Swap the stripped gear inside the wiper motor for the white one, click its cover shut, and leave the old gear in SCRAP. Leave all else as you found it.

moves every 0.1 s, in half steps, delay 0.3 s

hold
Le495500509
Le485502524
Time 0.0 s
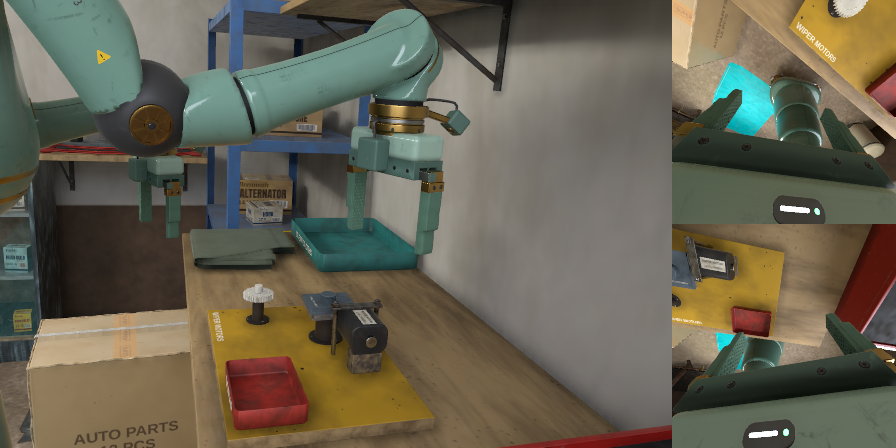C514 R519544417501600500562499422110e454508390 L425567492500600500563500422110e366521453

Le481502531
R498498499
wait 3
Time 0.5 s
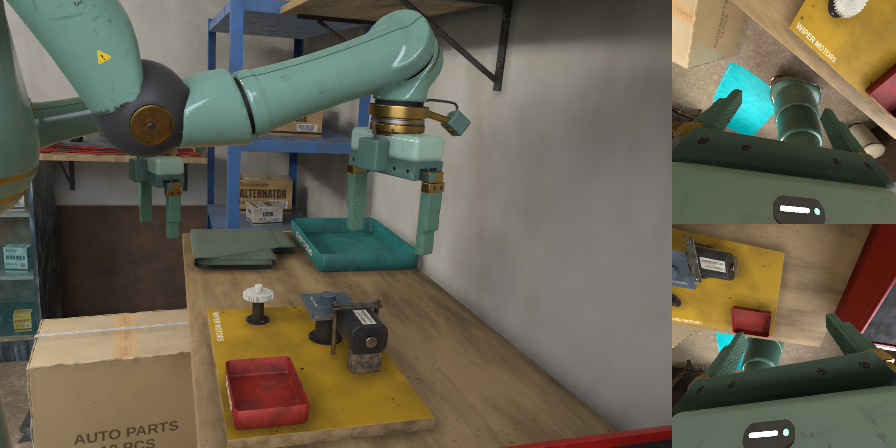C514 R519544417500600500562499422110e454508390 L425567492499600500563500422110e363521457

B501505494
B505517479
L496500503 B510530462
B513540449
B516546442
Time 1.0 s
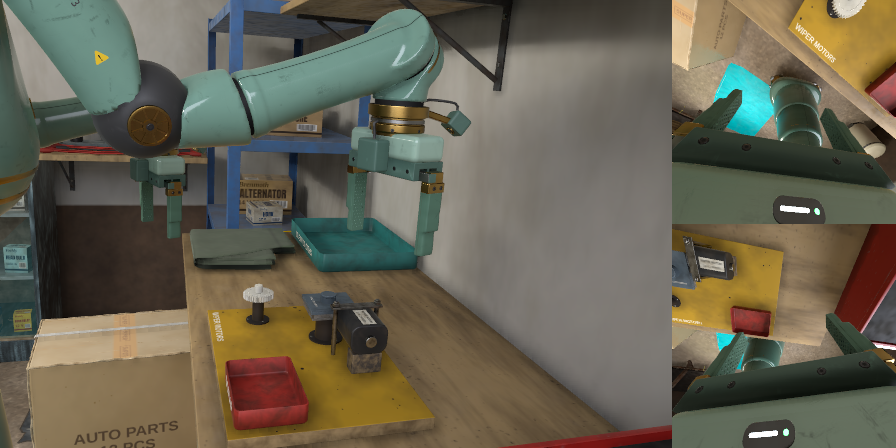C514 R519545416500600500561500421110e453508390 L426567492499600500562500421110e363521459

B517548439
B515545443
B512537454
B508524469
B503511486
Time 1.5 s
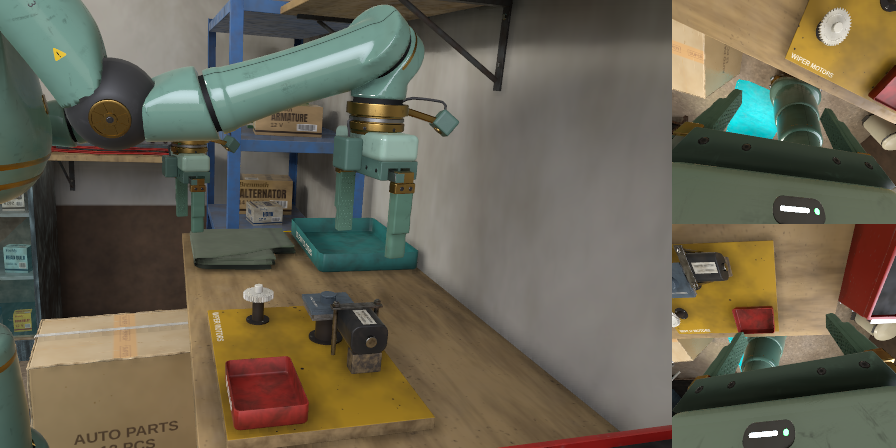C514 R512544412501600500543499410110e444508399 L437567506500600500544500410110e368521483

hold
hold
hold
hold
R513498509
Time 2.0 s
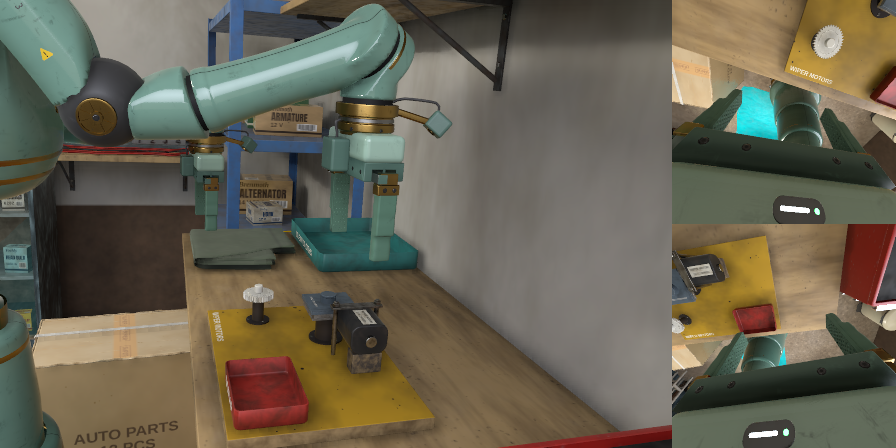C514 R509544410500600500536500407110e439508404 L442567509499600500537500407110e372521495

R532500512
R555500520
R575498529
R584498533
R580498533
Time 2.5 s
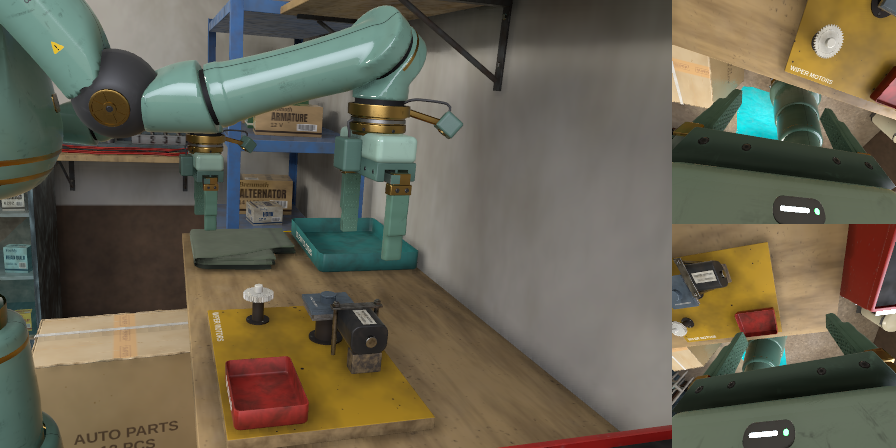C514 R516545413500600500536500407110e445503406 L442567509500600500537500407110e372521495

R558496524
R537496515
R519498508
hold
hold
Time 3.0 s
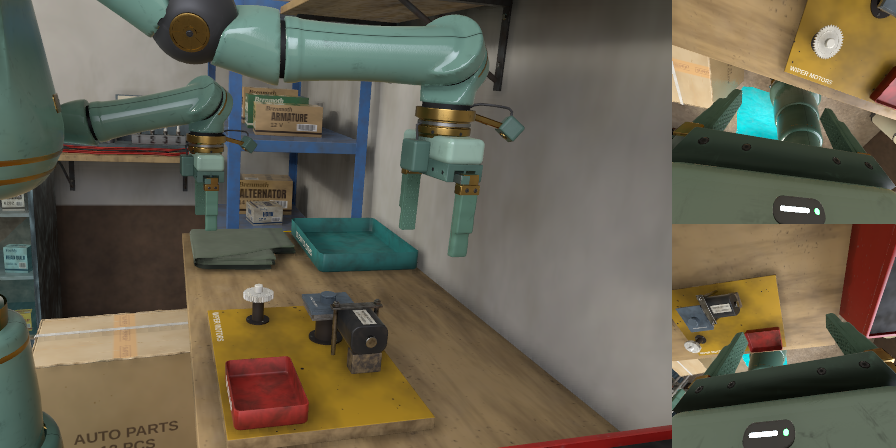C514 R534545420499600499536500407110e464482406 L442567509500600500537500407110e372521495

hold
Le495498531
Le490496565
Le493490578
Le496484580
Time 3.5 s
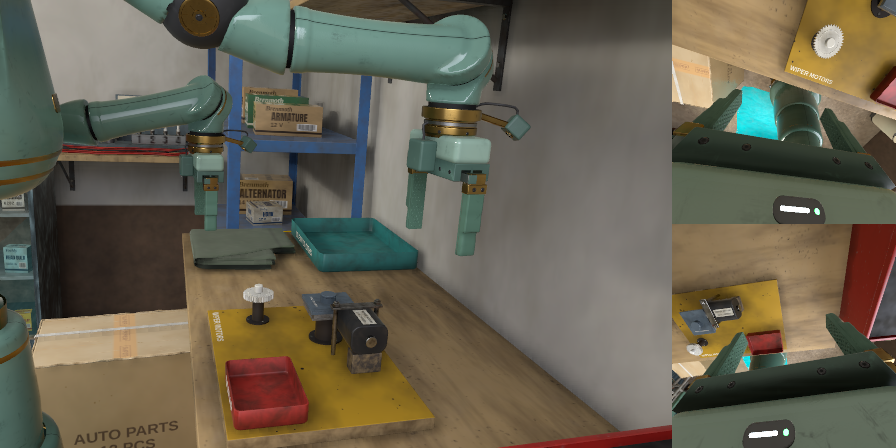C514 R535545421500600500536500407110e464481406 L442567509500600500537500407110e372521495

L498500499e500478581
Le505474580
L498500499e506474565
Le503484533
hold
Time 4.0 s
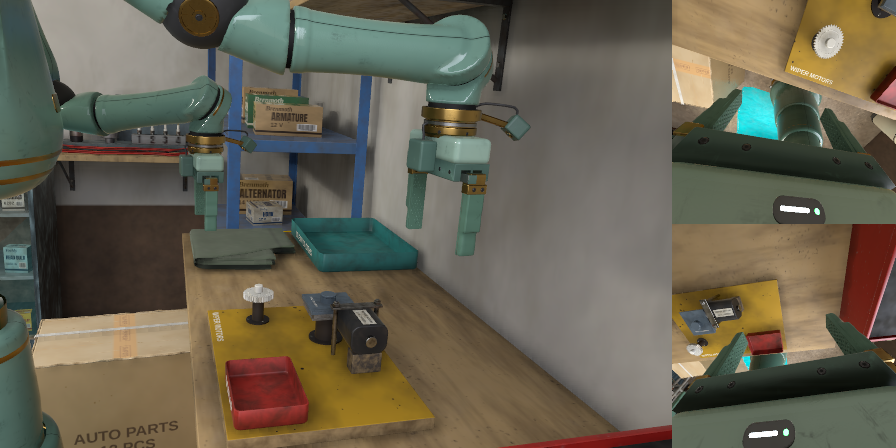C514 R535545421500600500536500407110e464481406 L442567509500600500537501407110e371518515

hold
hold
R500498500
Re498510499 L499498502e501506503
Re497518501 Le501512503
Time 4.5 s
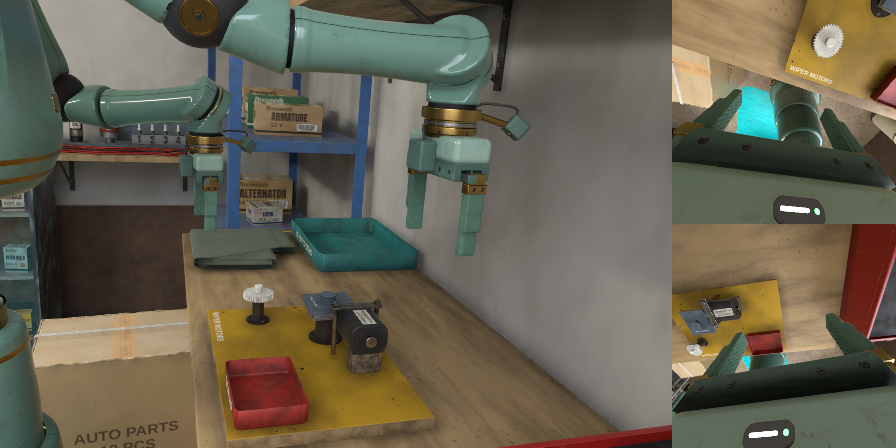C514 R535545421500600500536500407110e464481406 L442567509500600500537500407110e372514523

R498498499e496522503 Le503516504
Re498526504 Le503520504
Re498530504 L498498499e504524505
Re500532504 Le506528506
Re501534503 Le508530506
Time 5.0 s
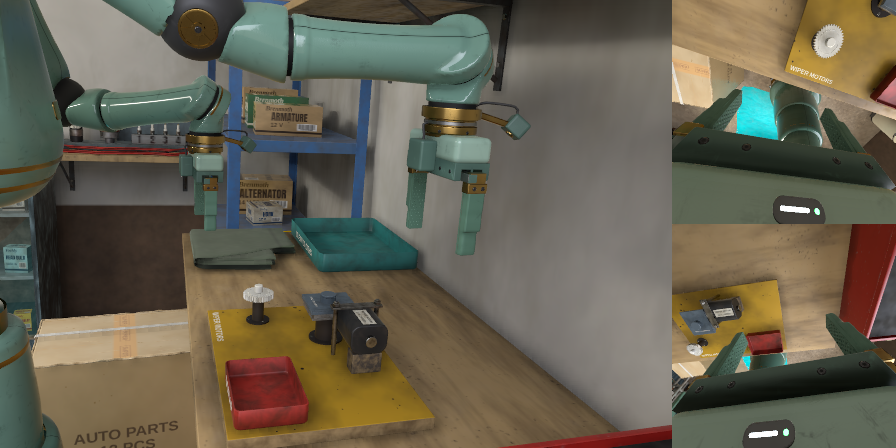C514 R535544420501600500536500407110e464484406 L442567509500600500537500407110e372516524

Re502536501 Le509532509
Re504536502 Le512532511
Re504536502 Le513532514
Re506536501 Le513528518
Re507534499 Le516526522
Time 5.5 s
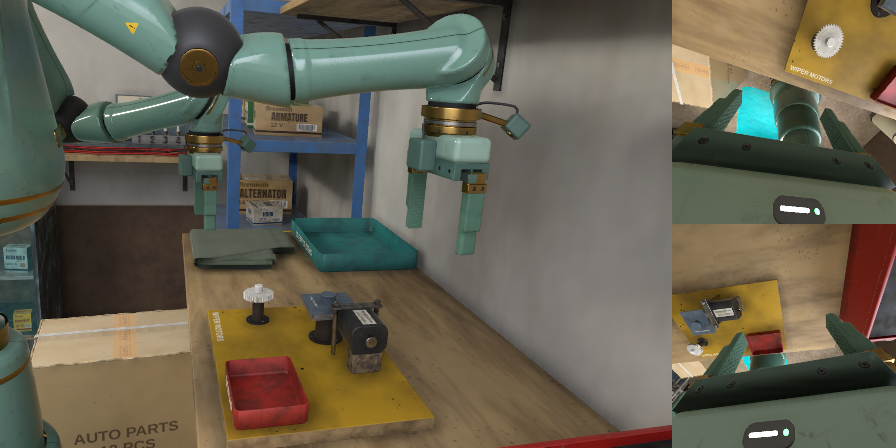C514 R535544420501600500536500407110e463496407 L442567509500600500537500407110e373526526

Re507534499 Le516524525
Re510534498 Le518520530
Re511534497 Le519516533
Re512530495 Le519512533
Re509524496 L500500500e516508529
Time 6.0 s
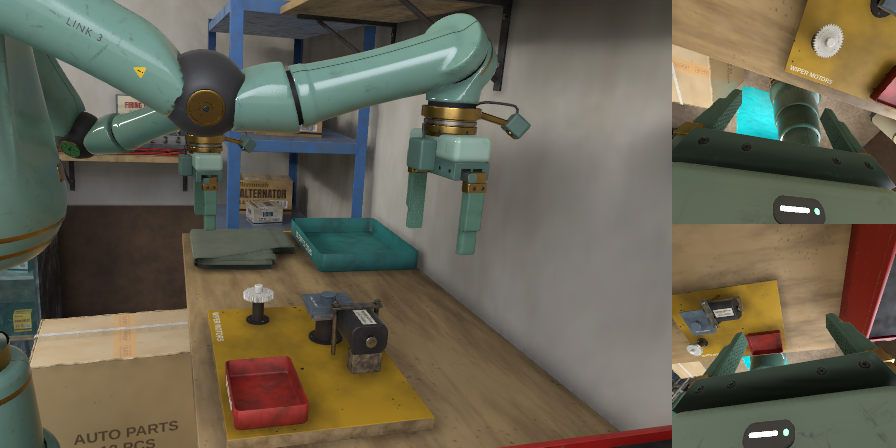C514 R535544421501600500536500407110e465504407 L442567509500600500537500407110e376532531

Re509520496 L500502500e513506523
Re506516497 Le510504519
R500502500e505512498 Le508502515
Re504508497
hold
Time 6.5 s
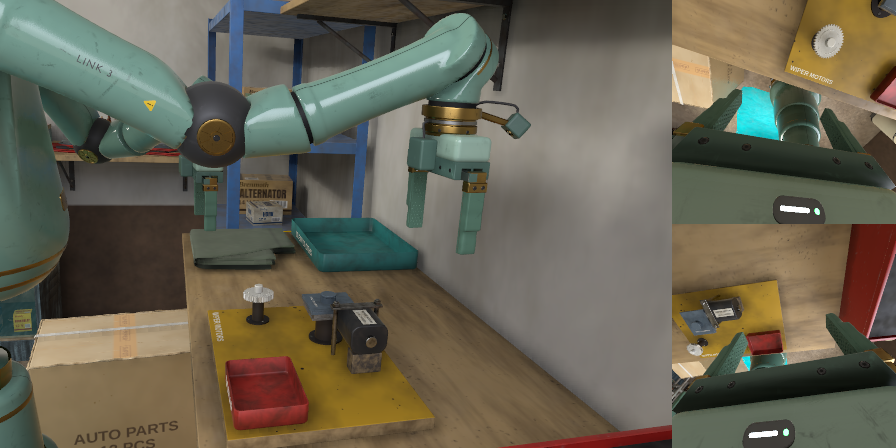C514 R535544421501600500536499407110e467513406 L442567509500600500537500407110e381536540

L497500501
hold
R498500499
hold
hold
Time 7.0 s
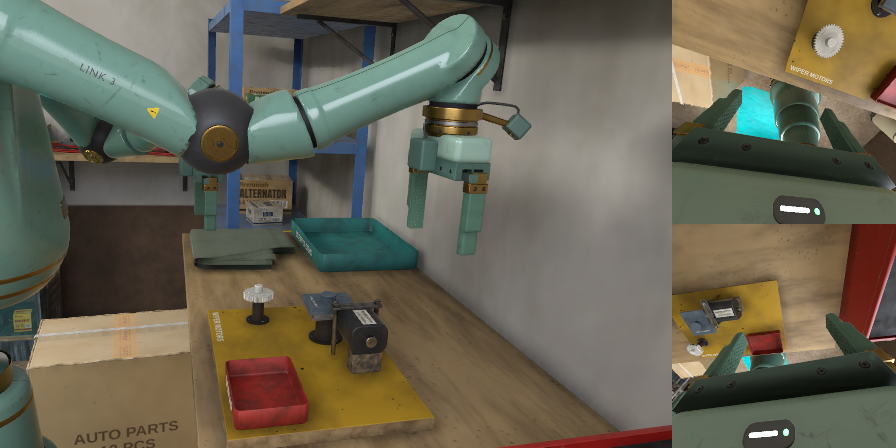C514 R535544421500600500536500407110e468514406 L442567509500600500537500407110e382536542

hold
R500498496496496498500
R504498493493494496500
R506496489492490494500
R509492487489486492500
R512492482482482491500e502504492
R514490478479478489500e502506488
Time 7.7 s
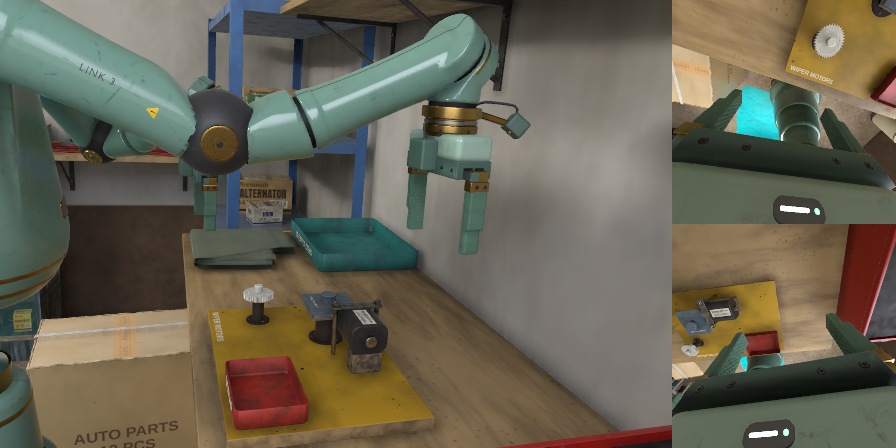C514 R535544420502600497538497408110e468514406 L442567509499600500537500407110e382536541

R515486476477474488500e499508488
R518482475473468488500e500506491
R519480476465464488500e500508491
R521476477462462487500e499510488
R522472480457458486500e500512484 L500500500
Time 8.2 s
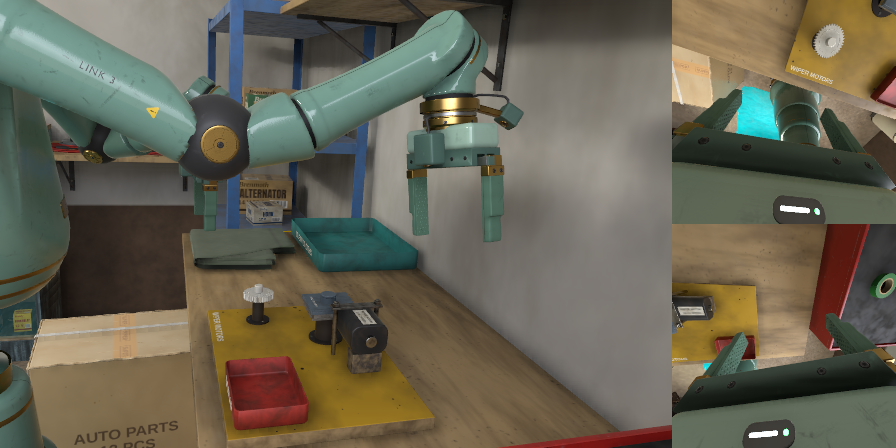C514 R540541414515597479556475421110e468516403 L442567509499600500537500407110e382536541

R522468484454456489500e499510486
R520468492447452492500e499512486
R520464501440450493500e497512485
R516464508438448494500e495516479
R512466520431444497500e494518477
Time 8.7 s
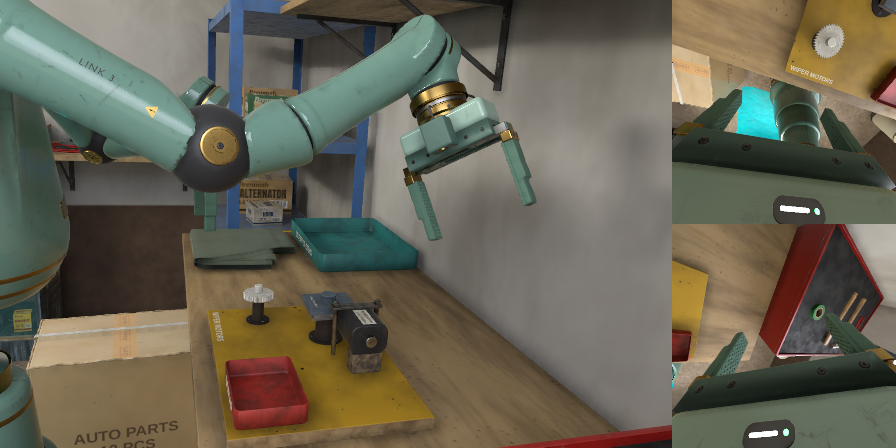C514 R545534409536582456574446460110e468518400 L442567509499600500537500407110e382536541

R505470532426444499500e494518477
R502476544420444501500e493518474
R494482554410442504500e493520471
R488482561393444504500e495518468
R485476558380452504500e495512466
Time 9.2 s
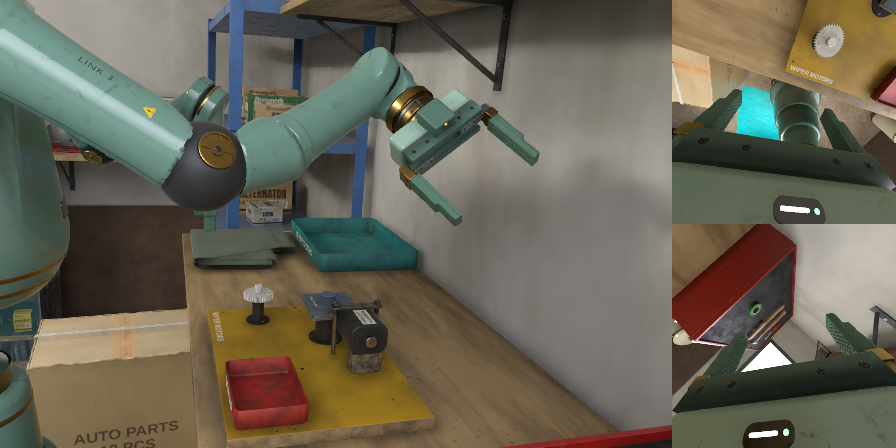C514 R549525413567545441573444539110e467522395 L442567509499600500537500407110e382536541

R487466545374466499500e498508465
R490450531375482492500
R491438520378500487500
R492428516379514481500
R489422517379526476500
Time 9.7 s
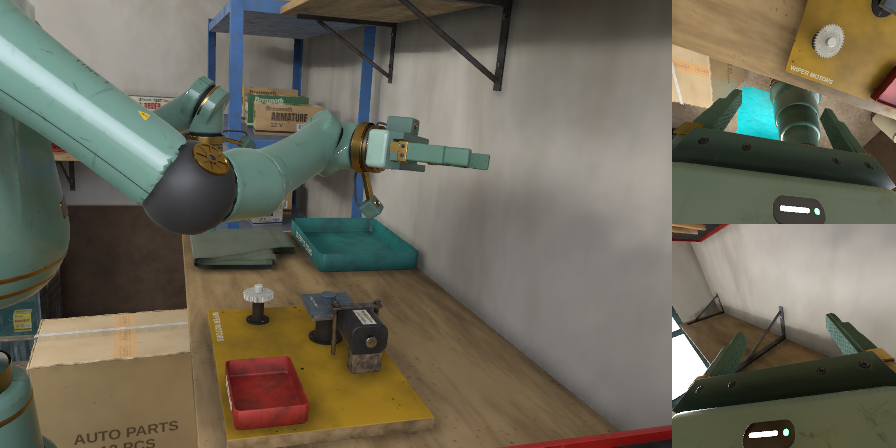C514 R546518429591493459541525587110e465526386 L442567509499600500537500407110e382536541

R483422516382538471500
R476428519386548467500
R473436522389558461500
R469446529390564455500e510482478
R464458533396570449500e512478477
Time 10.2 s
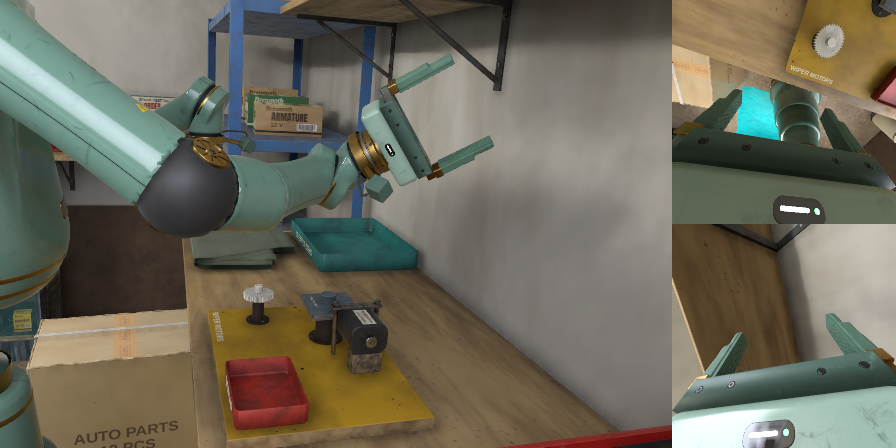C514 R543500435580443484559581505110e467524379 L442567509499600500537500407110e382536541

R463470535401576443500e510482476
R463486539406578439500e508484477
R465500540411580430500e508482477
R466514539417580422500e507482479
R467526537421580415500e508482477
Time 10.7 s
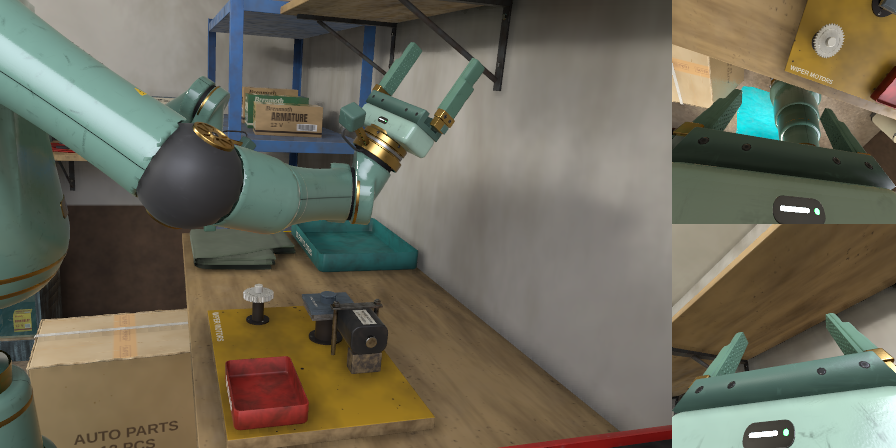C514 R534487443548415520547506412110e469520373 L442567509499600500537500407110e382536541

R466536539428576405500e507480479
R459546539430568393500e510476481
R448554543435554379500e510468481
R430558542442532374500e515462485
R417556537451506383500
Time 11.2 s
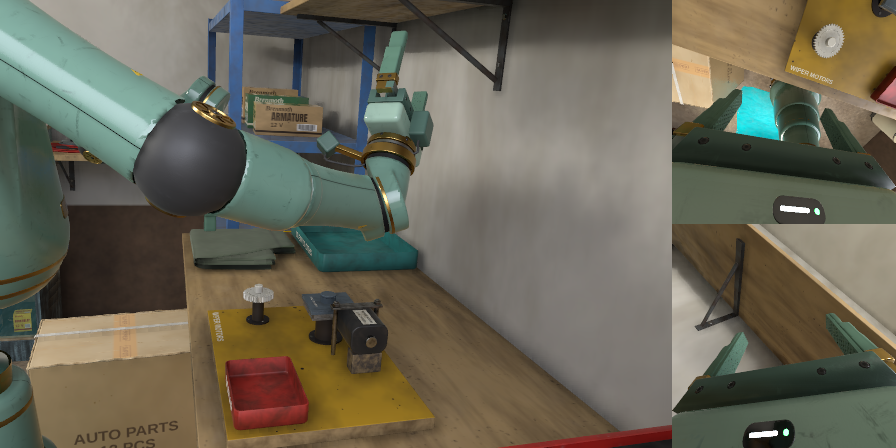C514 R525493455516425564450438439110e471516367 L442567509499600500537500407110e382536541

R410552529458484401500
R406552520463468417500
R409554506462460430500
R419556491460460438500e514450503
R431558477459460444500e511452501
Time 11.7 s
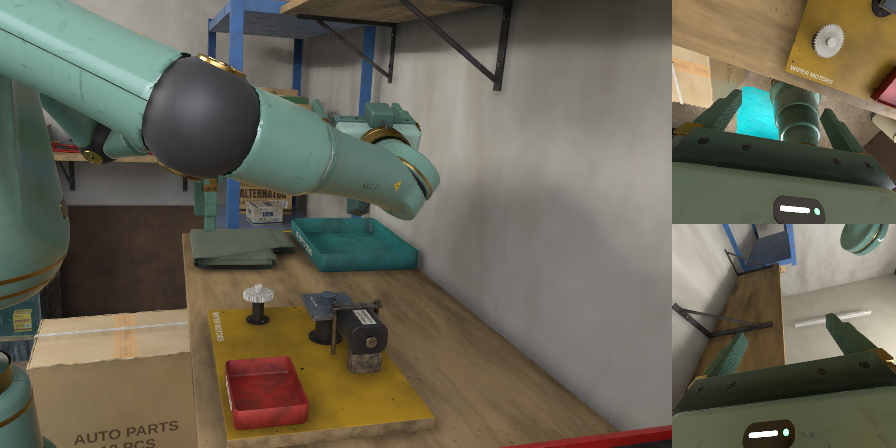C514 R505509465472473592404509474110e474506363 L442567509499600500537500407110e382536542

R448558466459462449500e510452503
R466558457458466451500e511450506
R483554450460470452500e509452505
R497548446462472453500e505456503
R509542444463476455500e504458505
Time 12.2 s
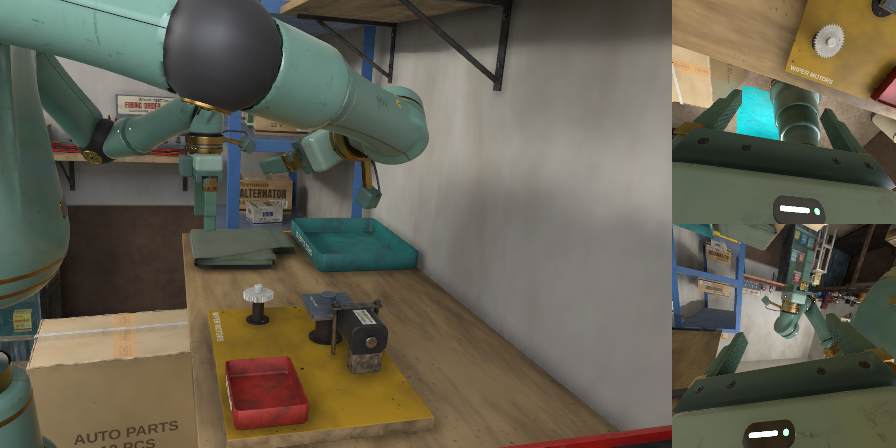C514 R484528461441537572441541430110e478490363 L442567509499600500537500407110e382536541

R518534444465480459500e502458501
R526526446467482460500e500462500
R533520447471484462500
R535512451472486463500
R538506454475488466500
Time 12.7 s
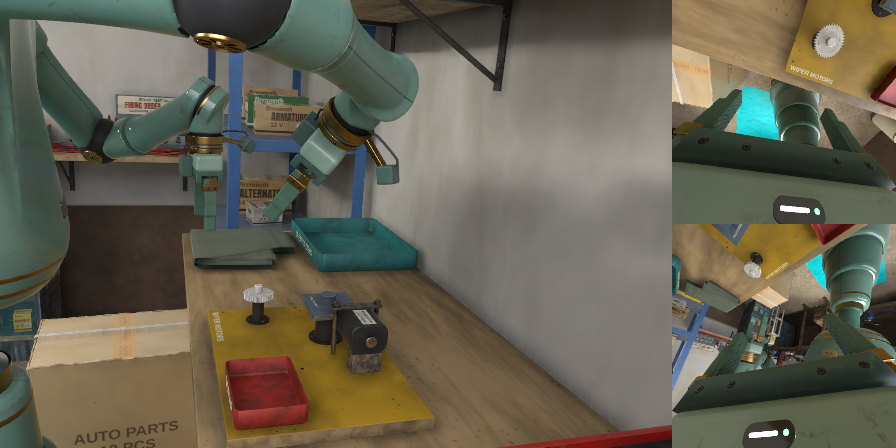C514 R486540447451577542473533409110e479481363 L442567509499600500537500407110e382536541

R538500459477490470500e499476502
R535496464481492472500e498482499
R530494469482494474500e498482499
R527492474484494478500e497478501
R526494477487496482500e499486502
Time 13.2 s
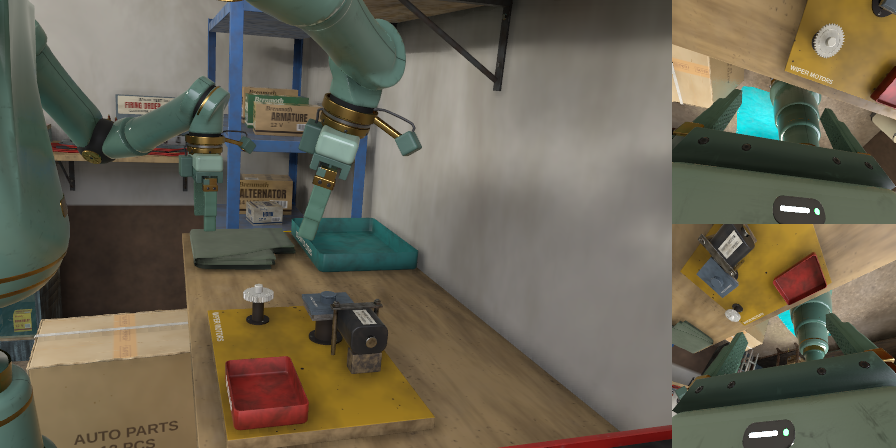C514 R497544433479597514494513401110e478472362 L442567509499600500537500407110e382536541

R521494482491496484500e498490499
R516494488493496487500
R510494490495498493500
R506496494497500496500
hold
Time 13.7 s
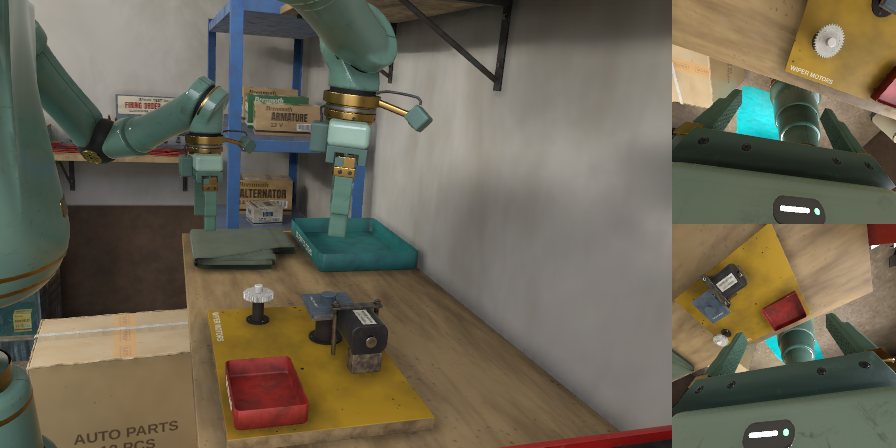C514 R504542427496600502500502400110e478469362 L442567509499600500537500407110e382536541

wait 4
R498498499
hold
hold
L512496495500502500497
L527490487500502500490e534480504
L548482478500502500500e556464505
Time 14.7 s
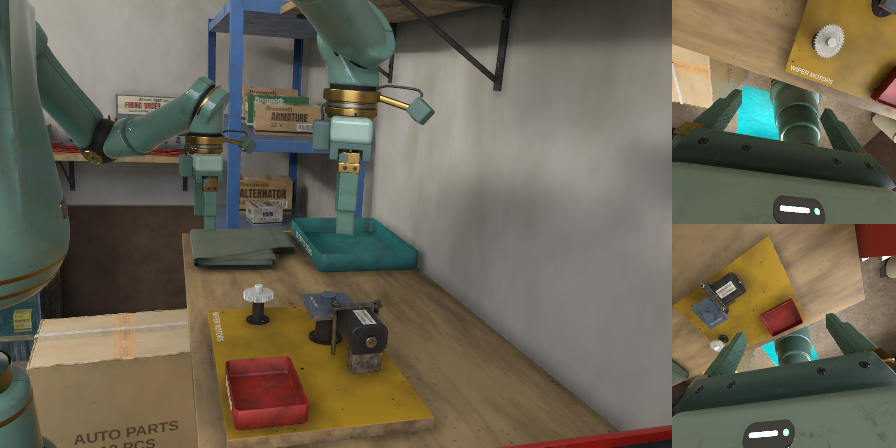C514 R505541425500600500501500400110e478468361 L442567509499600500537500407110e382536541

L567478472500504500492e572458497
L577476466501504498500e579454488
L582472464501504498493
L582470464499504497500
L583472463499504497492
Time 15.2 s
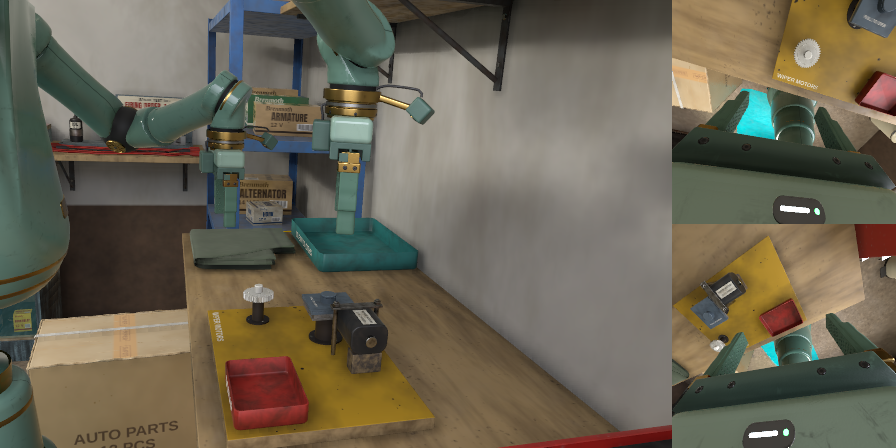C514 R505541425500600500501500400110e478467361 L454564504499600500535500406092e394529541

L583472463501506498500
L583472463501506498492
L583472463499504497500
L585472464499504497493
L579472467501504498500
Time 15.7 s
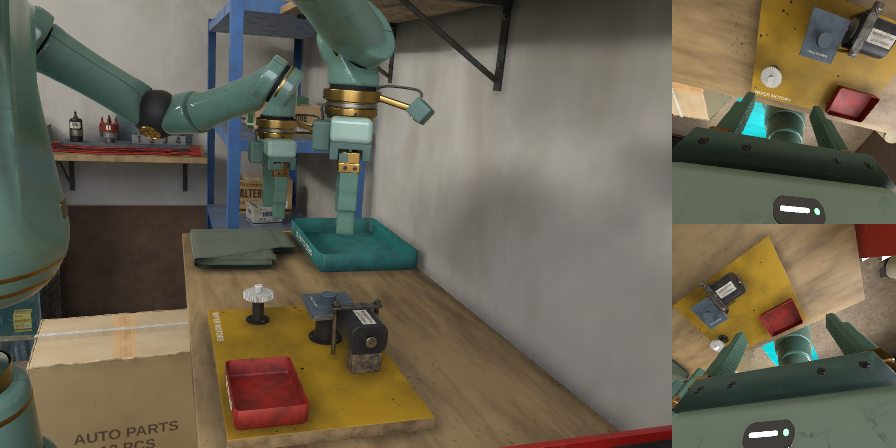C514 R505541425500600500501500400110e478467362 L480556493499600500531500405069e418518525

L569476469501504498500
L549482476500504496500
L531488485
L514494494
L505498498501500498497
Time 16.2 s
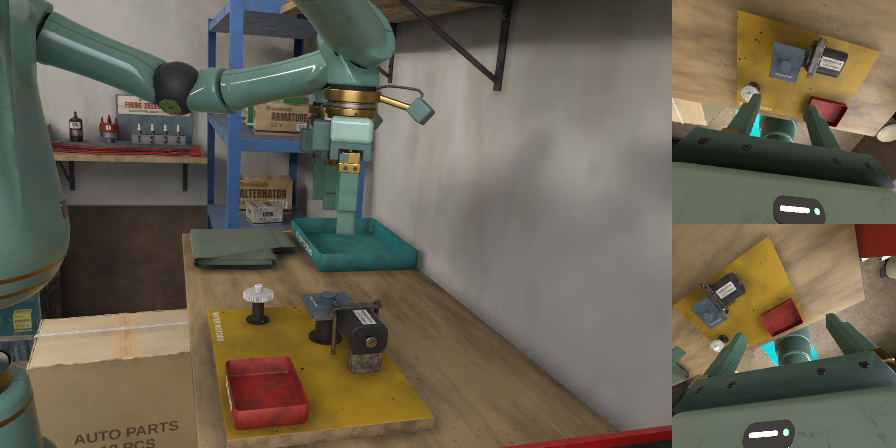C514 R505541425500600500501500400110e478467362 L499550485499600500527500404062e430506508

hold
hold
hold
hold
R497502501 L497502501
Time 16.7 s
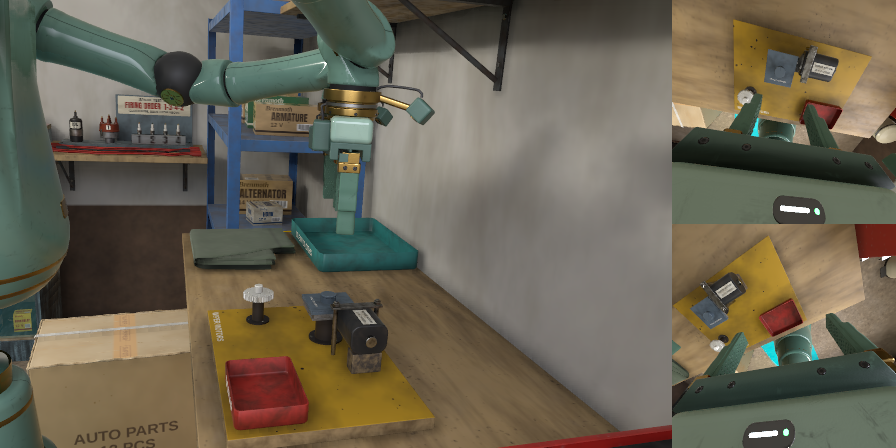C514 R505541425500600500501500400110e478467362 L502549484500600501527500404059e433502503

R498512499e503514499 L498512499e500520496
R500526500e503530499 L500526500e501538494
R500540500e505542498 L500540500499500502500e504548497
R500548500e505550498 L500548500e502554501
R500550500e505550498 L500550500e501556503
R498546499e507548499 L500546500e503554504
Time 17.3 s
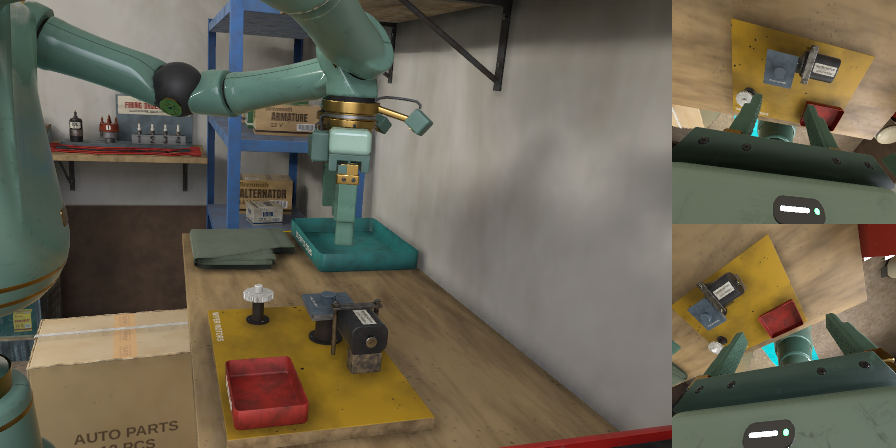C514 R505546425500600500501500400110e478471361 L502553484500600500527500404059e432507502

R498544499e505548498 L498546499e502554505
R500542500e507544499 L498544499e502552505
R500540500e507542499 L500540500e503550506
R498540499e508544498 L500540500e505552507
R497540501e508546498 L498540499e504552509
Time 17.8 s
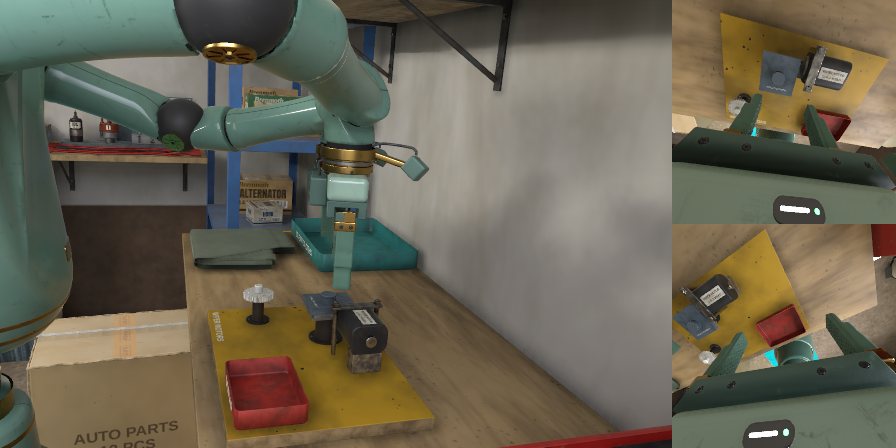C514 R505560425500600500501500400110e480484361 L502567484500600500527500404059e433522503

R500538500e508544498 L498538499e504550509
R500538500e508544498 L499540502e505548512
R498538499e508544498 L499538502e506546514
R498530499e507540495 L500530500e507542517
R498516499e505530496 L498516499e507526517
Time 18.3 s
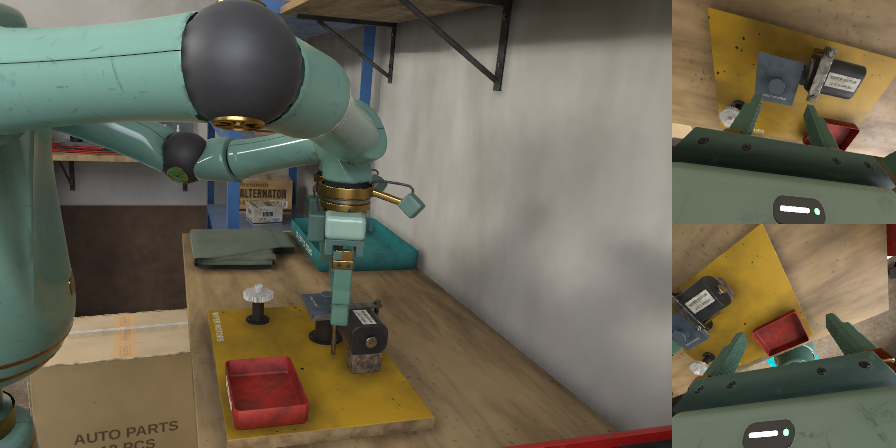C514 R505571425500600500501500400110e482497360 L502579484500600500527500404059e434536505

Le502506513
R497498501 L498496499
hold
hold
hold
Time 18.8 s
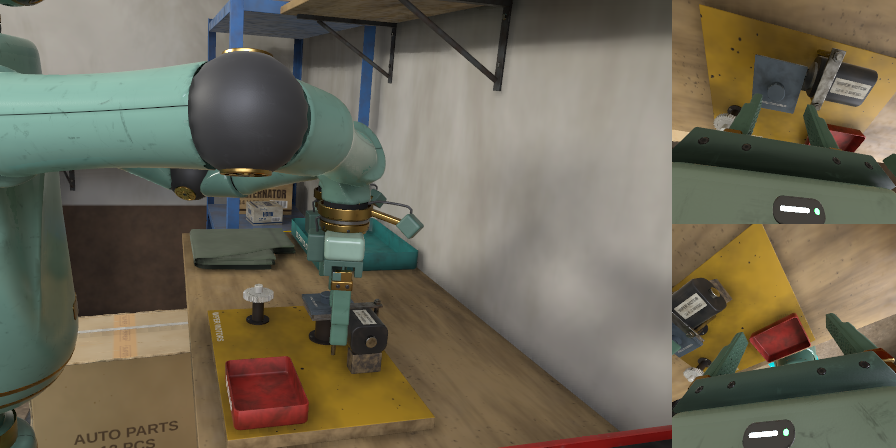C514 R505576425500600500501500400110e483505358 L502584484500600500527500404059e436545510

L498510512498500499489
L499518522
L500530521
L500538509
L499536502500502500500
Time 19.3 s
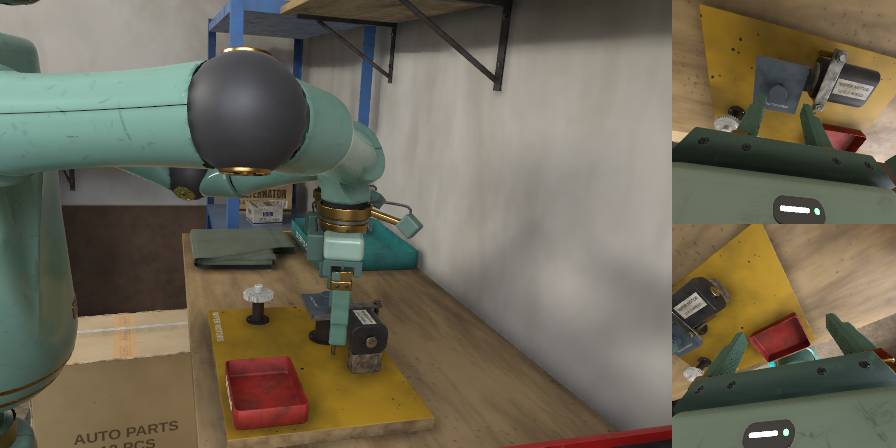C514 R505576425500600500501500400110e483505359 L502585486500600499527499404048e436545510

L500528500
L500516500500500500500
L498506499
hold
hold
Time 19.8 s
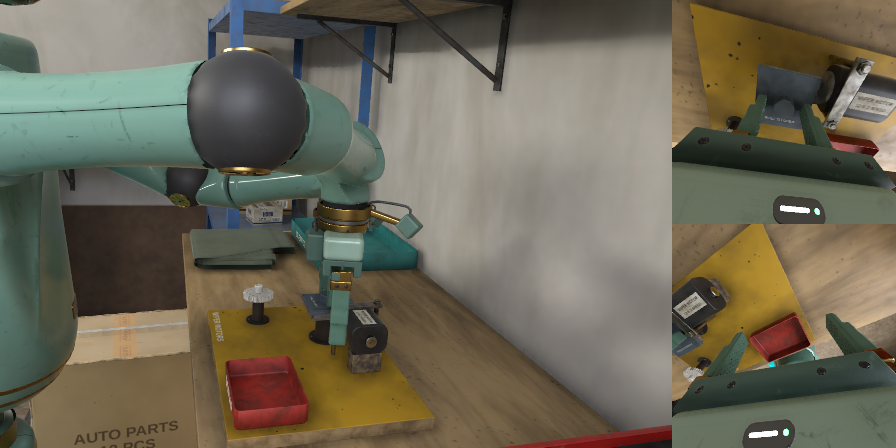C514 R505576425500600500501500400110e483505359 L502594488500600499526499404048e434549510

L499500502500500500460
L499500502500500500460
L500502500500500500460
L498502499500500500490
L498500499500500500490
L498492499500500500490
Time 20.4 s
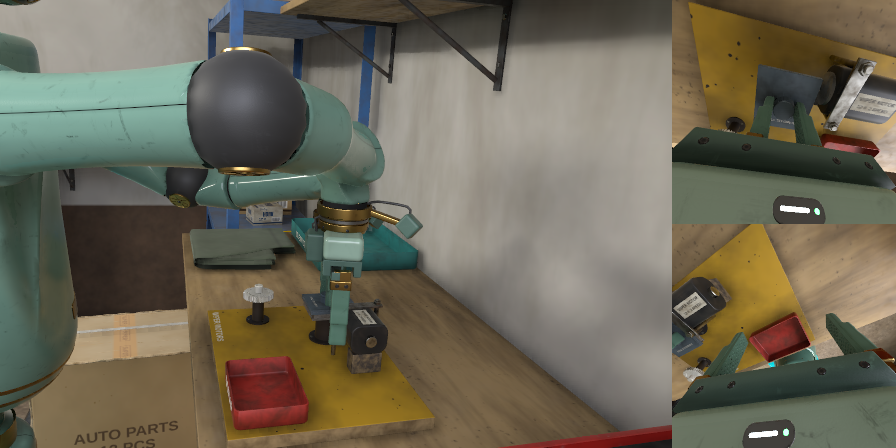C514 R505576425500600500501500400110e483505359 L502594488500600499526499404027e434549510

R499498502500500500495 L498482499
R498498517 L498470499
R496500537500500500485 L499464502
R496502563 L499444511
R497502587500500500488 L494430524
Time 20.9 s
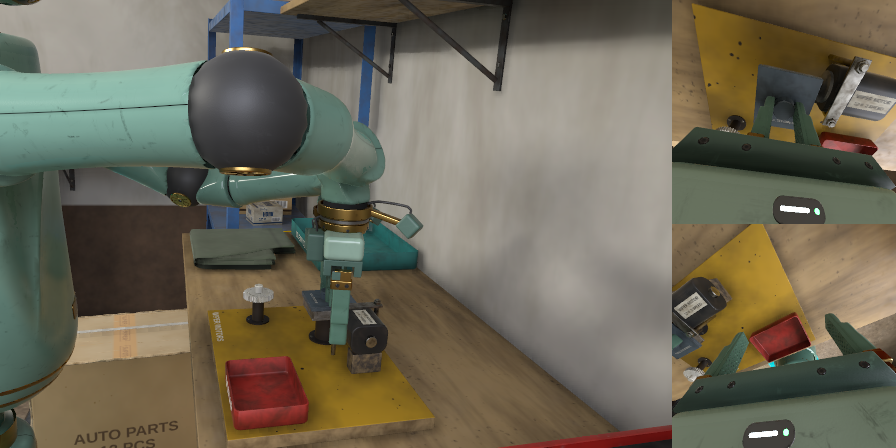C514 R505576426500600500501500400105e483505359 L502592487500600499526499404027e434548511

R495500599 L487446554
R492502604501500498487 L482470585
R493502607 L480486601
R496500606501500498488 L480494602
R496502605 L478498601e471488568
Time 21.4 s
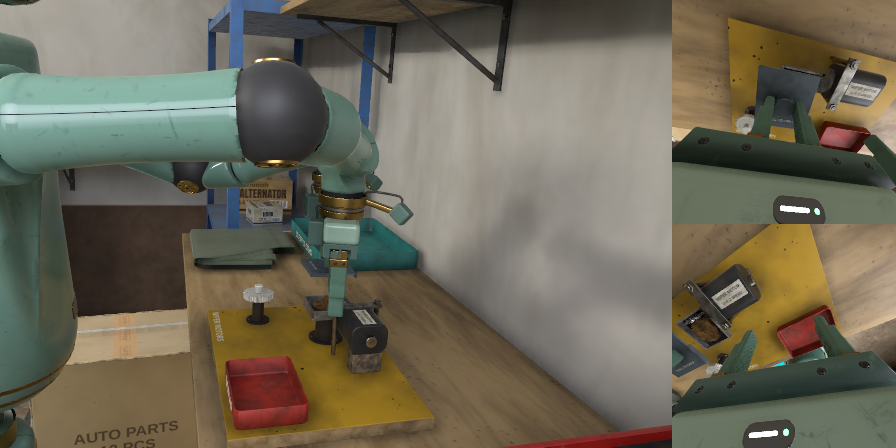C514 R504577447499600500501500400069e487506377 L500578496500600499526499404027e435543517

R495504604501500498492 L478498601
R492516596 L480496602
R490530583 L480496601
R492532557 L481496596502500501500
R495526531 L481496587
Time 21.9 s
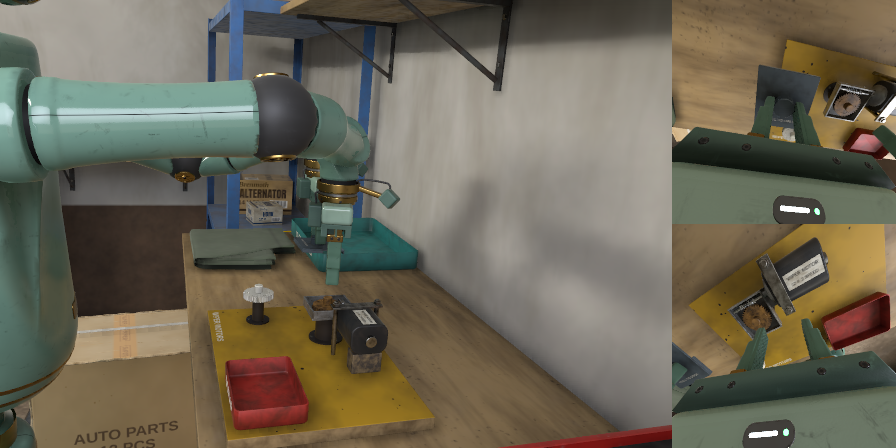C514 R503579479499600499501499400048e482511412 L494577528500600499526499404027e425541538

R498514512 L487496563
L492498541
L497498519
L498498504
L498498499
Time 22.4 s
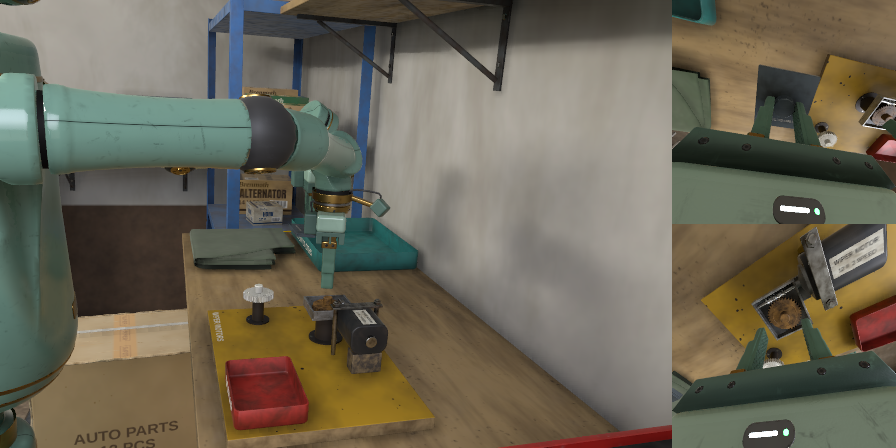C514 R502585488500600499501499400048e477516421 L490576548500600499526499403027e421539544

hold
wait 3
R501500498 L499498497
hold
hold
hold
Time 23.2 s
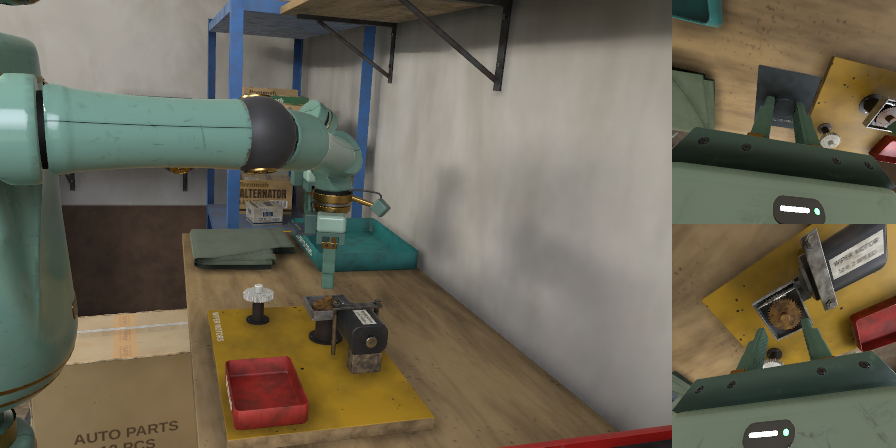C514 R502585487500600500501500400048e477516421 L490576549500600500526500404027e421539545

R501510498500500500493
R502522496500500500488
R502530496
R501532498501500498500
R501528498
R498522499
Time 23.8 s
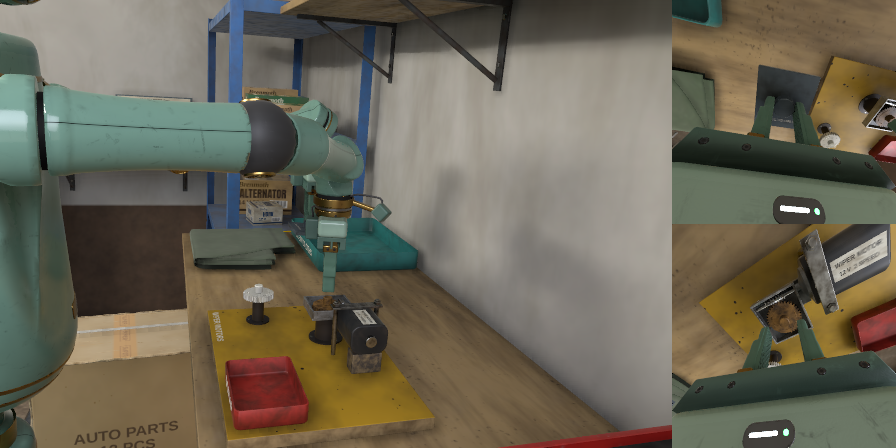C514 R503588487500600500501500400036e477517421 L490576549500600500526500404027e421539545

R498512499
R500504500
hold
hold
R498498499500500500464
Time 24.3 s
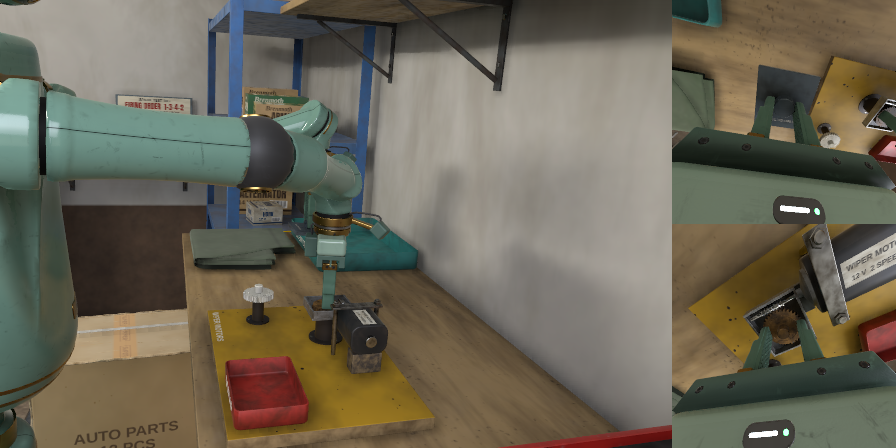C514 R503595487501600500501500400036e477521422 L490576549500600500526500404027e421539545

hold
hold
R498500499
R498498499
R498486499
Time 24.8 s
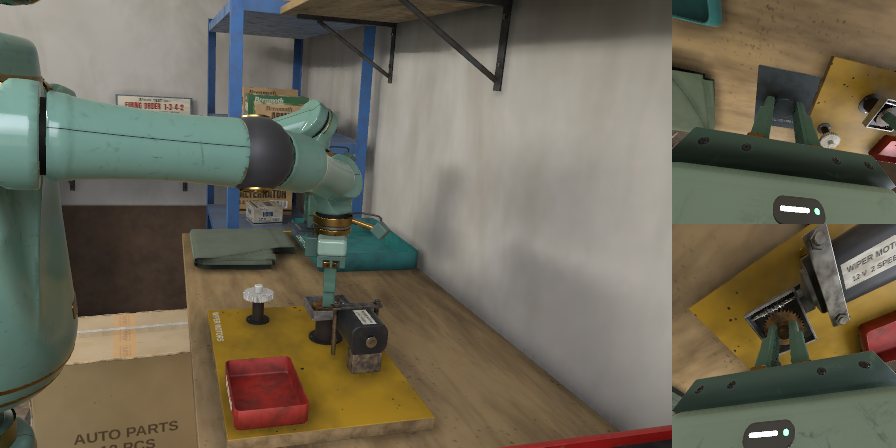C514 R503595487501600500501500400015e477521422 L490576549500600500526500404027e421539545

R498472499
R498458499
R498446499
R497430496
R497420489502500501500
R491436475509500500500
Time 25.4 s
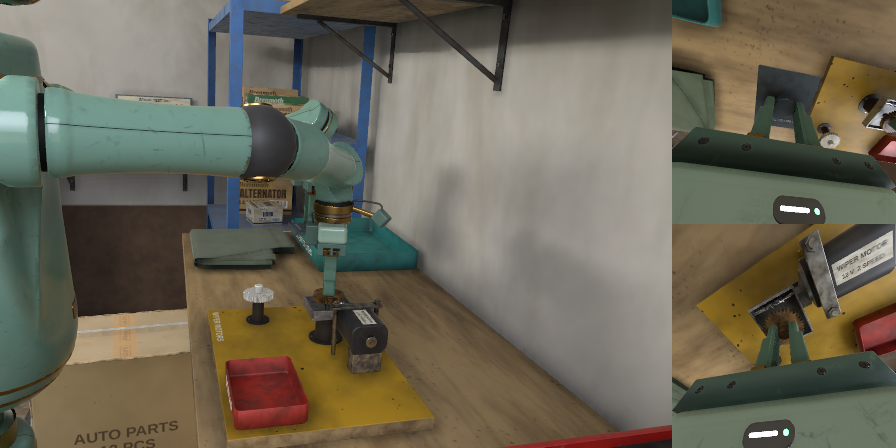C514 R503588487501600500501500400015e478518421 L490576549500600500526500404027e421539545

R485460456518500500500
R477484438526498502500e541508372
R471500426532498503500e534526355
R470508421535500503500
R467510417535500503500
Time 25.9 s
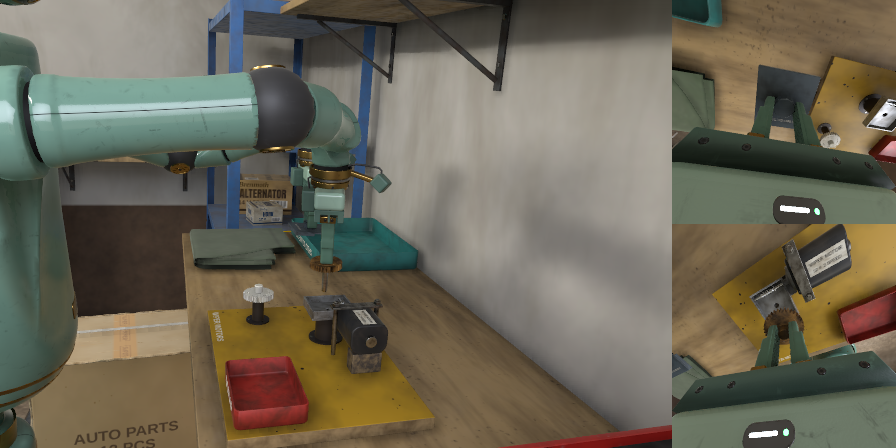C514 R500572478501599513502513401015e485508400 L490576549500600499526500404027e421539545

R465510416533500502500
R465512416533500502500
R466512419535500503500
R470514421535500503500
R472522424533500502500
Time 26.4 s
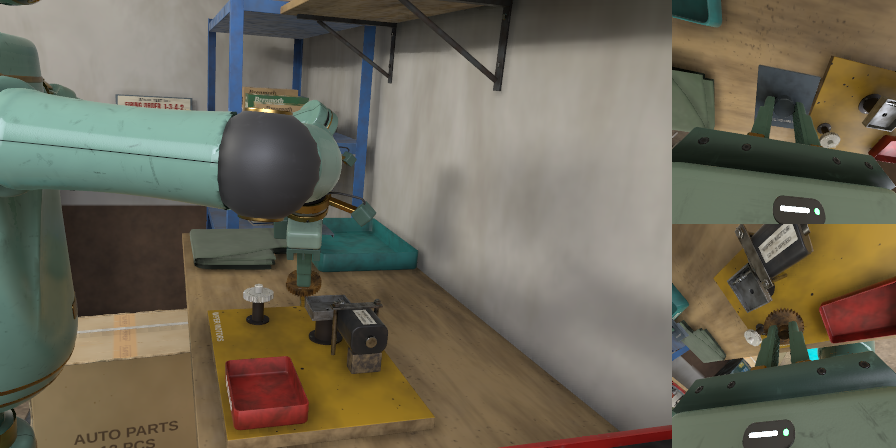C514 R491575455501590544502544410015e484518359 L490576549500600500526500404027e421539545

R473530431529500502500
R476542439518498500500
R480550448
R486544463
R493530478
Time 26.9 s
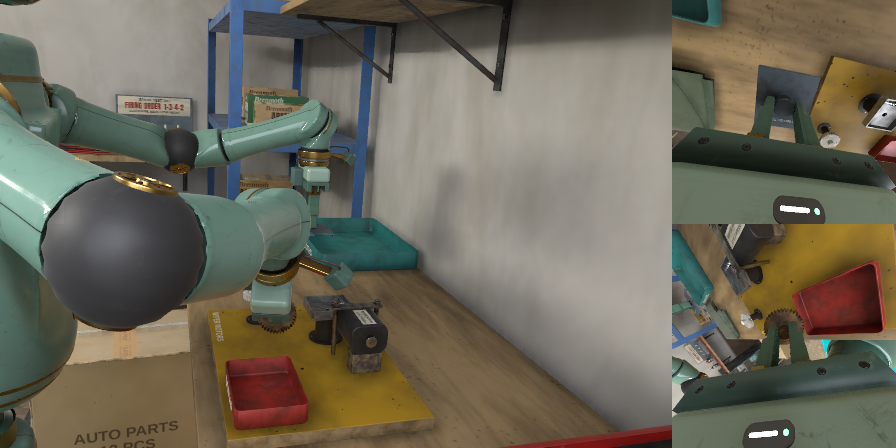C514 R484581437500575566501566425015e469525334 L490576549500600500526500404027e421539545

R497516489
L500498500
hold
hold
hold
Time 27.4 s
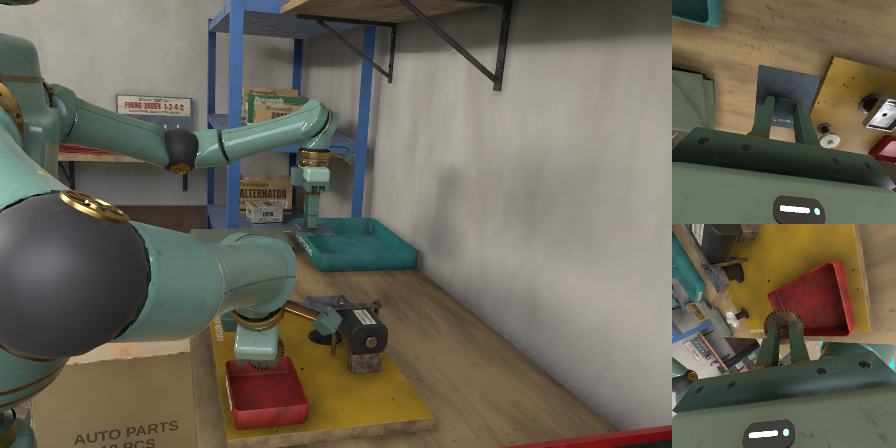C514 R481589430500574567502567426015e463527327 L490576549500600500526500404027e421539545

hold
R499498502
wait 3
R498510499
R498520499
R498528499
R498530499500502500500
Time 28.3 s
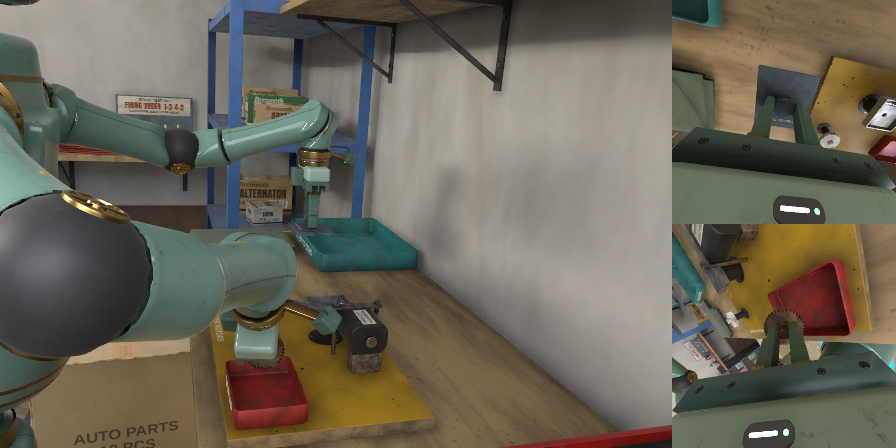C514 R481590430500574567502567426015e463528327 L490576549500600500526500404027e421539545

R498526499
R498520499
R498512499
R498506499502500501527
hold
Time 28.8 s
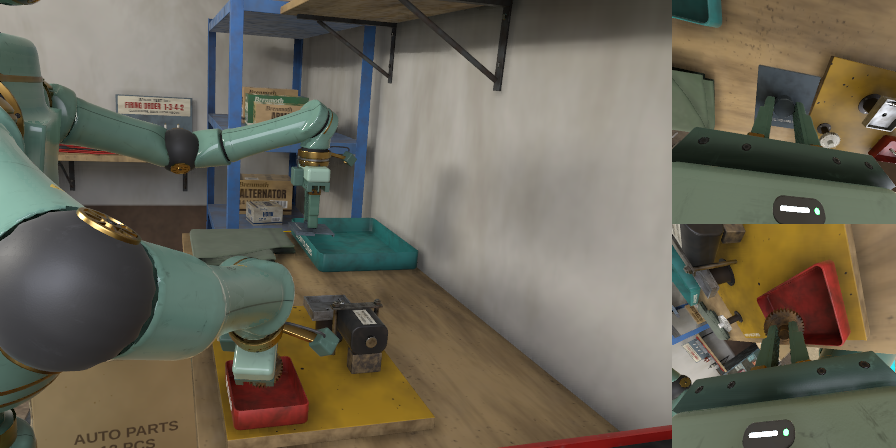C514 R481597430500574567501567426015e463530328 L490576549500600500526500404027e421539545

hold
hold
R501496498
R500484496
R499468493498500499500
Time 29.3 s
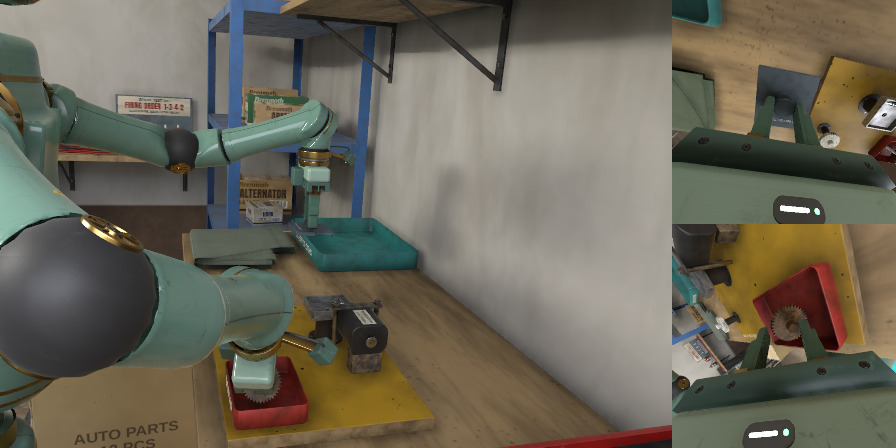C514 R481599430500574567501567426042e463531328 L490576549500600500526500404027e421539545

R497448496496500500500
R495438509491500500500
R490448540482500500500
R489464571470500500500e577490586
R488474586466500500500e589484618
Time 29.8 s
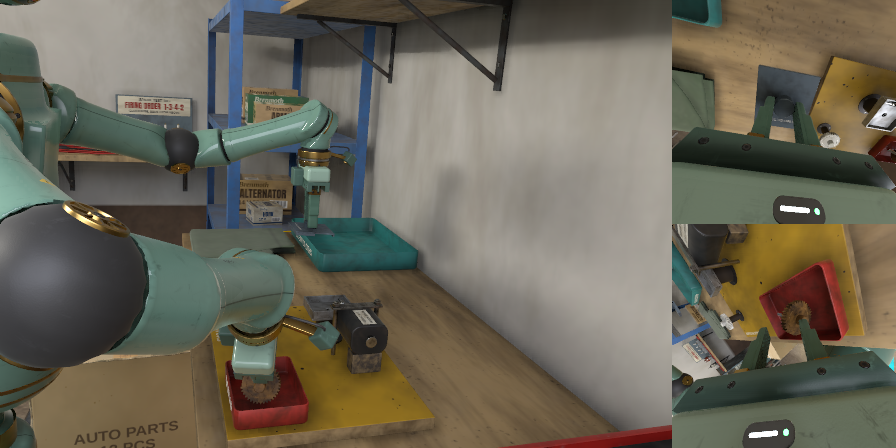C514 R481592429500575566501566425042e462528327 L490576549500600500526500404027e421539545

R486476590467500498500
R484482589469500499500
R484486589471500498500
R486492590473500499500
R485498592476500499500
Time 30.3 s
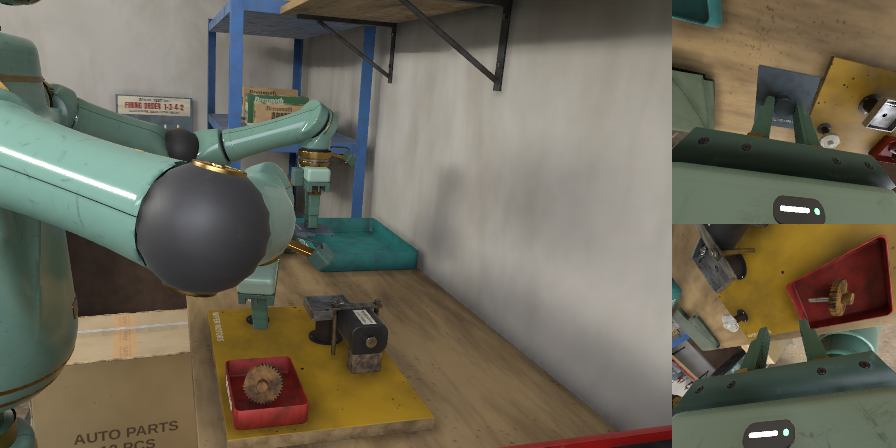C514 R478581450500591542501542409042e484523359 L490576549500600500526500404027e421539545

R482502593478498499500
R482504593478500499503
R483504591479500498500
R483508591480500499500
R485514587482500500500
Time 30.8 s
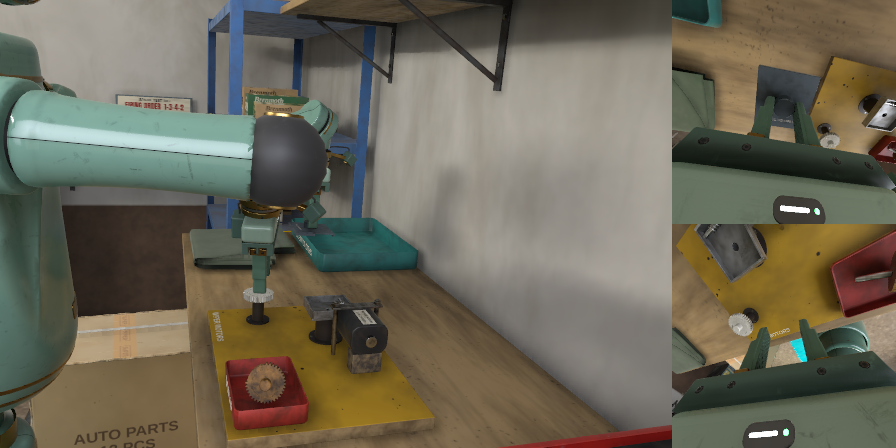C514 R475581473500598521501521402042e487518391 L490576549500600500526500404027e421539545

R487520575485498499500
R491520552
R495520531
R500512513501500498500
hold
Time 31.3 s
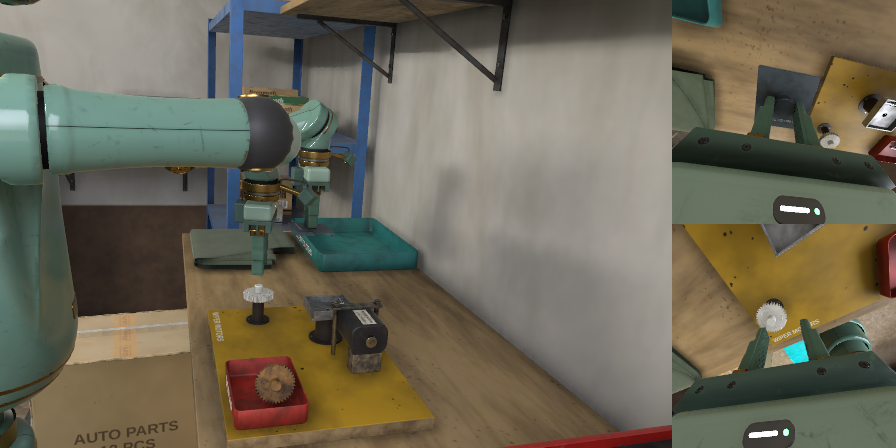C514 R471584497500600500501500400045e475516426 L490576549500600500526500404027e421539545

hold
hold
hold
R498500499
hold
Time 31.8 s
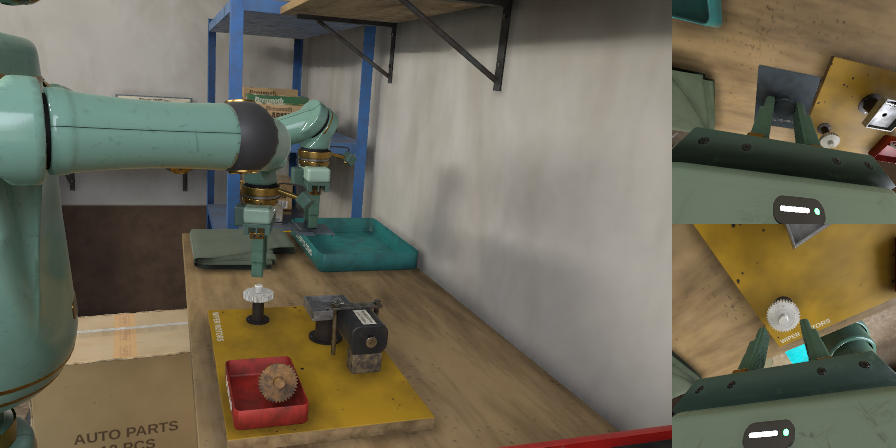C514 R470587501501600500501500400045e471518430 L490576549500600500526500404027e421539545

hold
R500510500502500501494
R500522500501500503491
R501530498
R500534500
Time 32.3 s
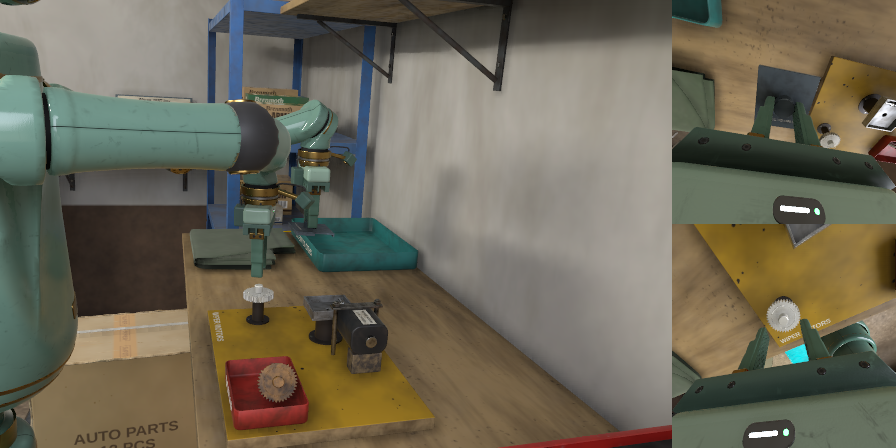C514 R470587501501600500501500400045e471518430 L490576549500600500526500404027e421539545

R498530499
R498522499
R500512500
R500504500
hold
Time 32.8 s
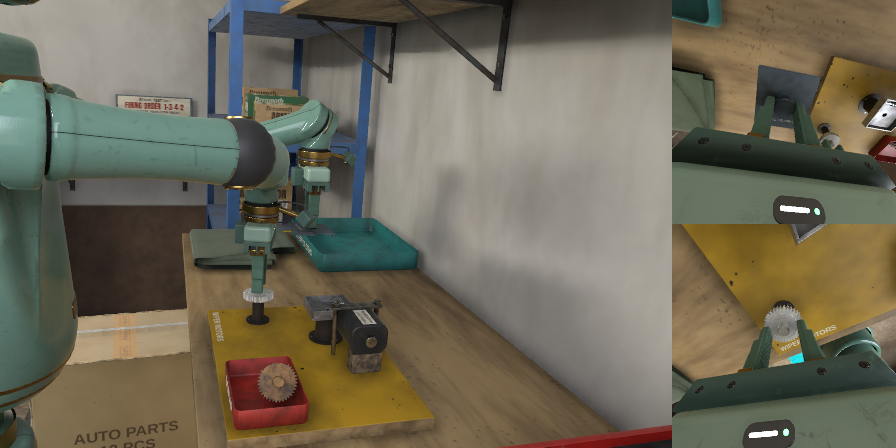C514 R470595501500600500501500400036e470523431 L490576549500600500526500404027e421539545

R498498499500500500464
hold
hold
hold
hold
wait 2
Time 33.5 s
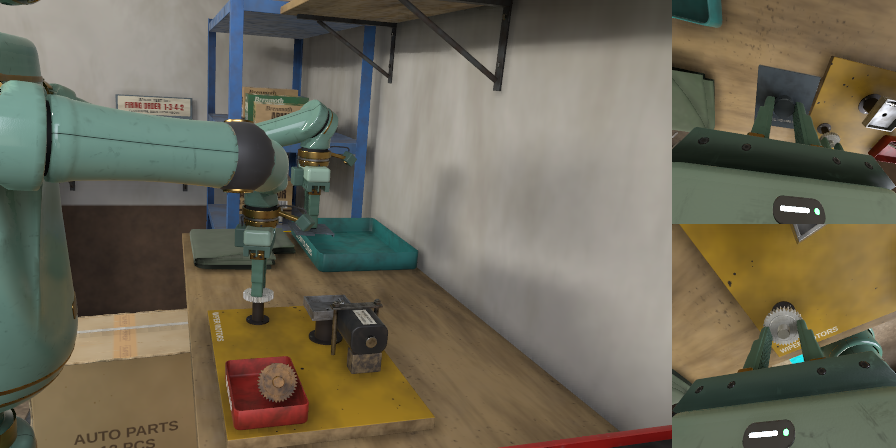C514 R470597501500600500501500400036e470524431 L490576549500600500526500404027e421539545

R500500500
R500498500
R500486500
R501472498
R499458497
R501446498
R504428497
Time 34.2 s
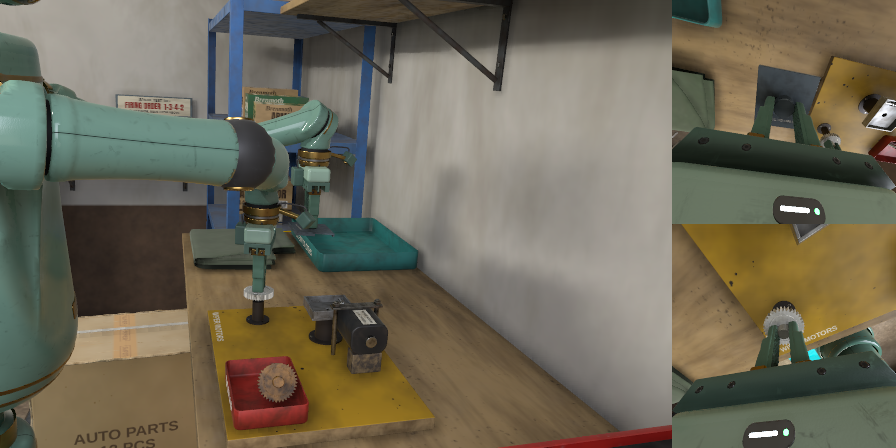C514 R470595501499600500501500400015e470523431 L490576549500600500526500404027e421539545

R513418493
R539432482e514464478
R566456469
R583478463
R587494460
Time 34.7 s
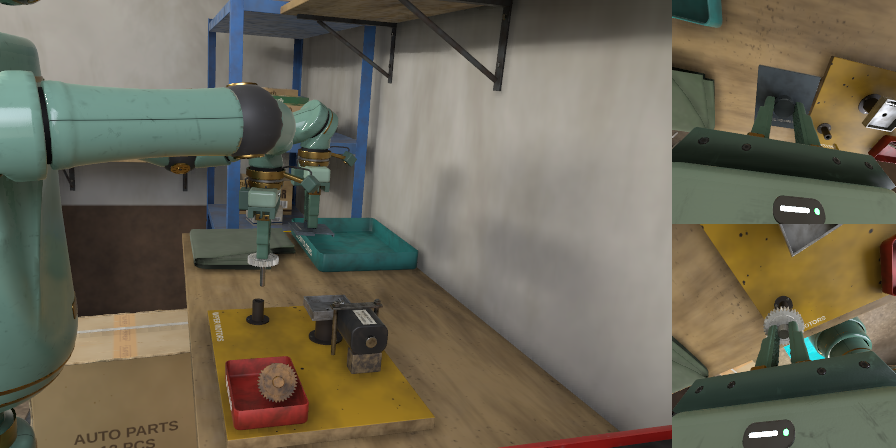C514 R473577500500600501501501400015e472512429 L490576549500600500526500404027e421539545

R583500463499500497500
R578506464
R560518473
R536532483
R517534493
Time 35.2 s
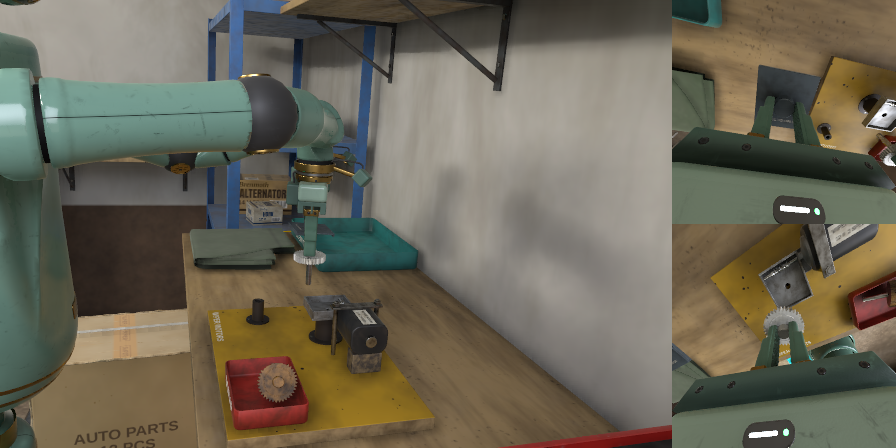C514 R498574489500600500501500400015e478510420 L490576549500600500526500404027e421539545

R504528497
R498516499
hold
hold
R497500501
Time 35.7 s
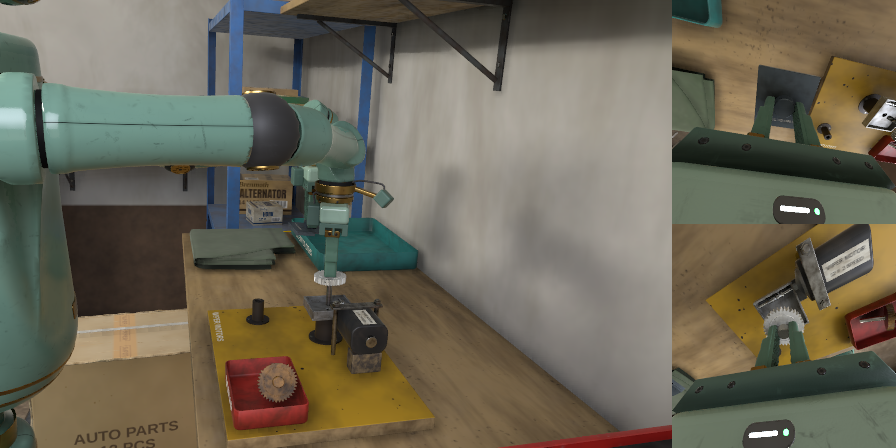C514 R503581486500600500501500400015e478514420 L490576549500600500526500404027e421539545

R497504501
R497508501
R497512501
R498512499
R498510499
R500506500
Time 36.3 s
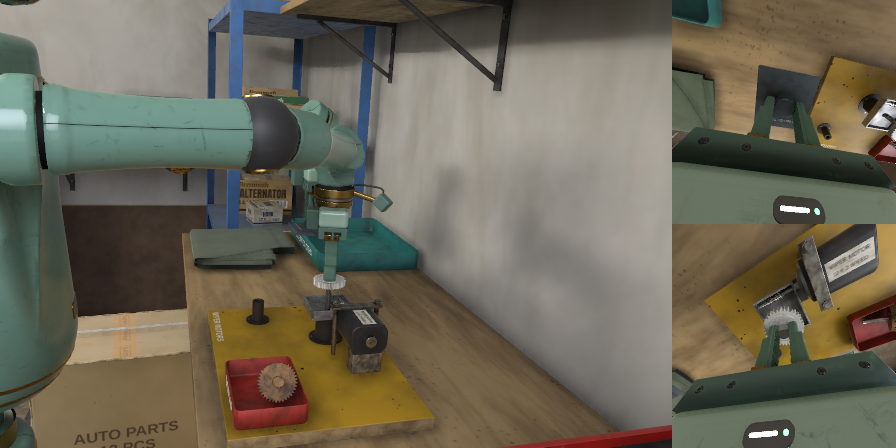C514 R503583487500600500501500400015e478515420 L490576549500600500526500404027e421539545

hold
hold
R498508499501500498500
R498520499
R500528500
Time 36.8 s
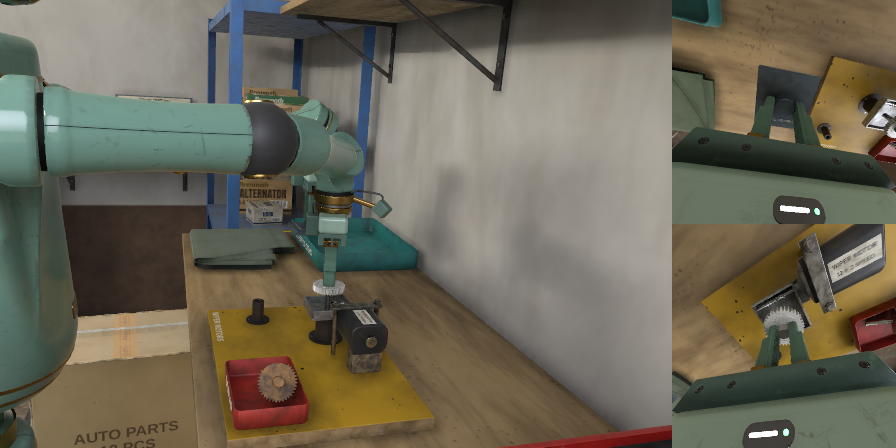C514 R503585487500600500501500400015e478517420 L490576549500600500526500404027e421539545

R500530500
R500524500
R500518500
R500516500
R500512500
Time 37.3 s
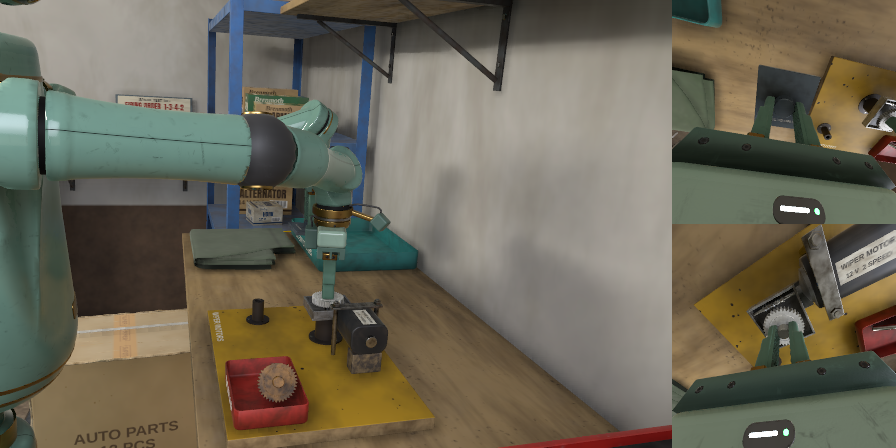C514 R503592487501600500501500400015e477521421 L490576549500600500526500404027e421539545

R500506500
hold
hold
R498504499500500500521
hold
hold
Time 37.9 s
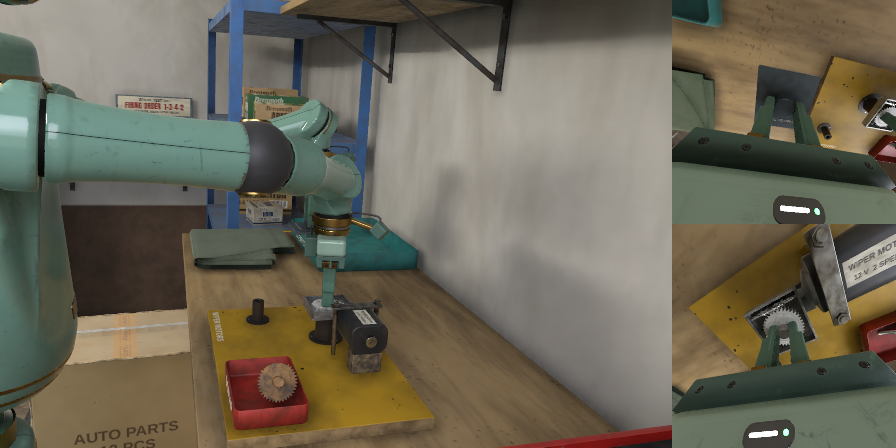C514 R503595487501600500501500400015e477523421 L490576549500600500526500404027e421539545

hold
R500492500 L500498491
R500476500 L503500477
R499450497 L508500455501500498500
R500426491 L513500430499500497500
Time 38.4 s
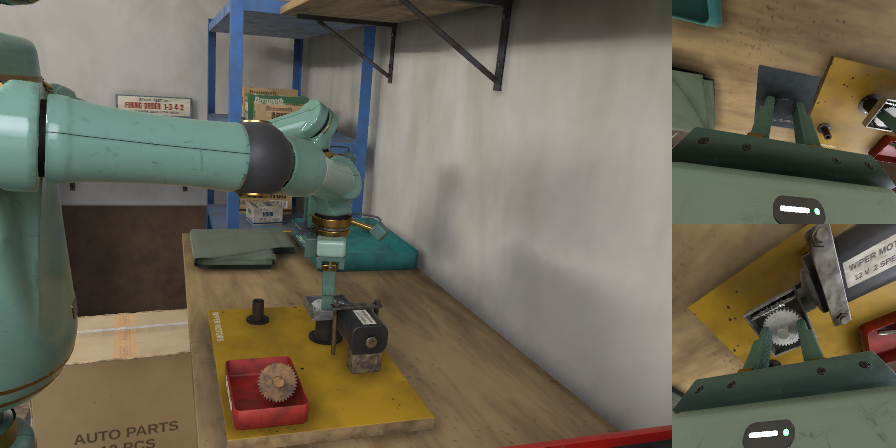C514 R503595487501600500501500400036e477523421 L490576549500600500526500404027e421539545

R500424470500500500514 L515500413499502497500e517514473
R503440438 L517500405500502496500e521514466
R506462412500500500523e535474405 L519502401e521510464
R505482401 L517502400499500497500e523506460
R505494396499500502514 L518502403500502496500
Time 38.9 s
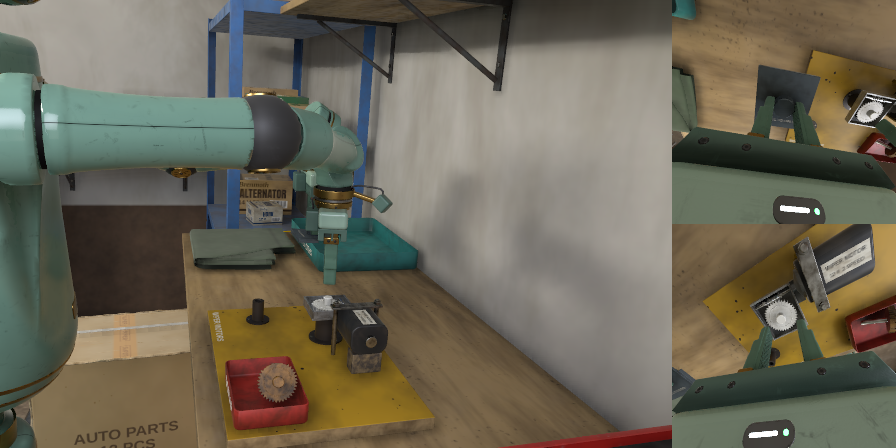C514 R503581484501600500501500400041e480514416 L493576535501600500526499403027e423541541

R506496395 L518500403500502496500
R506498395499500502515 L518502403500500496500
R506498395 L517504405500502496500
R504498398499500502512 L515514417
R505498405 L509532441499500497500
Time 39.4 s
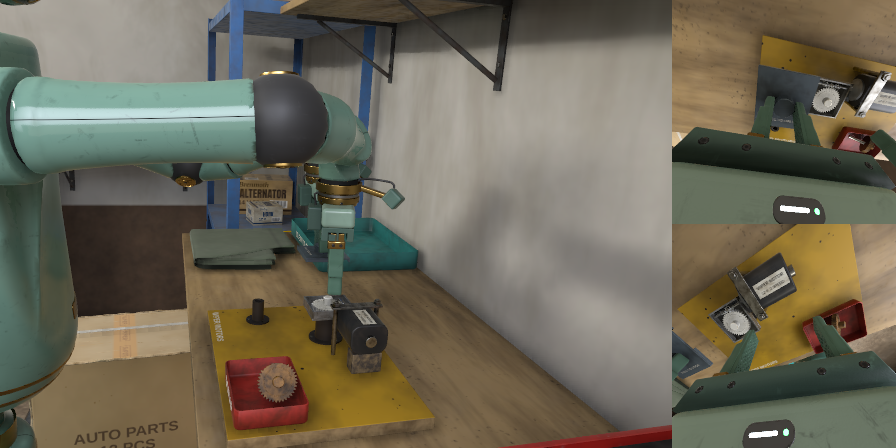C514 R505575458502600501501501400078e487508388 L498577507505600500525499403027e430542529

R504498420497500501505 L504540466499500497500e498528470
R502498445 L503536486
R501498469 L499524497
L498512499
R499500497
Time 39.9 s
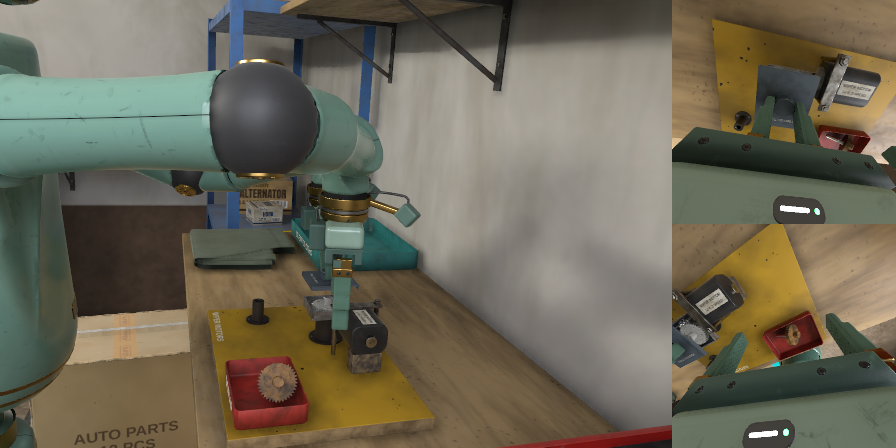C514 R506575430501600501501501400110e484507361 L502584488507600500524499403027e434546516

hold
hold
L499506502
L499516502
L499518502
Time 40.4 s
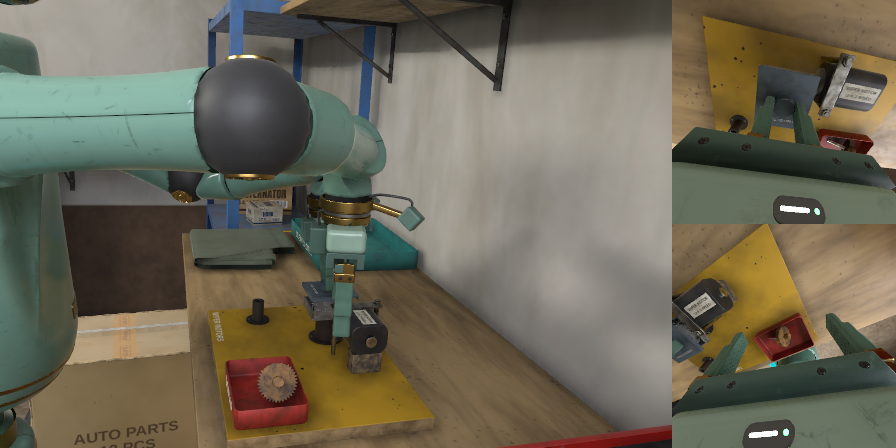C514 R506575428501600500501500400110e484506360 L502587487507600500524499403027e433547516

L499516502501500498500
L498516499
L498514499
L498514499
L500516500
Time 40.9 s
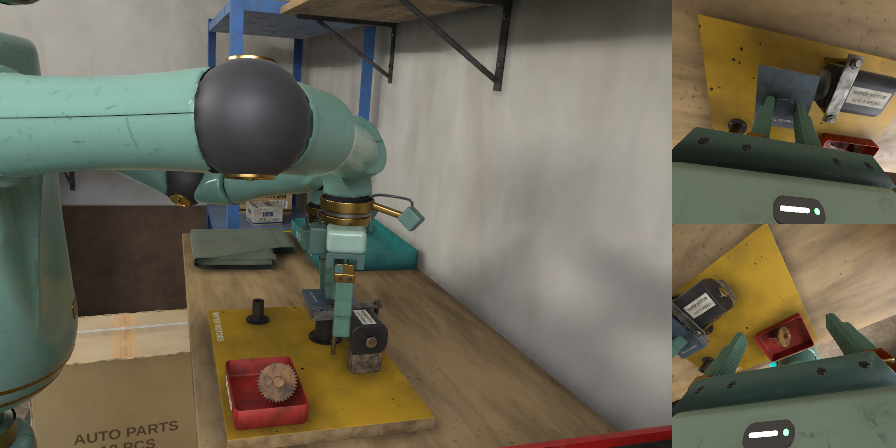C514 R506575428501600500501500400110e484506360 L502591488508600501524499403027e433549515

L499520502
L499524502
L499526502
hold
hold
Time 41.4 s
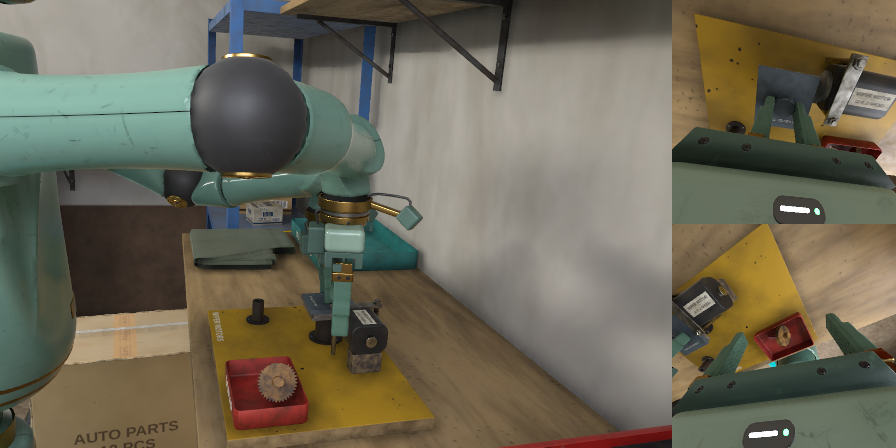C514 R506575428501600500501500400110e484506360 L502593488509600501524499403027e432550515

hold
L497512501
L497504501
L497498501
L497490501
hold
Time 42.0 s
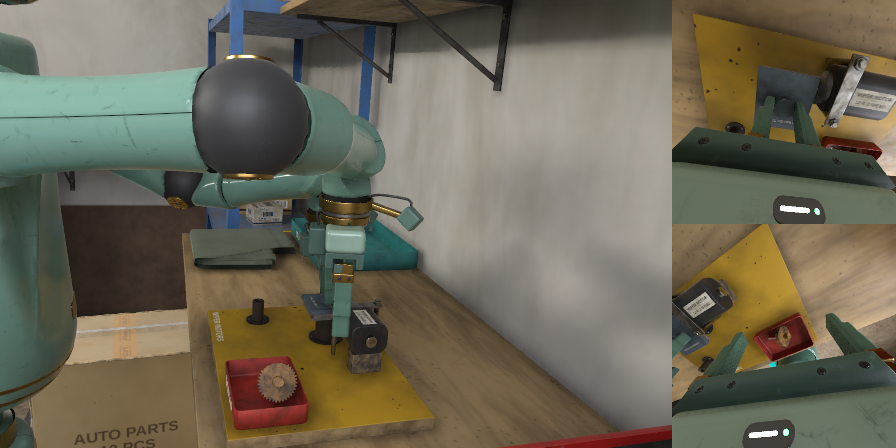C514 R506575428501600500501500400110e484507360 L502594488509600501524499403027e432550515

hold
L500494500
L500496500500500500528
L498498499
L497500501
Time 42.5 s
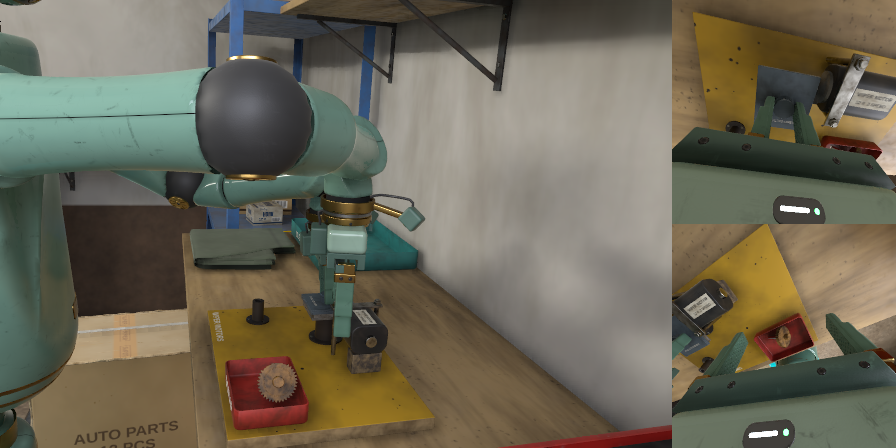C514 R506575428501600500501500400110e484506360 L502594488508600501524499403027e432550515

hold
L500496500500500500505
L498484499
L497466501500500500515
L494442506
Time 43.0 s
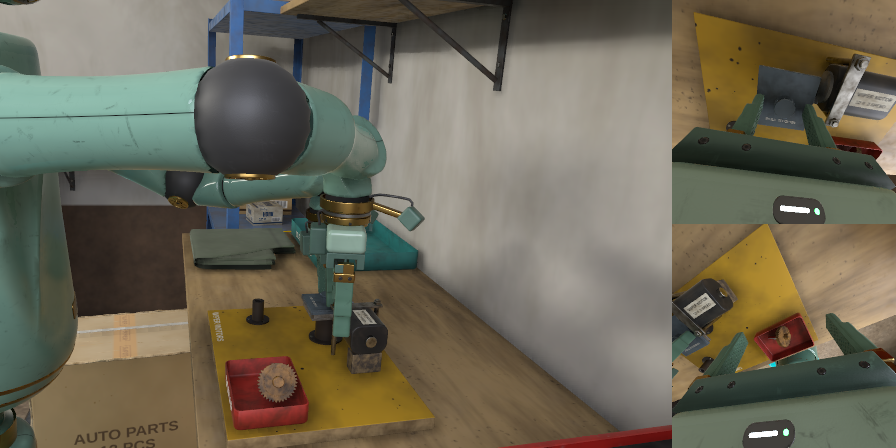C514 R506575428501600500501500400110e484506360 L502593488508600501524499403060e432550515

L489424512500500500514
L473428533
L457442556502500501510
L446464571
L443482578499500502508e454484591
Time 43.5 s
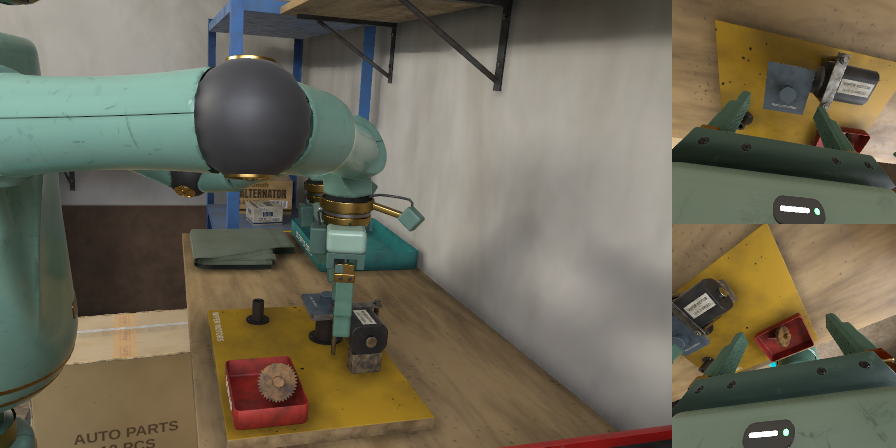C514 R506575428501600500501500400110e484506360 L500579490508600501524499403089e433545518

L443490578
L447492569501500503503
L459494551
L473496533
L487498516499500502500
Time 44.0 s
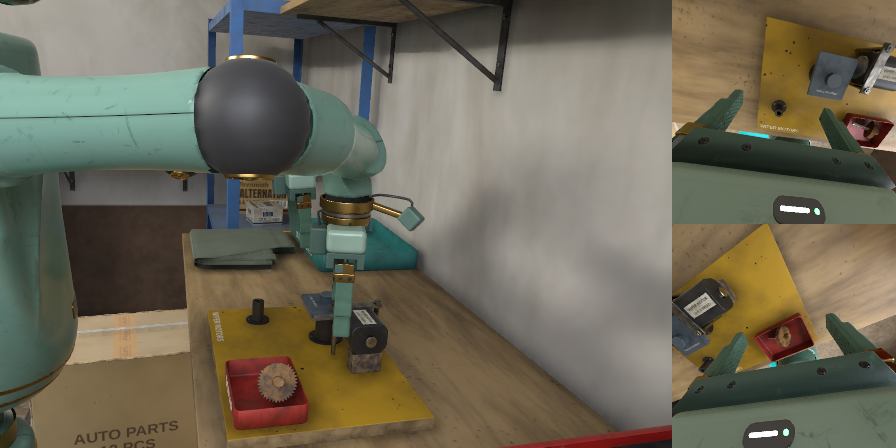C514 R506575428501600500501500400110e484507360 L486571510509600501524499403110e423541541

hold
hold
hold
hold
hold
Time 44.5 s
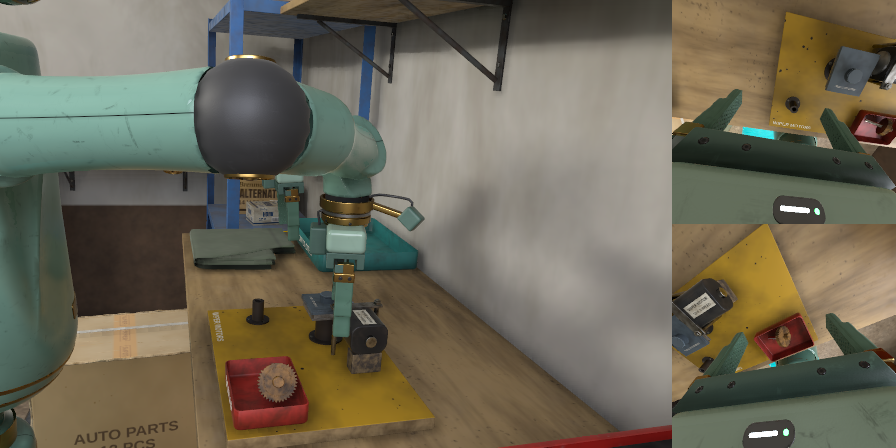C514 R506575428501600500501500400110e484507360 L481571516508600501524499403110e417540548

hold
hold
hold
hold
hold
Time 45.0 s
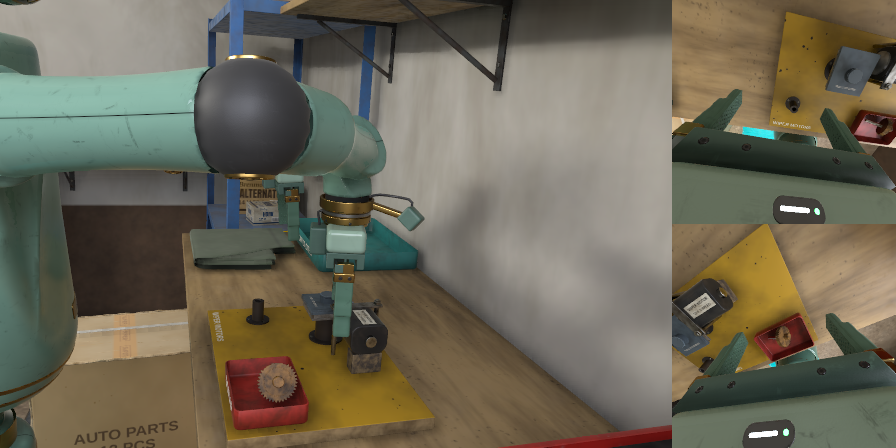C514 R506575428501600500501500400110e484507360 L481571516508600501524499403110e417540548

hold
hold
hold
hold
hold
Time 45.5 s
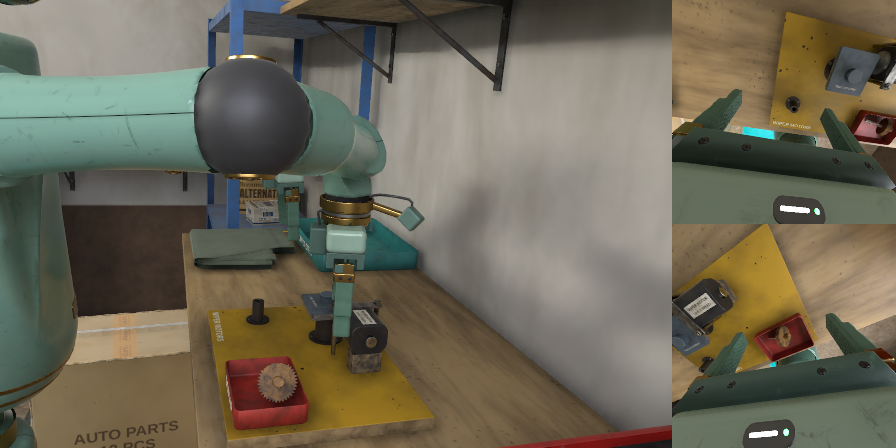C514 R506575428501600500501500400110e484507360 L481571516508600501524499403110e417540548

done
